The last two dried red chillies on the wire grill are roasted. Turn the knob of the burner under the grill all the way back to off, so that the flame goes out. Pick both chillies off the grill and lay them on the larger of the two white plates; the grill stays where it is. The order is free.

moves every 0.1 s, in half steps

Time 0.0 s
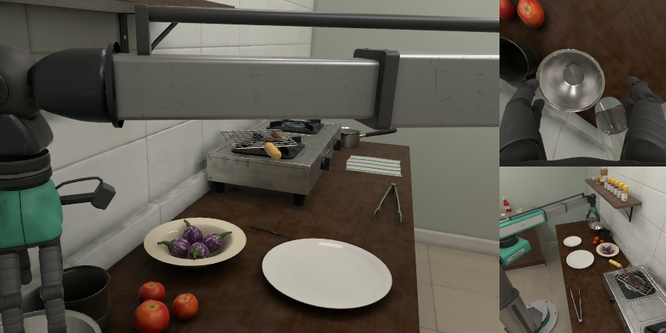C518 R441574348500600500543500409126t518426647i518574647m482574647r482426647e466513352

Rt500501500i500499500m500499500r500501500
R507500507497500500500t500509500i500491500m500491500r500509500
R519500514494500500500t500512500i500488500m500488500r500512500
R537498530489502504500t500511500i500489500m500489500r500511500
R552498546482502505500t500507499i500490499m500490499r500510499
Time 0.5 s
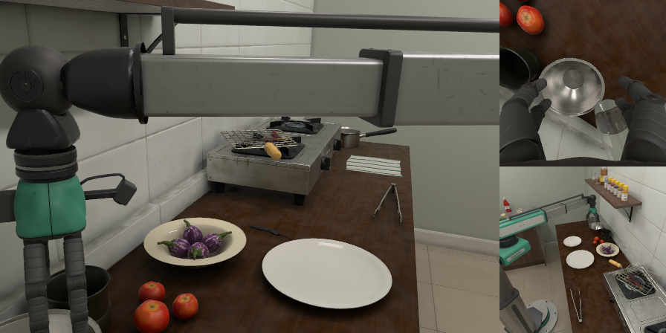C518 R445574351499600495542496409107t518438647i518562647m482562647r482438647e471513357

R567494560476504506500t500505500i500489500m500489500r500511500
R575492569474506509500t500505500i500489500m500489500r500511500
R578488575472506510500t500506500i500488500m500488500r500512500
R576484578471508512500t500508500i500489500m500489500r500511500
R569480579471510515500t500508500i500489500m500489500r500511500
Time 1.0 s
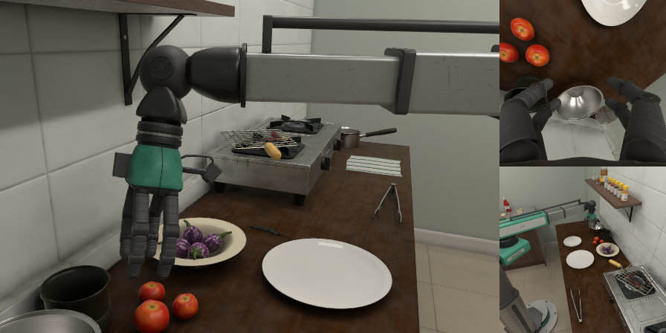C518 R465571370489595471538477411080t518448647i518544647m482545647r482456647e497513387

R566476582473512516500t500509500i500488500m500488500r500512500
R560472586474514517500t500509500i500488500m500488500r500512500
R556468587474516520500t500509500i500488500m500488500r500512500
R549466589477518520500t500511500i500488500m500488500r500512500
R545464591477518520500t500512500i500494500m500494500r500506500
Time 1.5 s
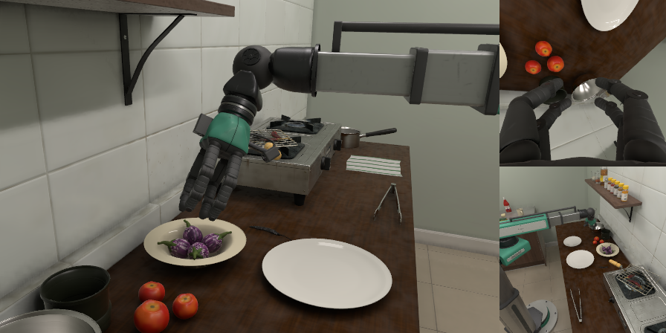C518 R482561396465579450531459414044t518465647i518525647m482525647r482475647e525513417

R541464590480518520500t500512500i500495500m500495500r500505500
R537464591483520522500t500502499i500497499m500497499r500503499
R535462593484520521500t500506498i500487496m500487496r500513496
R533462593486520519500t500505500i500499500m500499500r500501500
R533464593487520521500t500503501
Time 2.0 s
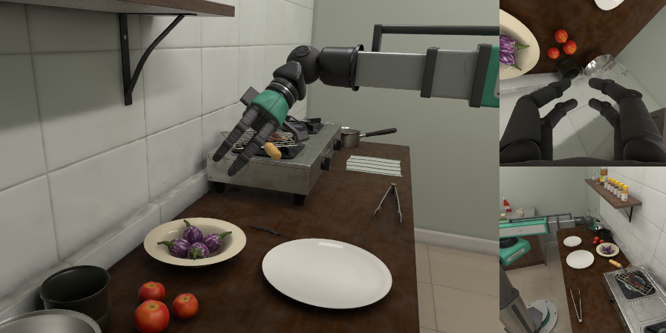C518 R492550422441561447524451416026t518476646i518518646m482518646r482482646e548513441

R531464592490520520500t500502501
R531464592491520519500
R531466594491520519500t500502500
R533466593493520517500
R533466593493520517500
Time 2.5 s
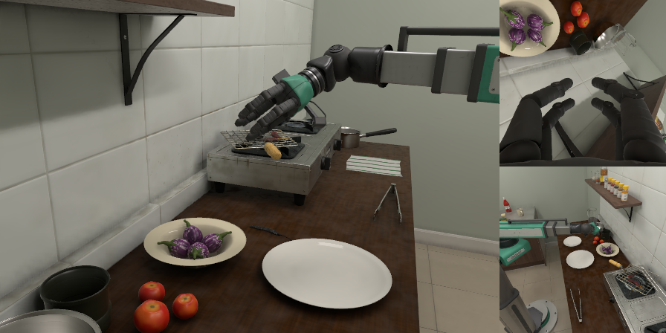C518 R499541445424546455518448417027t518478647i518521647m482521647r482479647e566513458

R535466593494520516500
R537468591495520517500
R538468590497520516500
R540470591495520514500
R542470591497520516500
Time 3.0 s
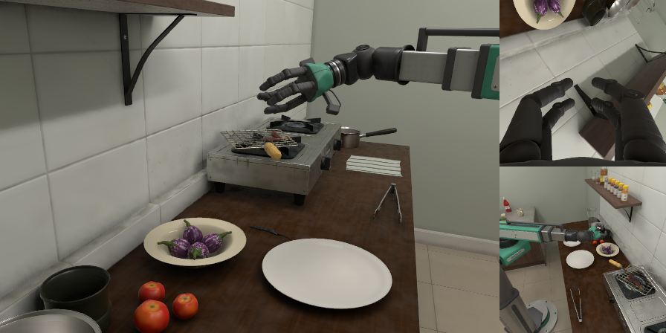C518 R510532472410531469510446417027t518478647i518521647m482521647r482479647e582513473

R544470589498520514500
R546472586498520514500
R548472588498520514500
R551472588498520514500
R552474586499520513500
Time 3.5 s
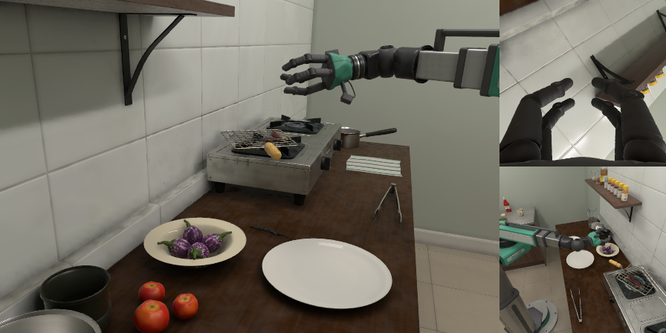C518 R524523499402517488501445417027t518478647i518521647m482521647r482479647e597513485

R555476583499520513500
R557476583499520513500
R559476581499518513500
R560476580499518513500
R563476580501520511500
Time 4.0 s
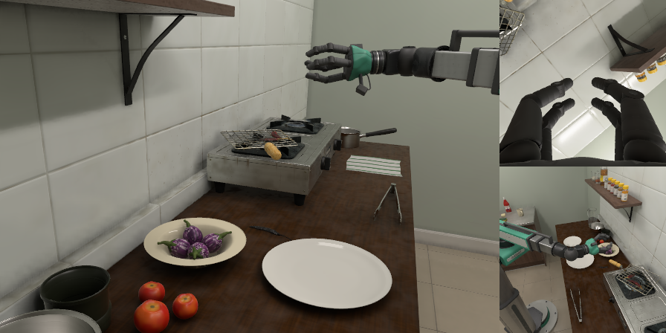C518 R541516523400505505493444417027t518478647i518521647m482521647r482479647e611513496

R566478577501520511500
R567478575501518511500
R568478574501518511500
R570480572501518511500
R574480571502518510500
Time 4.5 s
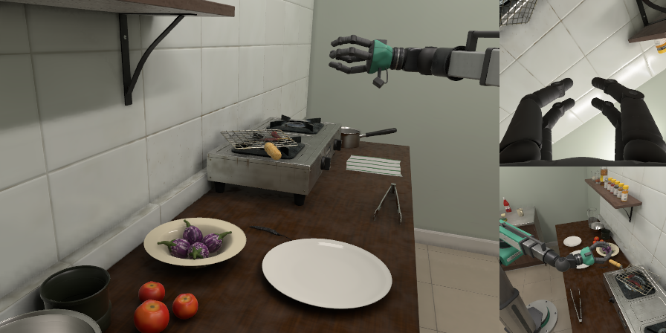C518 R560510544403495522484443419027t518478647i518521647m482521647r482479647e626513506

R571482565501518508500
R561484554501516508500
R548488540500512506500
R533492526502508504500
R518494516
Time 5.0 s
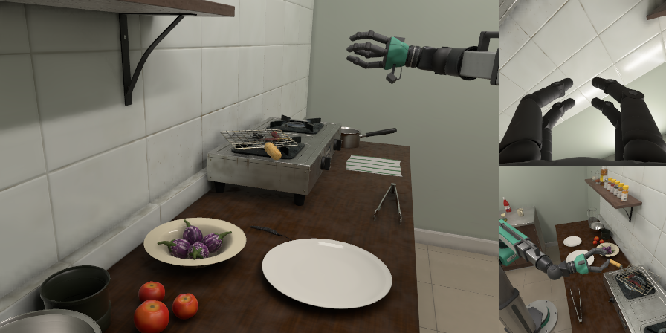C518 R574506556406490533478443421027t518478647i518521647m482521647r482479647e637513511

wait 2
R499500499
hold
R500502500
R500508500e499508499
R500518500e499518499
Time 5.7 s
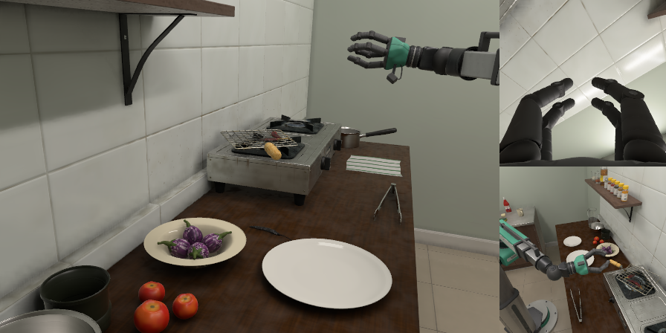C518 R575507557406490533478443421027t518478647i518521647m482521647r482479647e638513512

R500526500e499526499
R500532500e499534499
R500540500e500538500
R500548500e500542500
R500554500e501544499
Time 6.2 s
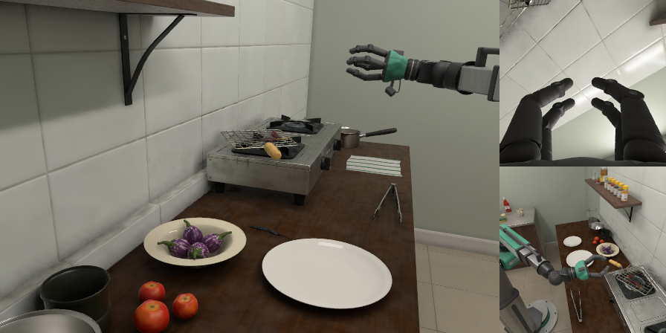C518 R575517557406490533478443421027t518478647i518521647m482521647r482479647e638523512

R500554500e501542499
R500552500500500503500e501542499
R500548500e500542500
R500548500e500542500
R500548500e500542500
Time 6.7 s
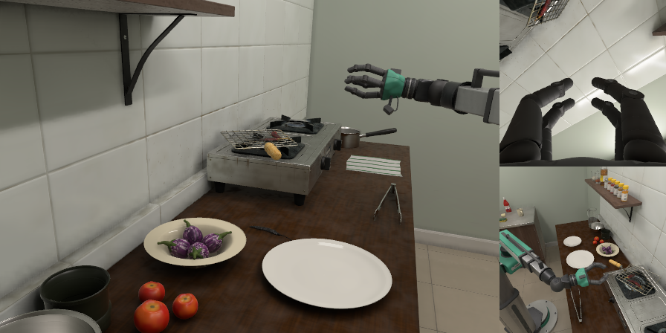C518 R575530557406491533477443421027t518478647i518521647m482521647r482479647e638535512

R500548500e500542500
R500548500e500542500
R500548500e500542500
R500548500e500542500
R500548500e500542500
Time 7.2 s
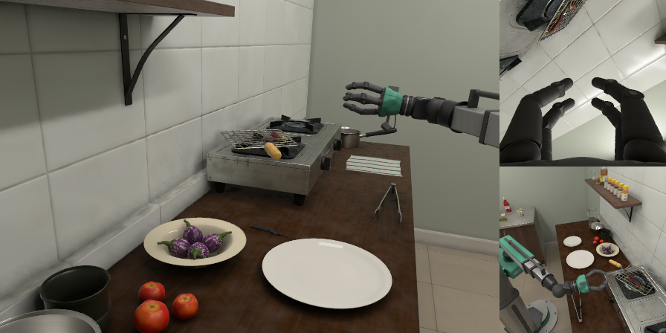C518 R575542557406491533477443421027t518478647i518521647m482521647r482479647e638548512

R500548500e500542500
R500548500e500542500
R500548500e500542500
R500550500e500542500
R500550500e500542500
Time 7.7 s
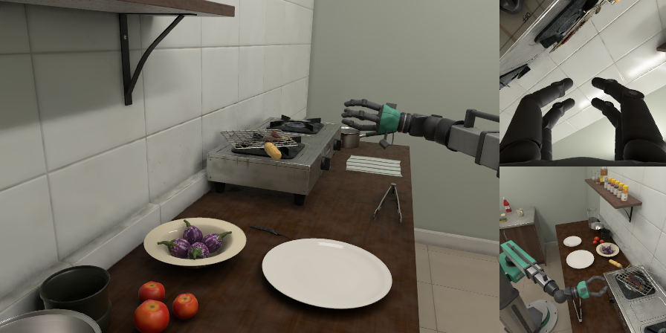C518 R575554557406491533477443421027t518478647i518521647m482521647r482479647e638560512

R500550500e500542500
R500548500e500542500
R500548500e500542500
R500548500e500542500
R500546500e500542500
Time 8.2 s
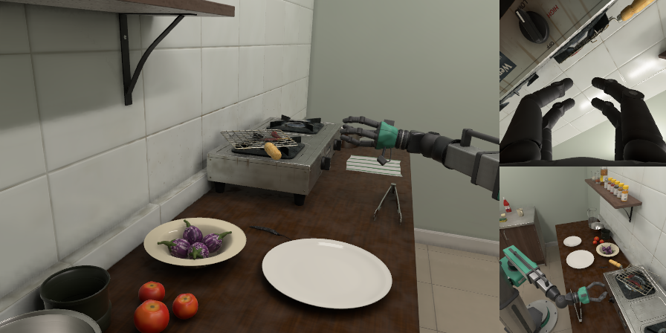C518 R575566557406491533477443421027t518478647i518521647m482521647r482479647e638573512

R500548500e500542500
R500546500e500542500
R500540500e499542499
R500532500e499538499
R500522500e500524500
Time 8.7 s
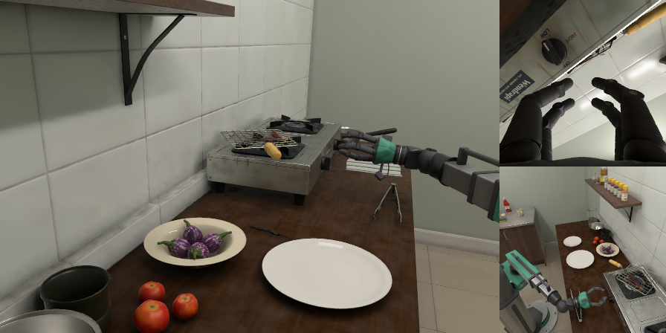C518 R575579557406490533478443421027t518478647i518521647m482521647r482479647e638585512

R500510500e500510500
hold
hold
R497506503507502495500
R495512506515502489500
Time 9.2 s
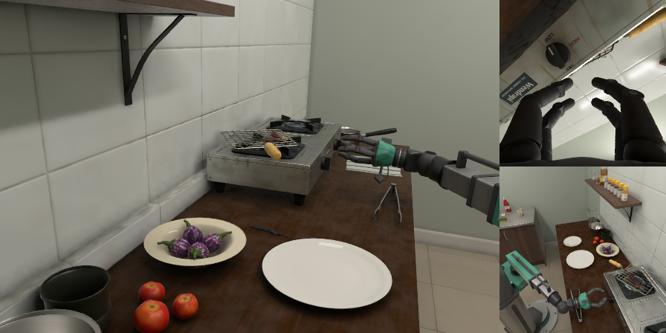C518 R574580557406490534477445420027t518478647i518521647m482521647r482479647e638586512

R492516509523502483500
R491522510526502480500
R487526512526500477500
R482530514524500476500
R481534512520500475500
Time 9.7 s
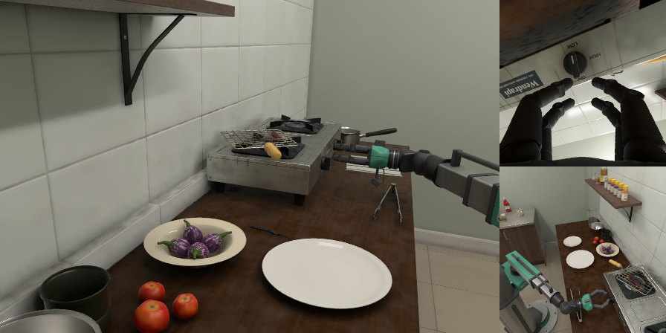C518 R571587560406501533468470410027t518478647i518521647m482521647r482479647e635586515

R481536510513500477500
R482532508505500483500
R483524507501500487500
R489518504499500492500
R493512502497500495500
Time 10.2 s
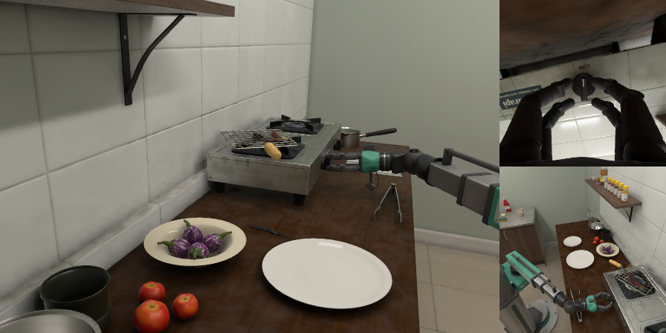C518 R567595562407514533464481409027t518478647i518521647m482521647r482479647e630586518

hold
hold
hold
Rt500505500i500495500m500495500r500505500
hold
Rt500505500i500495500m500495500r500505500
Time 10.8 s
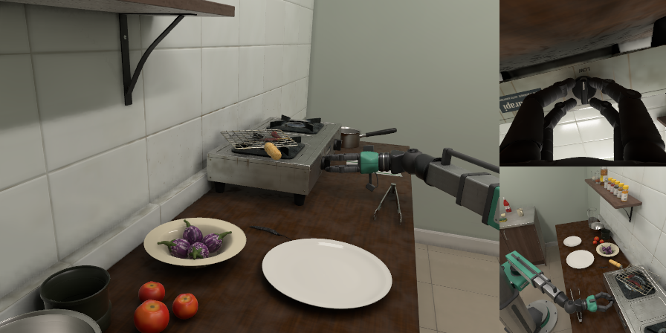C518 R566595562407515533464480409019t518483647i518518647m482518647r482482647e630586518

Rt500505500i500495500m500495500r500505500
Rt500506498i500491497m500491497r500509497
Rt500502500i500497500m500497500r500503500
Rt500505498i500492497m500491497r500507497
Rt500507497i500488495m500487495r500510496
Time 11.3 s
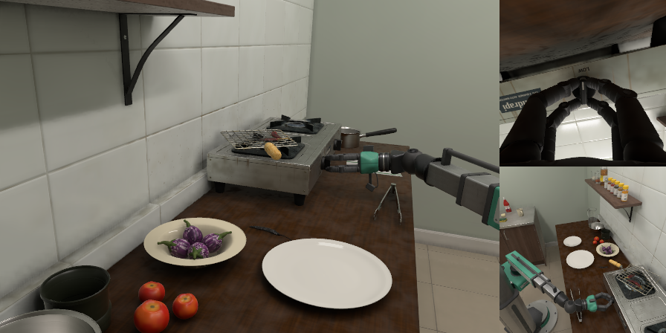C518 R566595562407515533464480409009t518488646i518513646m482514647r482489646e630586518

R500502503489502504500i500489495m500488495r500509496
R501502501465506512500t500504498i500492496m500491496r500506497
R501500501440510522500i500493497r500505498
R501500501419512528500i500494498m500492497
R501500501407514533500i500493497m500491496
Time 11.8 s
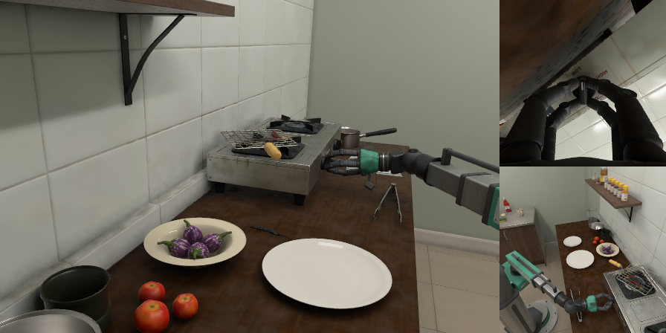C518 R566595562407515533466433434007t518488645i518511645m482513646r482490645e630586518

R501500501406516534500t500506498m500490496r500507497
R501500501407516533500
R501500501407514533500i500493498m500489496r500508497
R501500501406516534500t500507497
R500498500406516534500
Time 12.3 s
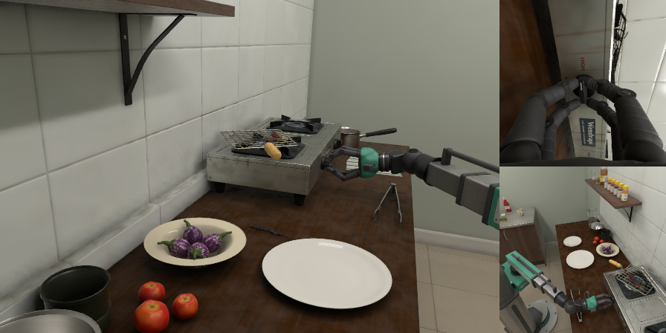C518 R566596562407515533491402518006t518487646i518510645m482512646r482489646e630586518

R500498500406516534500t500506497i500496498m500491496
R500498500406516534500i500497500m500493497
R500498500407516533500
R500498500406516534500t500510496i500496499m500491496r500512494
R500498500406516534500t500511496r500513494
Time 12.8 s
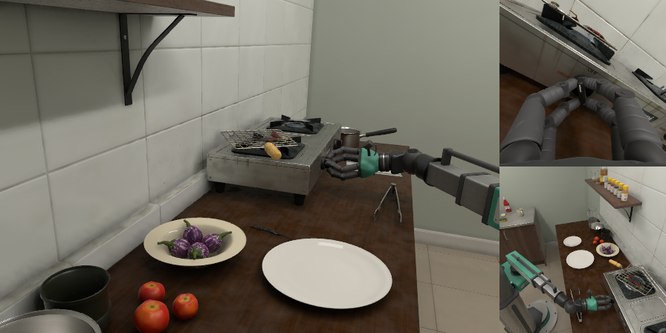C518 R566596562407515533520447582007t518486646i518509645m482511645r482488646e630586518

R500498500406516534500
R500498503418514529500t501509497m500492497
R500500503439510521500
R500500503461508514500m500493497r500511494
Rt500507497i500496498m500492497r500509495
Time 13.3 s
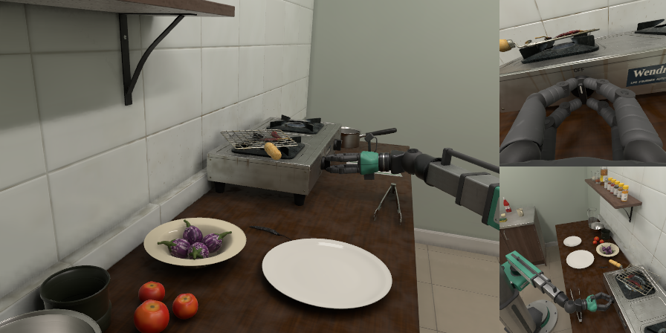C518 R566595562407515533535514593007t518486646i518509645m482513646r482491645e630586518

Ri500498499r500506497
Rm500490496
Rt501510496i500497499m500488495r500508497
Rt501507497i500500501m500492497r500504498
Rt501491504i500516505m500508504r500488505
Rt501469507i500537507m500529506r500465508
Rt500454503i500556501m500546503r500450504
R500500500t500455497i500542498m500544499r500456499
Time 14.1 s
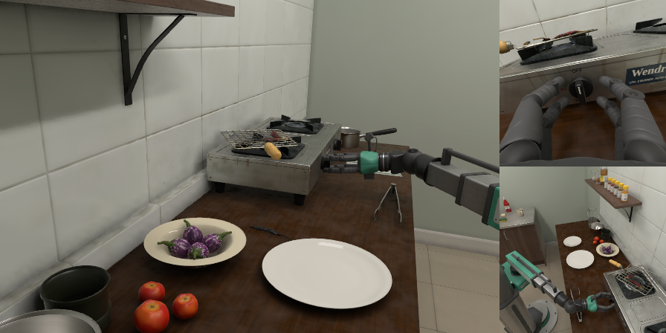C518 R566595562407515534536515592053t519464653i518534652m482531651r482468652e630586518

Rt500471494i500530494m500532495r500467494
Rm500519495
Rt500495498m500510497
Rt500498499
Rt500502500i500498500m500498500r500501500
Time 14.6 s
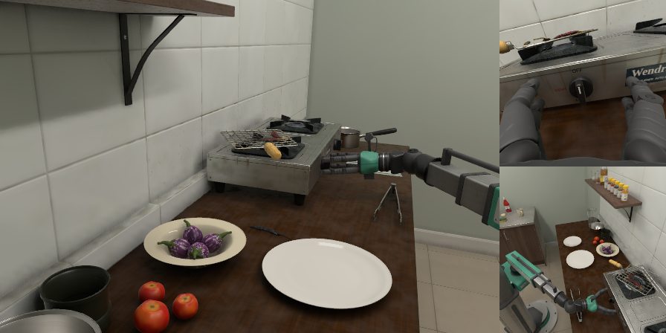C518 R566595562407515534536515592126t518426647i518573647m482574647r482427647e630586518

R512500495507498498500t500515500i500489500m500488500r500510500
R528500490515496495500t500513500i500488500r500511500
R535500488518498495500t500509499i500489499m500490499r500510499
R532500488517498493500t500505499i500489499m500490499r500510499
R519502493512498495500t500504500i500490500m500490500r500511500
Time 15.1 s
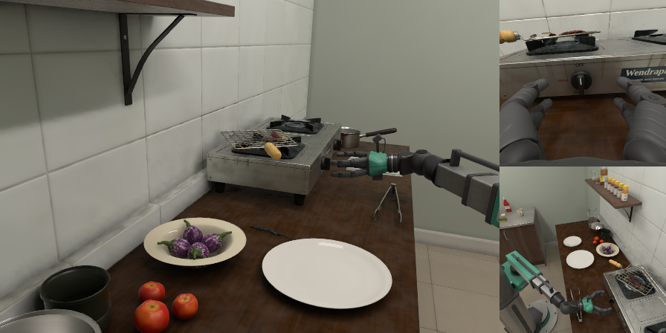C518 R572595560407515533534504594102t518441647i518559647m482559647r482440647e636586515

Rt500505500i500494500m500495500r500505500
R501500501t500506500m500496500r500504500
Rt500501500i500490500m500490500r500509500
Rt500498500i500499500m500498500r500502500
Rt500501500i500497500m500497500r500504500
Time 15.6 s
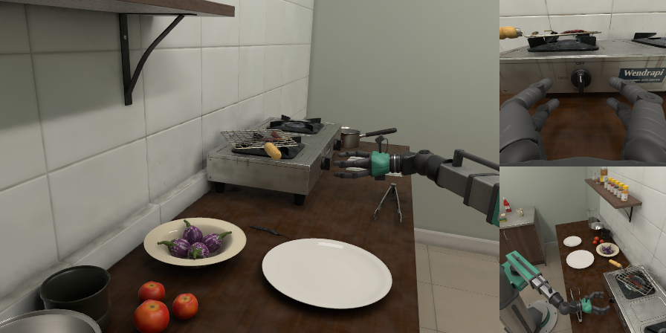C518 R574595560407515533534500594085t518446647i518547646m482547647r482452647e637586515

R500498500t500503500i500504500m500504500r500497500
R500490500m500503500e500490500
R500482500t500502500e500480500
R500474500r500499500e500474500
R500468500e500468500
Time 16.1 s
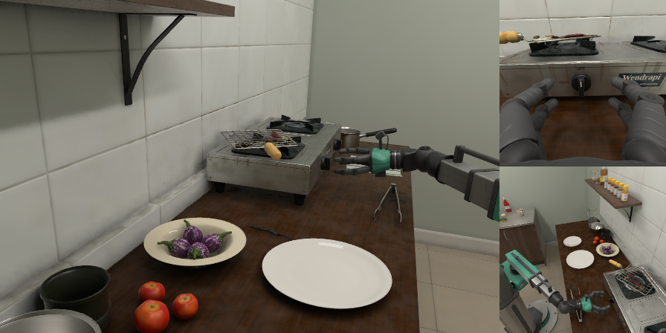C518 R574592560407515533534500594085t518449647i518550647m482550647r482450647e637583515

R500458500e500462500
R500452500e500458500
R500446500e500456500
R500446500e500458500
R500450500e500458500
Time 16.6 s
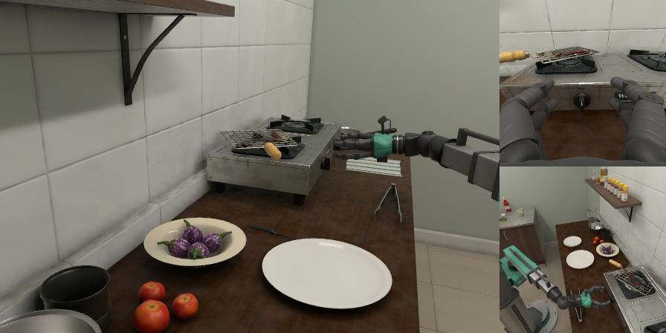C518 R574579560407513533534500594085t518450647i518550646m482550647r482450647e637571515

R500450500e500458500
R500452500e500458500
R500450500e500458500
R500450500e500458500
R500452500e500458500
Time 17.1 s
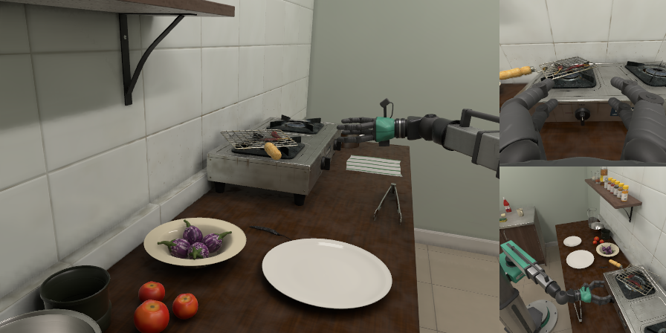C518 R574566560407513533534500594085t518450647i518550646m482550647r482450647e637558515

R500452500e500458500
R500450500e500458500
R500450500e500458500
R500452500e500458500
R500452500e500458500
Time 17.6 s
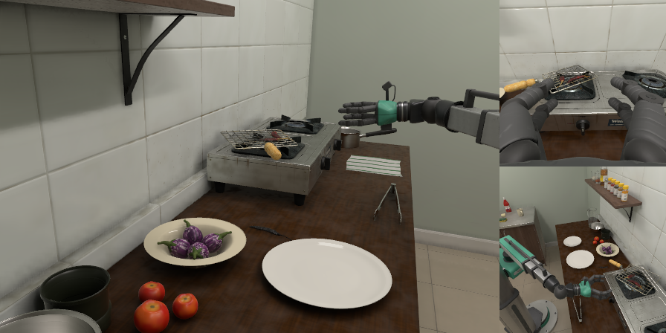C518 R574554560407513533534500594085t518450647i518550646m482550647r482450647e637546515

R500452500e500458500
R500452500e500458500
R500452500e500458500
R500450500e500458500
R500452500e500458500
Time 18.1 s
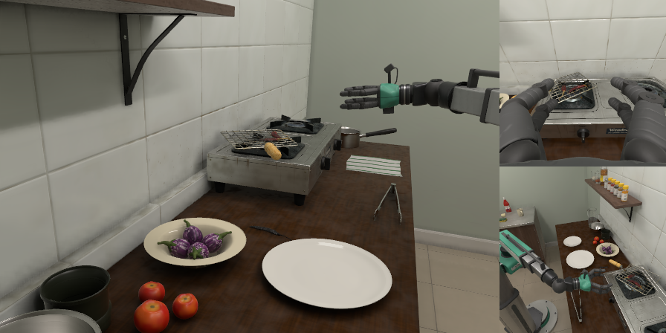C518 R574541560407513533534500594085t518450647i518550646m482550647r482450647e637533515

R500452500e500458500
R500452500e500458500
R500452500e500458500
R500452500e500458500
R500452500e500458500
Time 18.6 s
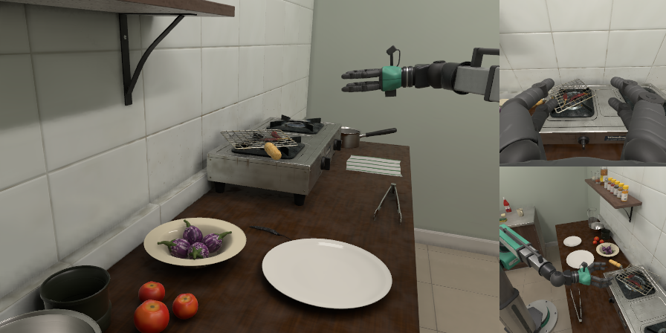C518 R574529560407513533534500594085t518450647i518550646m482550647r482450647e637521515

R500452500e500458500
R500458500e500458500
R500466500e499458501
R500474500e499470501
R500484500e500484500
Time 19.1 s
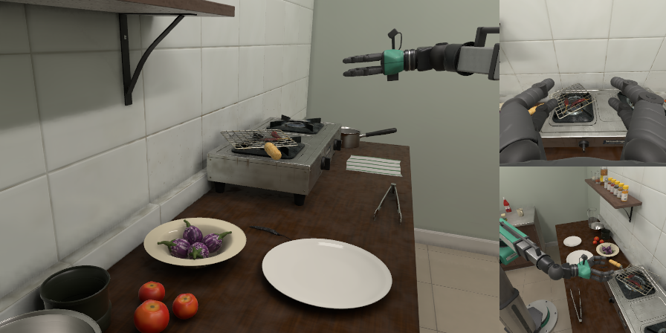C518 R574519560407515533534500594085t518450647i518550646m482550647r482450647e637509515

R500494500
hold
hold
hold
R491508508497502497500t500506500i500494500m500494500r500505500
R480516514493504493500t500512493i500488492m500488492r500512493
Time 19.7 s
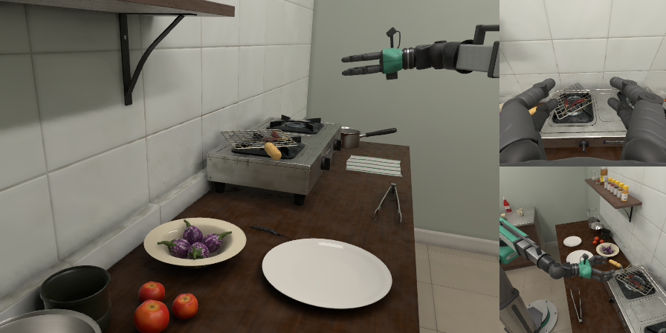C518 R573519560407516534534500594082t518451647i518549646m482549647r482451647e636509515

R467528522488508489500t500511492i500488491m500488491r500512492
R458540529484512485500t500507492i500487486m500487486r500513486
R450550536479516481500t500510490i500489490m500489490r500511489
R448556537477516477500t500510492i500489494m500489494r500510493
R451556534477516477500i500498498m500498498r500504498
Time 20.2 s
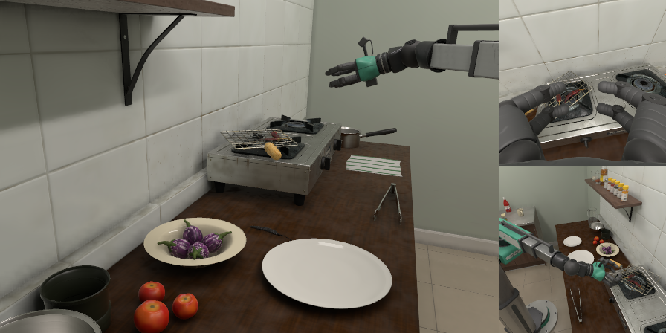C518 R561531569415535540546510588042t518470632i518528631m482528631r482471631e621509521

R452554530477518477500t500503498i500496499m500496499r500505499
R453554526477518477500t500504499i500497500m500497500
R456552523476518479500t500496503i500495499m500495499r500504499
R460550521476518479500t500503498i500490497m500490497r500509497
R461550517477516477500t500502499i500498500m500498500r500502500
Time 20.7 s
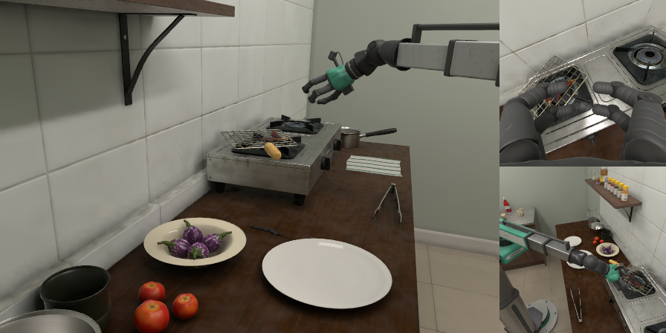C518 R549546576432560542562517576033t518472632i518521629m482521630r482478629e601509527

R462548512477516477500t500507497i500496499m500496499r500504499
R462546509476518479500t500501501i500505502m500505502r500495502
R465542506476518479500r500496501
R466540505476516479500t500499501m500504501
R466536499476516479500
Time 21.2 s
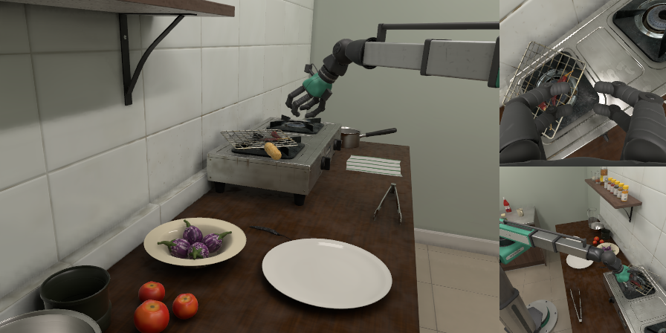C518 R539560578455583534578518559031t518476631i518524631m482523631r482477630e581509535

R467534498477518477500
R467530495477516477500
R467526492476516479500
R468524488476518479500
R468520485476518479500
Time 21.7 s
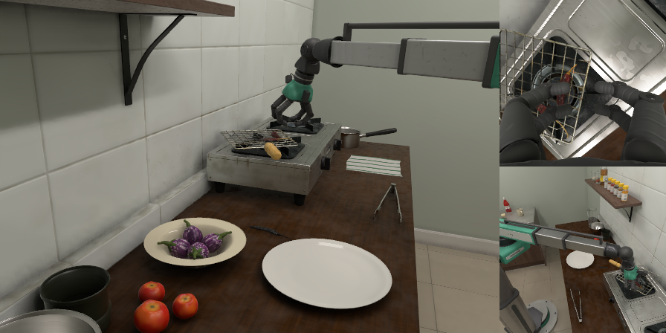C518 R531568576479596520590511542032t518476631i518524631m482524631r482476630e560509542

R466516484476516479500
R466512484476516479500
R468508482479514481500
R472506483482512484500
R481502488487508488500
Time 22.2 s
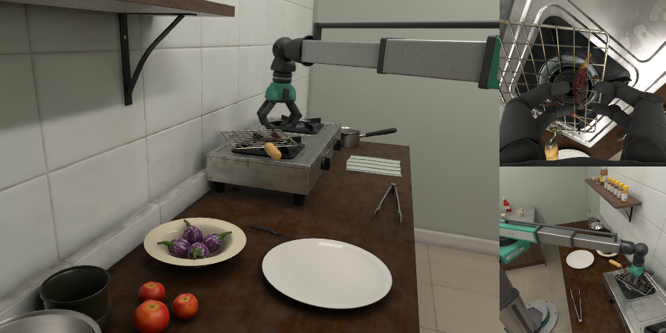C518 R523570571498600503596502528032t518476631i518524631m482524631r482476630e541509549

R488500492493504493500
R494500495497502497500
R499500499499502499500
hold
hold
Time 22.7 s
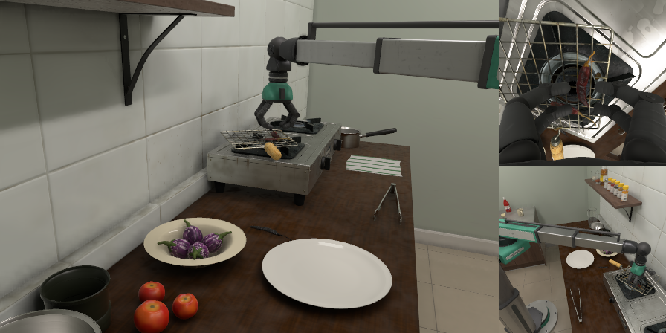C518 R522570570500600500597500526032t518476631i518524631m482524631r482476630e537509550

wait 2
R500502500
R500504500
R500504500
R500504500
R500506500
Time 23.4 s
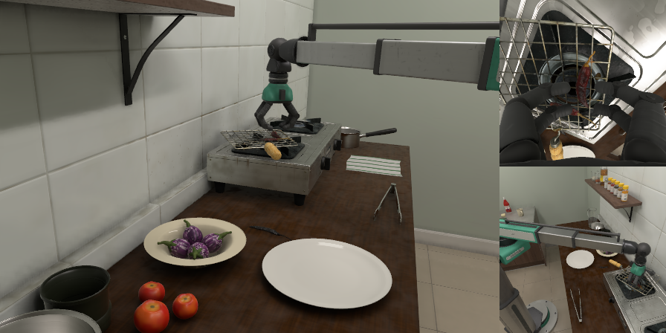C518 R522571570500600500597500526032t518476631i518524631m482524631r482476630e537510550

R500508500
R500508500
R500508500
R500508500
R500510500
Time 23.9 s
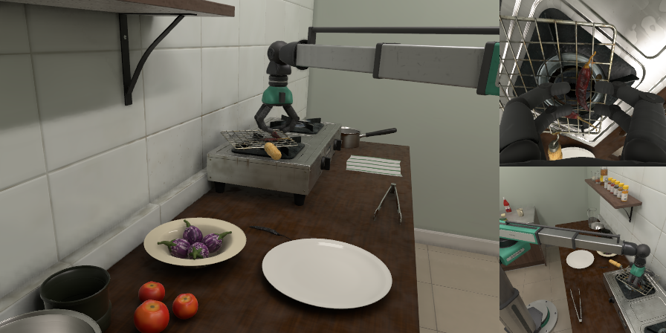C518 R522573570500600500597500526032t518476631i518524631m482524631r482476630e537512550

R500510500
R500510500
R500510500
R500510500
R500510500
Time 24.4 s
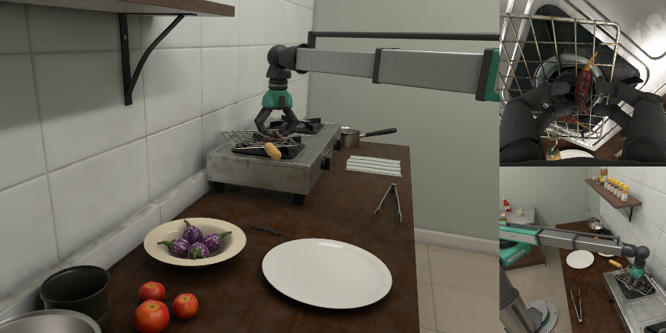C518 R522576570500600500597500526032t518476631i518524631m482524631r482476630e537515550

R500508500
R500508500
R500508500
R500500500
hold
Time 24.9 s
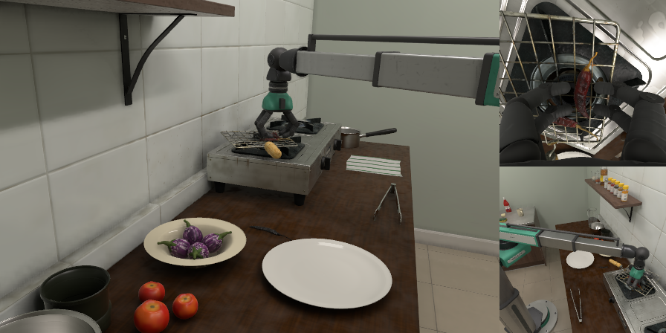C518 R522578570500600500597500526030t518476631i518523629m482523630r482476630e537516550

Rm500501501
Rm500501501
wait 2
Rt500505500i500496501m500495500r500505500
hold
Rt500504500i500495501m500494500
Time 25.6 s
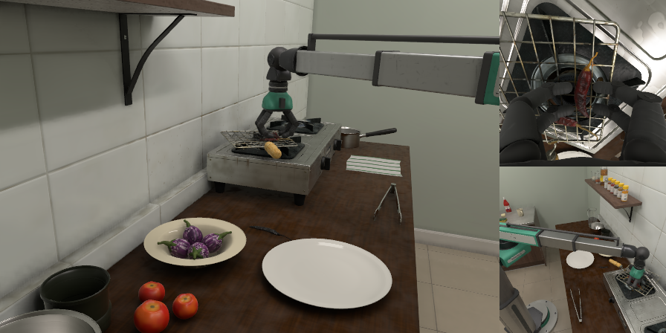C518 R522577570500600500597500526025t518480631i518521630m482521631r482480630e537516550

Rt500503499i500495500m500494499r500505500
Rt500502499i500495500m500494499r500505500
Rt500502500i500495500m500494499r500505500
Rt500503500i500495500m500500499r500505500
Ri500496501m500501500r500505501
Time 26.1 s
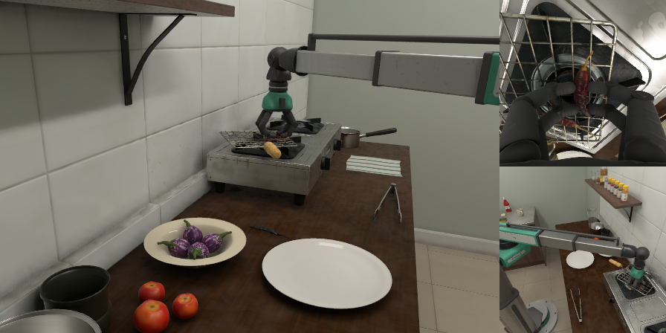C518 R522577570500600500597500526015t518484630i518514630m482516631r482486630e537516550

Rt500498500i500501500r500505500
Rt500500499i500498499m500498499r500501499
Rt500502499i500496498m500495498r500501498
Rr500502498
hold
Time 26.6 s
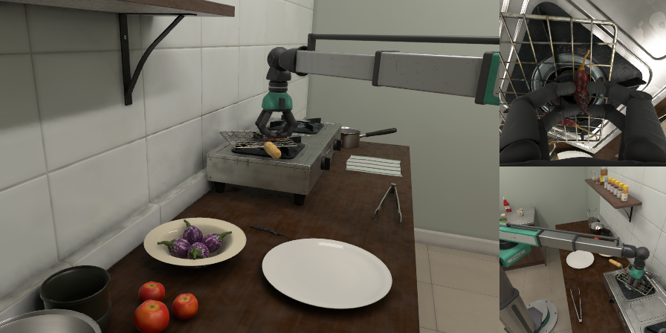C518 R522577570500600500597500526013t518484630i518513630m482515630r482488630e537516550

Rm500498499
hold
hold
R500496500
R500484500e500484500
R500470500e500470500
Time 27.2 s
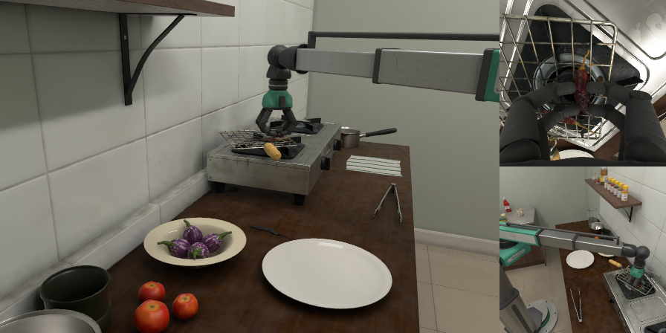C518 R522575570500600500597500526012t518484630i518512630m482515630r482488630e537514550

R500460500e500462500
R500458500e500460500
R500470500e500470500
R500488500
hold
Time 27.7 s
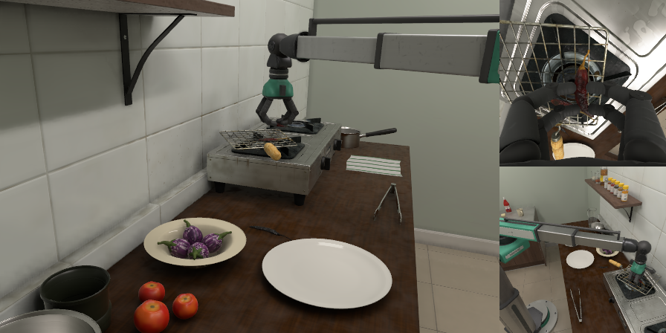C518 R522568570500600500597500526012t518484630i518512630m482515630r482488630e537506550

hold
Rt500502499
Rm500498500
R500498497
R502498483500496500500
R504500466500490500500
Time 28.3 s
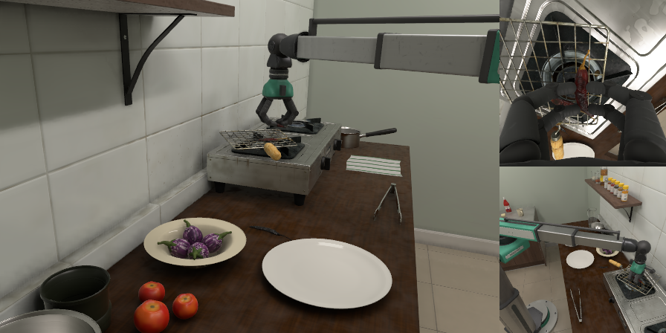C518 R522568568500600500596500527012t518484630i518512630m482515630r482488630e537506549

R508500443500486500500
R512500426500482500500
R514498408500476500500
R514500400500474500500
R515500396500474500500
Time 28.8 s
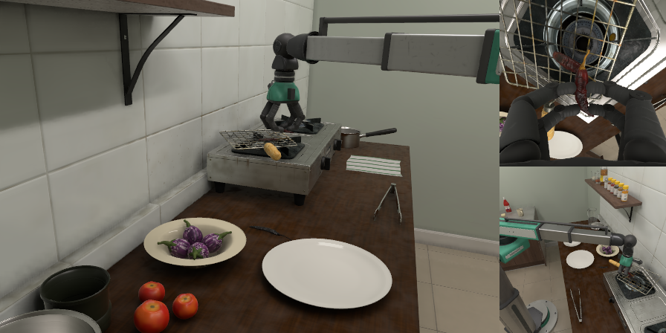C518 R525568547500600500589500545012t518484630i518512630m482515630r482488630e541506528

R515500396500474500500
R514500397499474499500
R514500397499474499500
R515500398499474501500
R516500397499474501500
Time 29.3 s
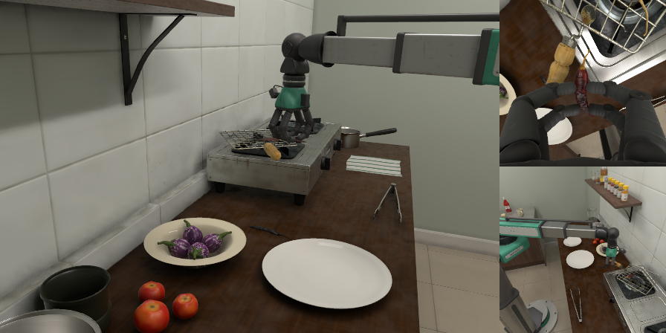C518 R529568518500600500575500566012t518484630i518512630m482515630r482488630e547506500

R516500397500474500500
R514500397500474500500
R514500397499474499500
R514500397499474499500
R514500397499474501500
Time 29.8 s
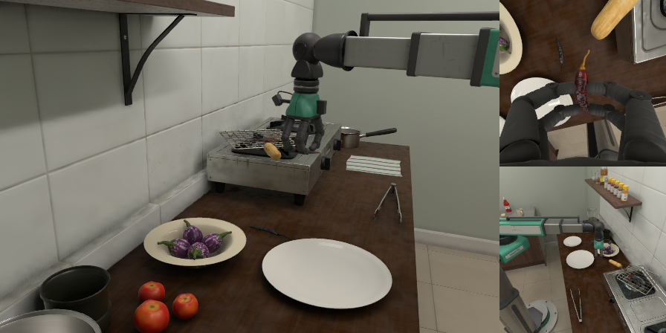C518 R533568491500600500558500581012t518484630i518512630m482515630r482488630e553506473

R516500397499474501500
R516500397499476499500
R515500398499476499500
R515500398500474500500
R514500400499474501500
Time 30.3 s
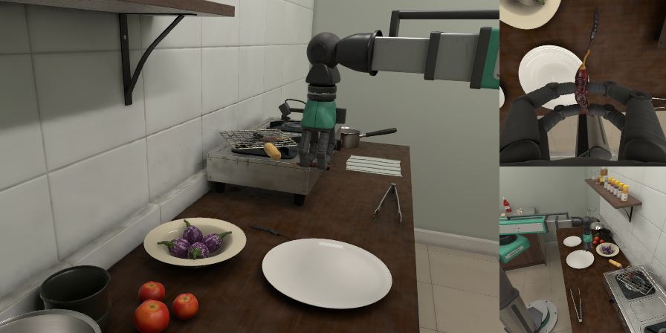C518 R537568463500600500536500593012t518484630i518512630m482515630r482488630e559506447

R512500411499476501500
R510500426500480500500
R508500446499488499500
R505500467499492499500
R502500486
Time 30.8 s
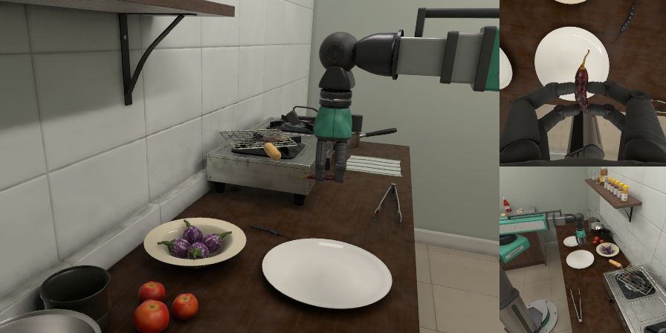C518 R540568441500600500518500598012t518484630i518512630m482515630r482488630e563506431

hold
hold
hold
R500504500
R500512500e501512501
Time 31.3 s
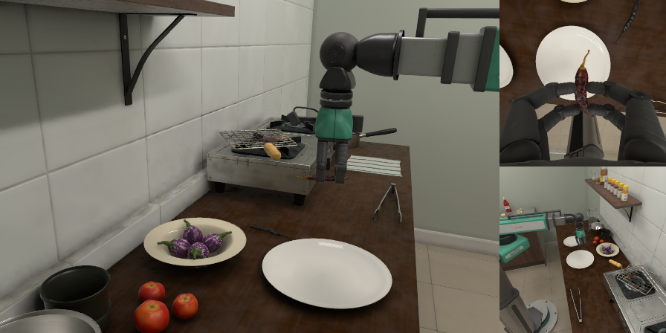C518 R540568441500600500517500598012t518484630i518512630m482515630r482488630e563506431

R500522500e501522501
R500534500e501534501
R500544500e501540501
R500552500e501544501
R500556500i500498499m500497498e500544500
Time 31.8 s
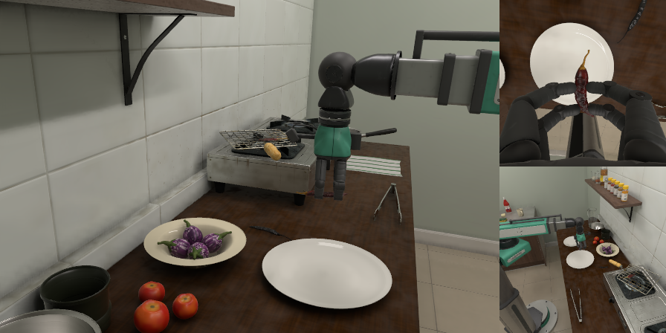C518 R540576441500600500518500598012t518484630i518512630m482515630r482488630e563516431

R500556500e500542500
R500556500e500542500
R500558500e501542501
R500556500e501542501
R500556500e500542500
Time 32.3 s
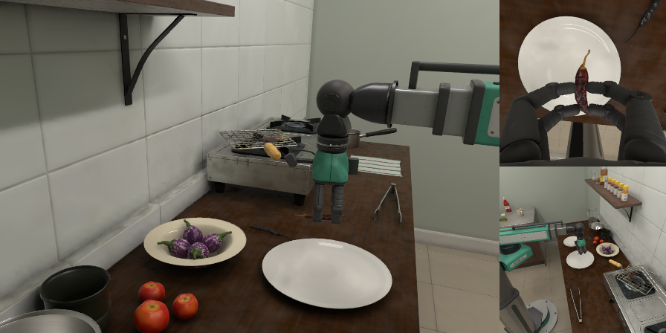C518 R540589441500600500518500598012t518484630i518513630m482515630r482488630e563529431

R500558500e500542500
R500556500e500542500
R500556500e500542500
R500556500e500542500
R500556500e500542500
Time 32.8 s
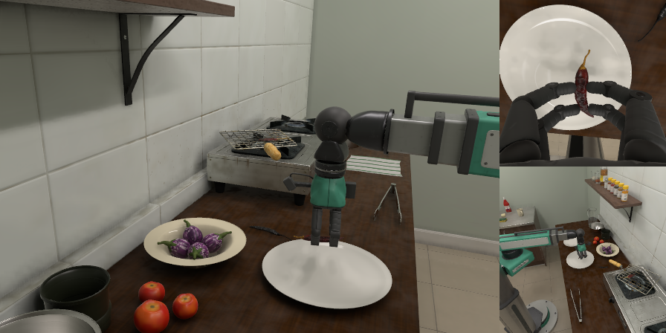C518 R540601441500600500518500598012t518484630i518513630m482515630r482488630e563541431

R500554500e500542500
R500554500e500542500
R500550500e500542500
R500540500e500540500
R500526500e500526500
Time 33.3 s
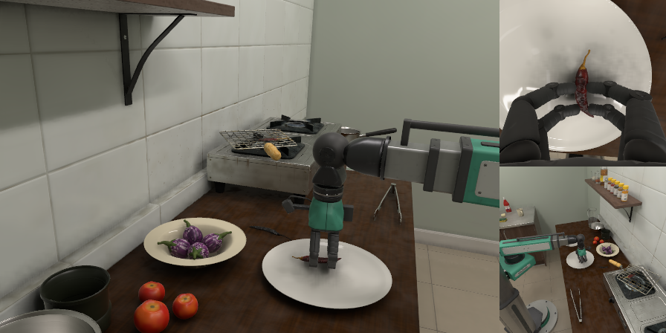C518 R540615441500600500518500598012t518484630i518513630m482515630r482488630e563553431

R500510500
hold
hold
Ri500499500m500499499r500502499
Rt500501500i500499500m500499500r500501500
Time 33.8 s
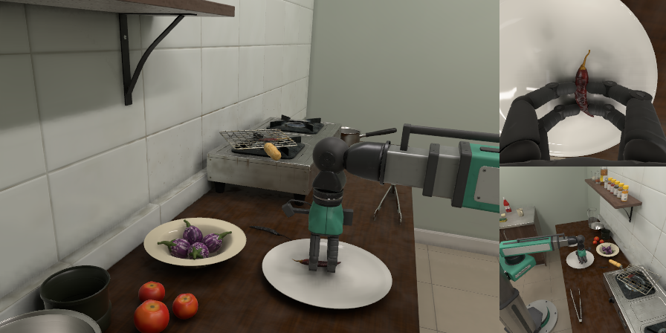C518 R540616441500600500518500598012t518485630i518513630m482515630r482488630e563554430

Rt500498500i500501500m500501500r500499500
Rt500497500i500503500m500503500r500497500
Rt500495500i500504500m500504500r500495500
Ri500506500m500505500r500492500
Ri500505500
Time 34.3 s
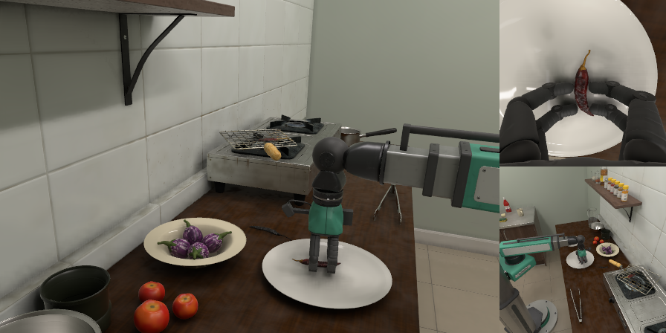C518 R540616441500600500518500598021t518480630i518517630m482519630r482483630e563554431

Rt500499501i500504501
hold
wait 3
R500498500
R500490500e501490501
R500480500e501480501
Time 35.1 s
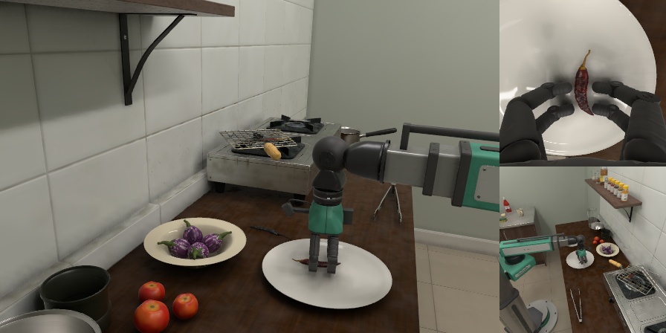C518 R540615441500600500518500598026t518479631i518520631m482521630r482479630e563554431

R500468500e500468500
R500458500e500460500
R500450500e500456500
R500442500e501456501
R500446500e501458501
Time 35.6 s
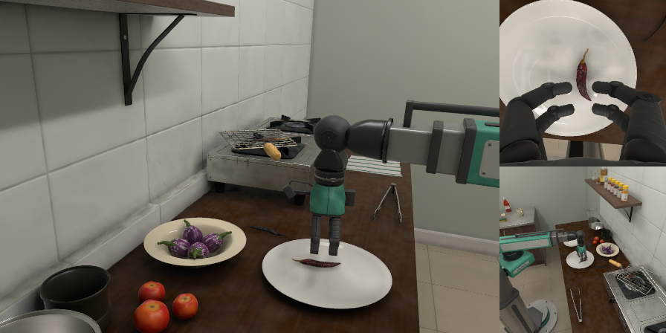C518 R540604441500600500518500598026t518479631i518520631m482521630r482479630e563543431

R500444500e501458501
R500446500e500458500
R500444500e500458500
R500444500e500458500
R500446500e500458500
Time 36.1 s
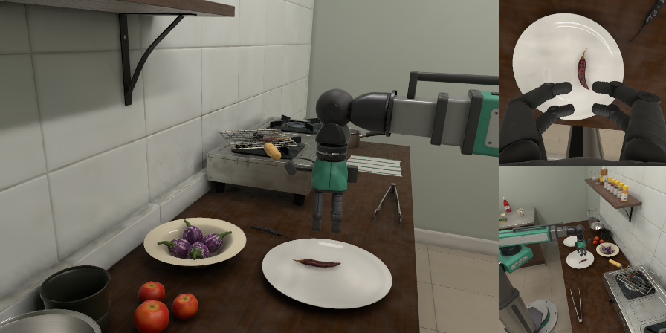C518 R540592441500600500518500598026t518479631i518520631m482521630r482479630e563530431

R500444500e500458500
R500444500e501458501
R500444500e500458500
R500446500e500458500
R500444500e500458500
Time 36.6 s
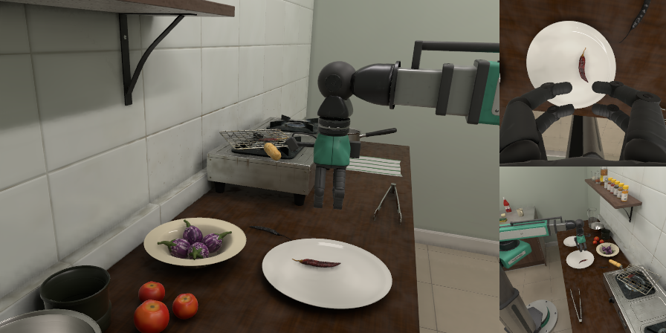C518 R540579441500600500518500598026t518479631i518520631m482521630r482479630e563518431

R500446500e500458500
R500448500e500458500
R500458500e500458500
R500470500e500470500
R500488500
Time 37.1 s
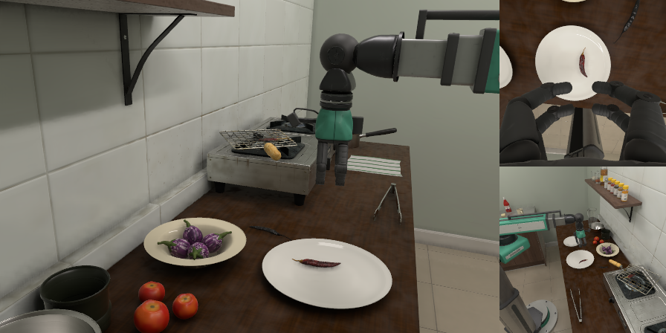C518 R540568441500600500518500598026t518479631i518520631m482521630r482479630e563506431

hold
hold
hold
R495498514t500499500i500501500m500501500r500499500
R492498533t500497500i500504500m500503500r500497500
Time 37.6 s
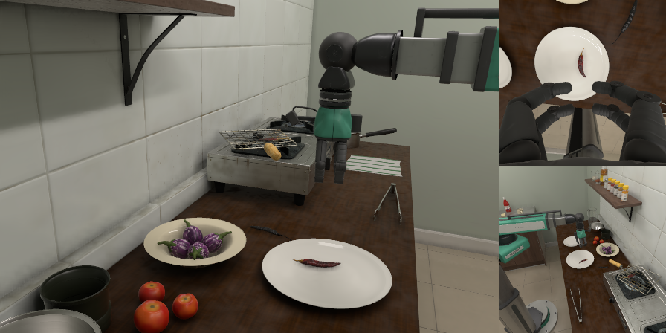C518 R540568443500600500518500598027t518478631i518521631m482521630r482479630e562506432

R488500556
R485500575500498500500i500502500
R481500590
R479500599500498500500
R479500602
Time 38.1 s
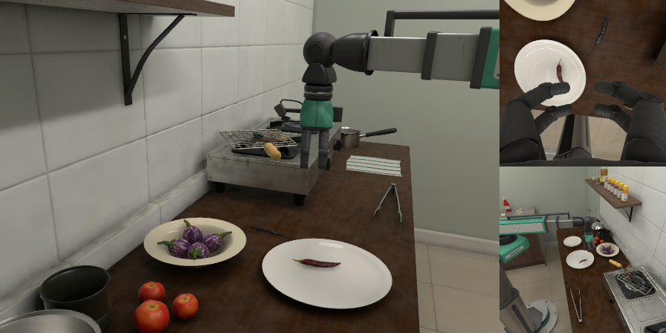C518 R535568464500600500516500599032t518476631i518524631m482524630r482476630e557506451

R479500602501498501500
R478500603
R478500603500498500500
R478500603
R479500602501498499500
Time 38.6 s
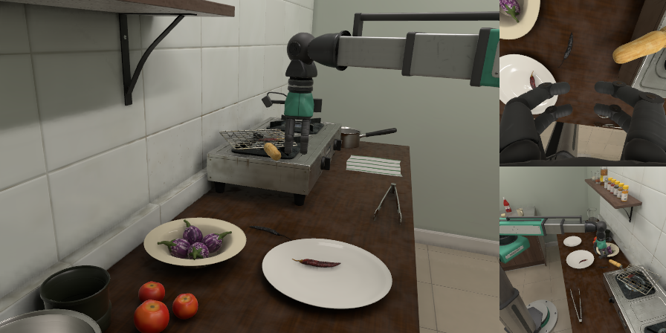C518 R529568493500600499515501599032t518476631i518524631m482524630r482476630e549506478

R479500602503498500500
R479500602501498501500
R479500602
R476500602500498500500
R478500603501498499500
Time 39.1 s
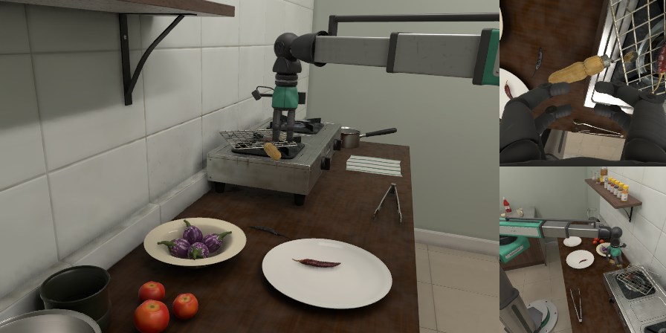C518 R523568524500600499513501599032t518476631i518524631m482524630r482476630e542506504

R479500602501498499500
R479500602
R478500601501498501500
R481500590
R485500575500498500500
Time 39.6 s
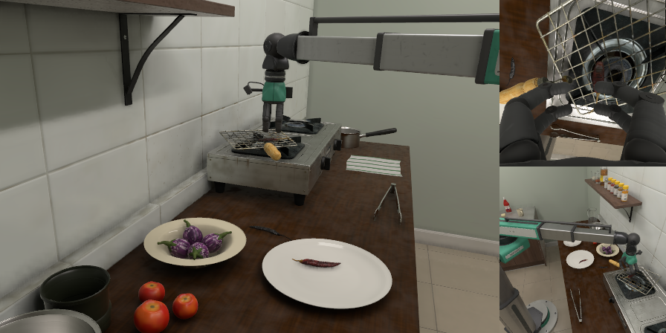C518 R518568549500600500511500599032t518476631i518524631m482524630r482476630e534506531

R489500554
R492500536
R497500516
R499500504
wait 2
R496500496
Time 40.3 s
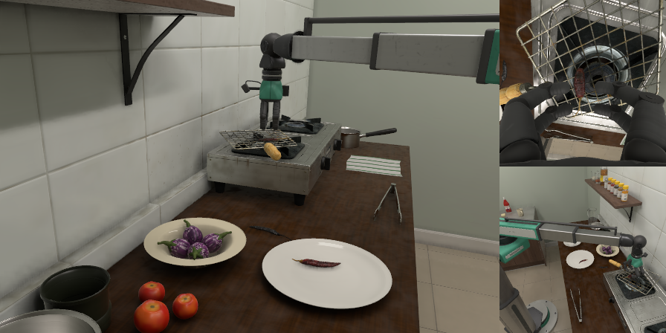C518 R516568558500600500511500599032t518476631i518524631m482524630r482476630e532506539

R494500492
R495500493
hold
hold
R500502500
R500512500e500512500
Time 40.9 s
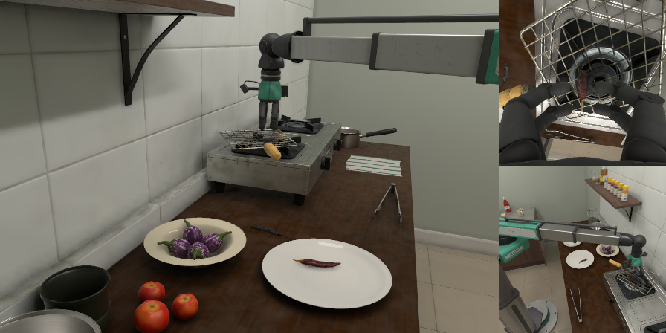C518 R515568557500600500511500599032t518476631i518524631m482524630r482476630e531506538

R500526500e500526500
R500540500e500536500
R500542500e500542500
R500534500e500534500
R500518500e500518500
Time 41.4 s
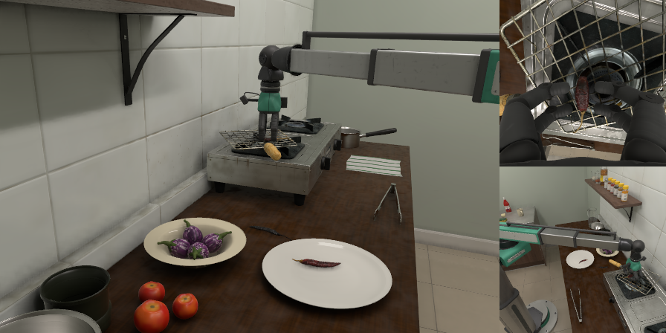C518 R515577557500600500511500599032t518476631i518524631m482524630r482476630e532515538

hold
Rr500499501
Rm500501501
hold
Rt500503500i500497500m500499501r500502501
Rt500506500i500495500m500496501r500504501
Rt500505500i500495500r500505501
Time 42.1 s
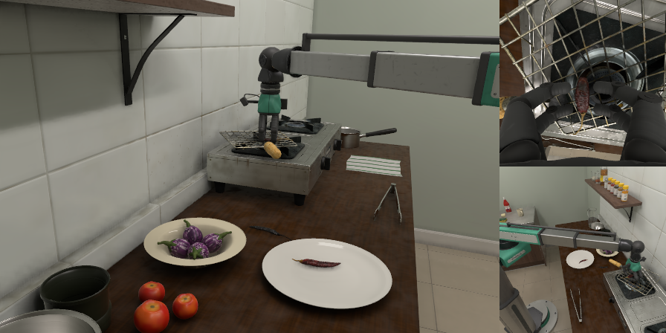C518 R515577557500600500511500599027t518479631i518521631m482523630r482478631e531516538

R499500501t500503500i500495500m500495500r500505500
Rt500502500i500495500m500495500r500505500
Rt500502500i500495500r500505500
R499500499t500503500i500494500m500496501r500505500
Rt500503500i500494499m500496501r500505500
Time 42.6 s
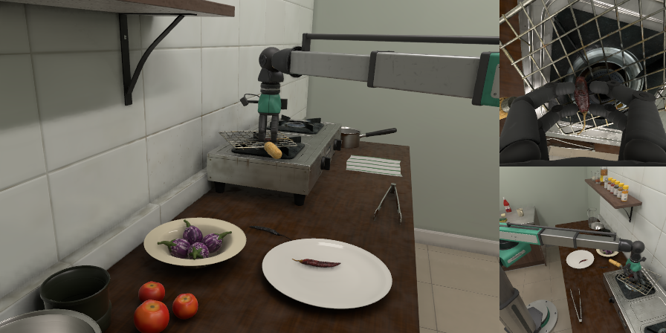C518 R515577557500600500511500599017t518483630i518517632m482516630r482485631e532516538

Rt500503500i500494499m500498500r500501499
Rt500499500i500498498r500501499
Rt500500499i500495497m500496499r500505498
Rt500501499m500496498r500505498
hold
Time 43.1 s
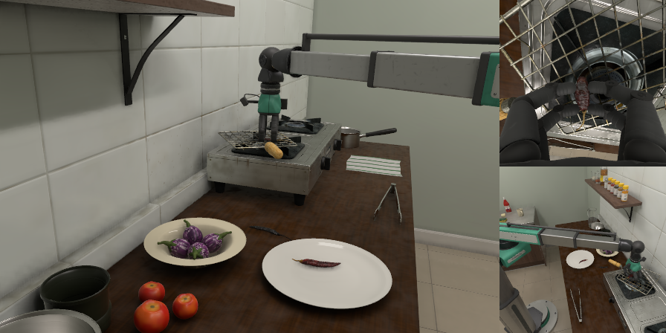C518 R515577557500600500511500599015t518484630i518515631m482514630r482487630e531516538

Rm500497499r500503499
hold
hold
R497496500
R497484500e501484499
R500470500i500497499m500498500e501470499
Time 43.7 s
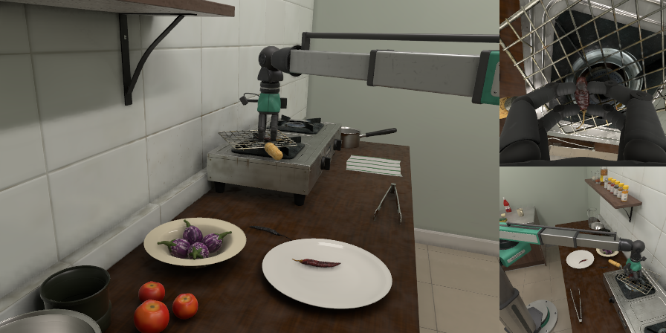C518 R515576557500600500511500599013t518484630i518514631m482514630r482488630e531514538

R501458499i500498499e501462499
R500460500e501460499
R500470500r500502499e501470499
hold
hold
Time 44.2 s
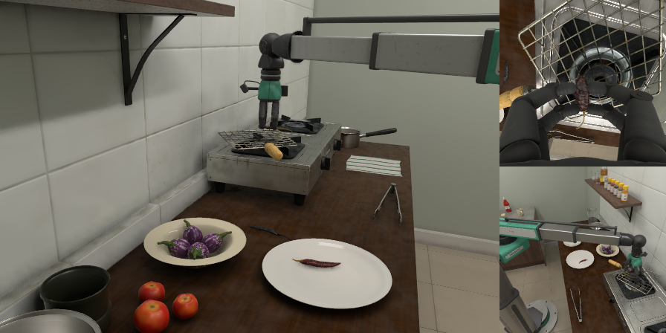C518 R515568557500600500511500599014t518484630i518514631m482514630r482488631e531506538

R501502499
R503500484
R505500467
R509498444
R514500424
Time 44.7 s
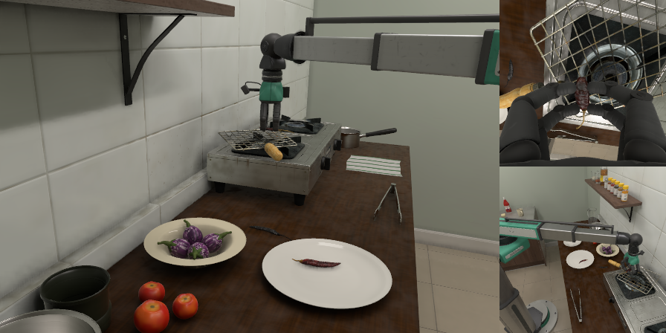C518 R516568549500600500510500599014t518484630i518514631m482514630r482488631e533506531

R518500407
R521500395
R520500392
R522498394
R521500395
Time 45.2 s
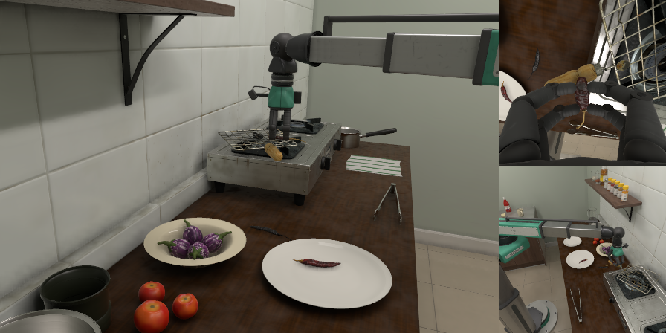C518 R522568521500600500511500599014t518484630i518514631m482514630r482488631e540506504

R519500394
R520500392
R520500392
R520500392
R519500394
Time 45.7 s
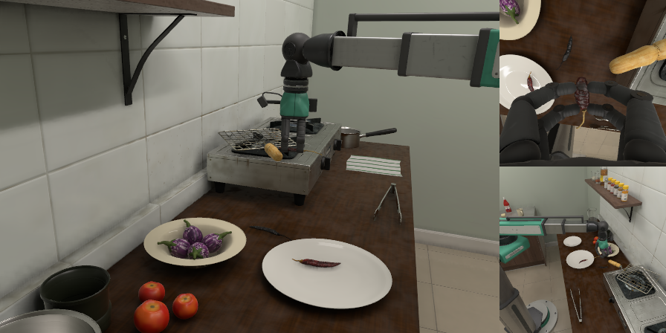C518 R527568491500600500511500599014t518484630i518514631m482514630r482488631e547506476

R519500394m500498498r500503498
R521500395
R521500395
R520500392
R520500392
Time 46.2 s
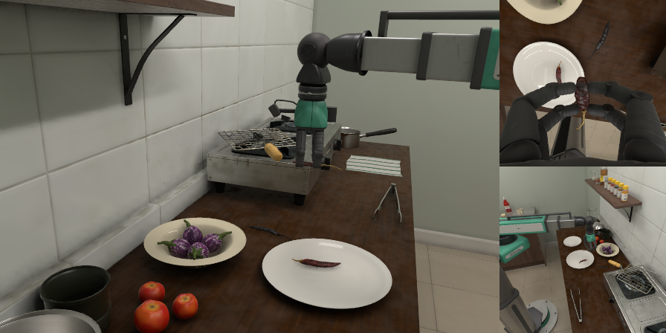C518 R533568461500600500511500599014t518484630i518514631m482514630r482488630e555506449

R519500394
R519500394
R521500395
R518500407
R515500420
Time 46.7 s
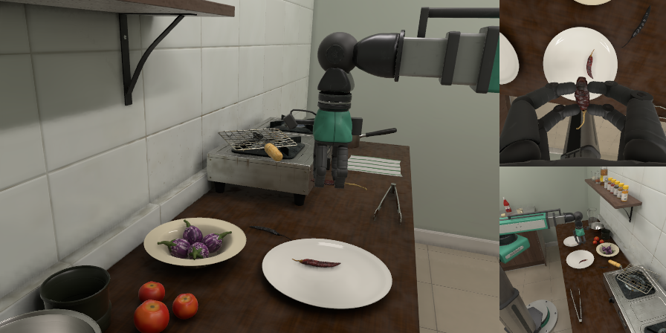C518 R539568433500600500511500599014t518484630i518514631m482514630r482488630e562506423

R511500443
R506500463
R502500483
hold
hold
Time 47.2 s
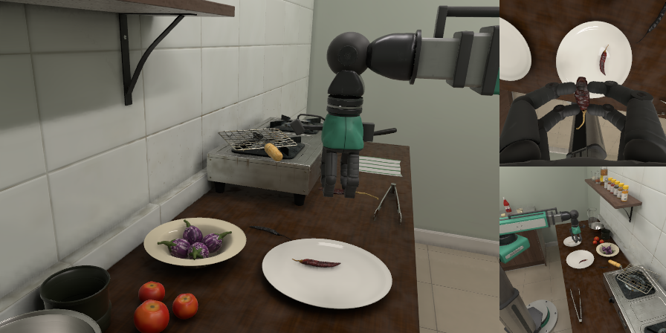C518 R540568423500600500511500599014t518484630i518514631m482514630r482488630e564506416

hold
hold
R500506500
R500516500e501516499
R500526500e501526499
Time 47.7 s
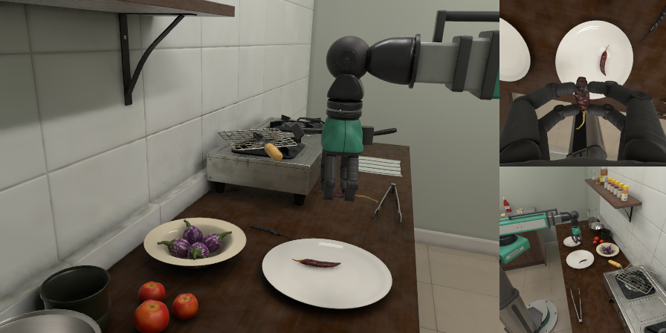C518 R540570423500600500511500599014t518484630i518514631m482514630r482488630e564508416

R500538500e501534499
R500548500e501542499
R500556500e501544499
R500556500e501542499
R500556500e501542499
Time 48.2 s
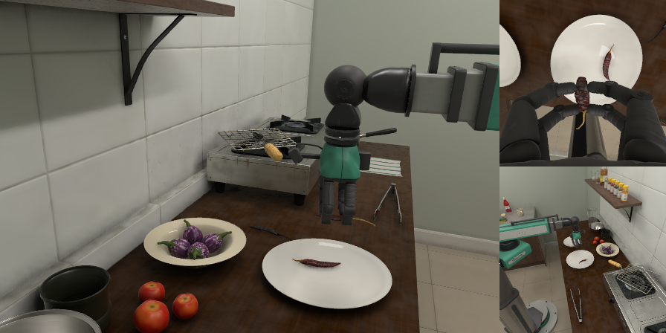C518 R540582423500600500511500599014t518484630i518514631m482514630r482488630e564519416

R500558500e501542499
R500556500e501542499
R500556500e501542499
R500558500e501542499
R500556500e501542499
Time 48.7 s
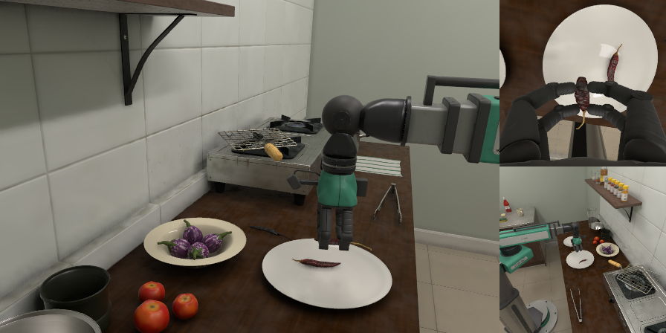C518 R540595423500600500511500599014t518484630i518514631m482514630r482488630e564532416

R500556500e501542499
R500558500e501542499
R500556500e501542499
R500556500e501542499
R500556500e501542499
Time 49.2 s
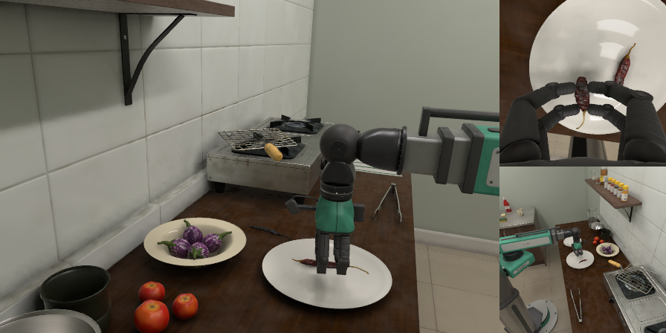C518 R540607423500600500511500599014t518484630i518514631m482514630r482488630e564545416

R500552500e501542499
R500546500e501542499
R500534500e501534499
R500518500e501518499
hold
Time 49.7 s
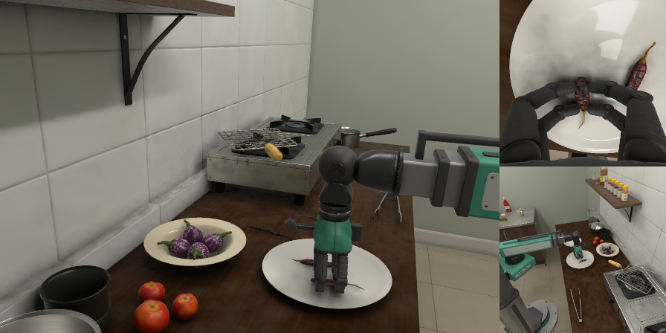C518 R540616423500600500511500599014t518484630i518514631m482514630r482488630e564554416

hold
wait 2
Rt500501499m500498499
Ri500499500m500499500r500501500
Rt500499500i500501500m500501500r500499500
Rt500498500i500502500m500502500r500498500
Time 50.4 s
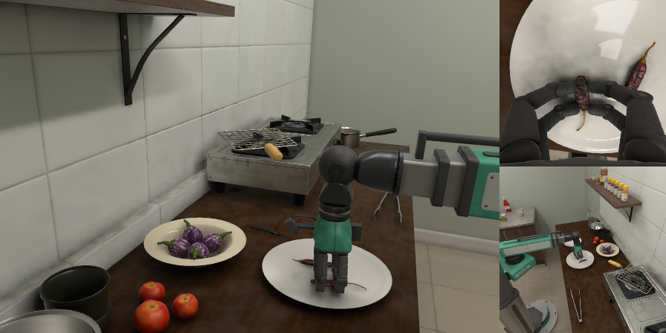C518 R540616423500600500511500599014t518484630i518514631m482514630r482487631e564554416

Rt500496501i500504500m500504500r500496500
Rt500492501i500509500m500509500r500489500
Rm500508501
Rt500496500
hold
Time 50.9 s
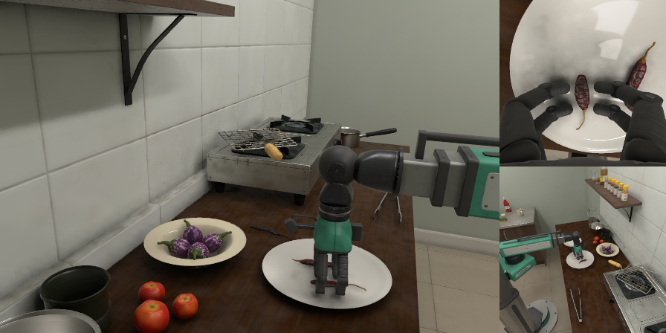C518 R540616423500600500511500599031t518476630i518523631m482523630r482477631e564554416

hold
hold
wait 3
R501496501
R501486501e501486499
R500470500e501470499
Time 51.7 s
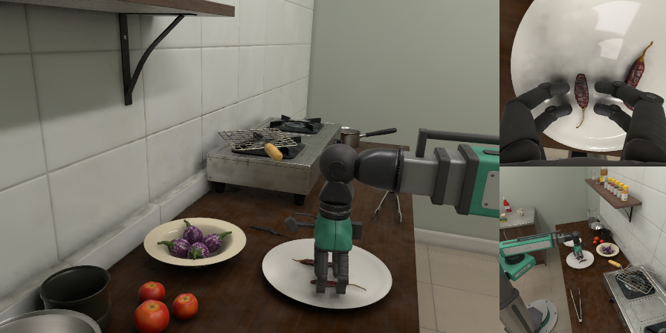C518 R540615423500600500511500599032t518476630i518524631m482523631r482476631e564553416

R499456499e500460500
R500444500e500456500
R500444500e501456499
R500444500e501458499
R500446500e501458499
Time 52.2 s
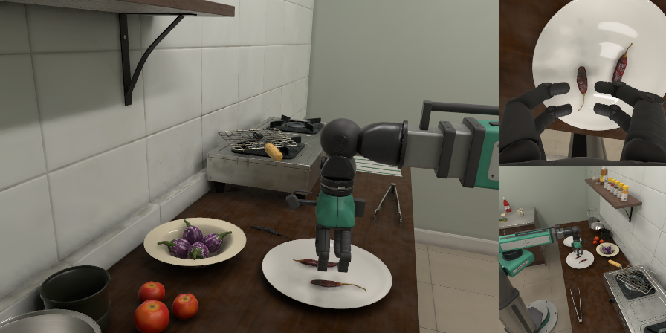C518 R540604423500600500511500599032t518476630i518524631m482523631r482476631e564541416

R500446500e501458499
R500452500e501458499
R500466500e500466500
hold
hold
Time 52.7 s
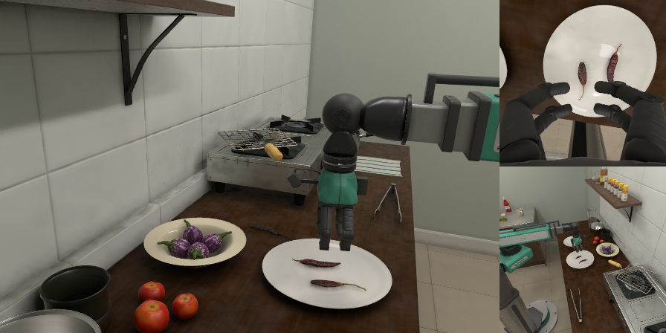C518 R540593423500600500511500599032t518476630i518524631m482523631r482476631e564531416

hold
hold
hold
hold
hold
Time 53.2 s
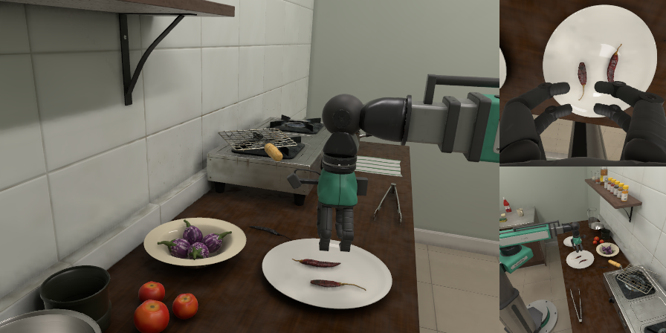C518 R540593423500600500511500599032t518476630i518524631m482523631r482476631e564532416

hold
hold
hold
hold
hold
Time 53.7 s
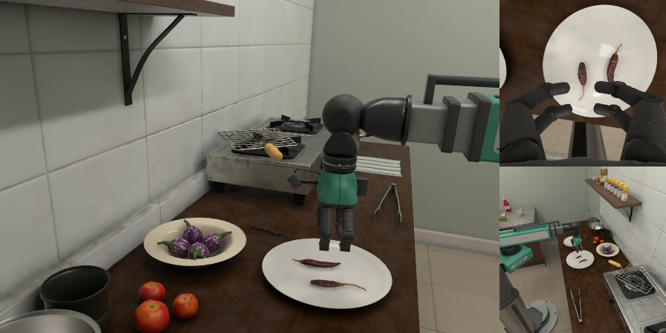C518 R540593423500600500511500599032t518476630i518524631m482523631r482476631e564532416

done
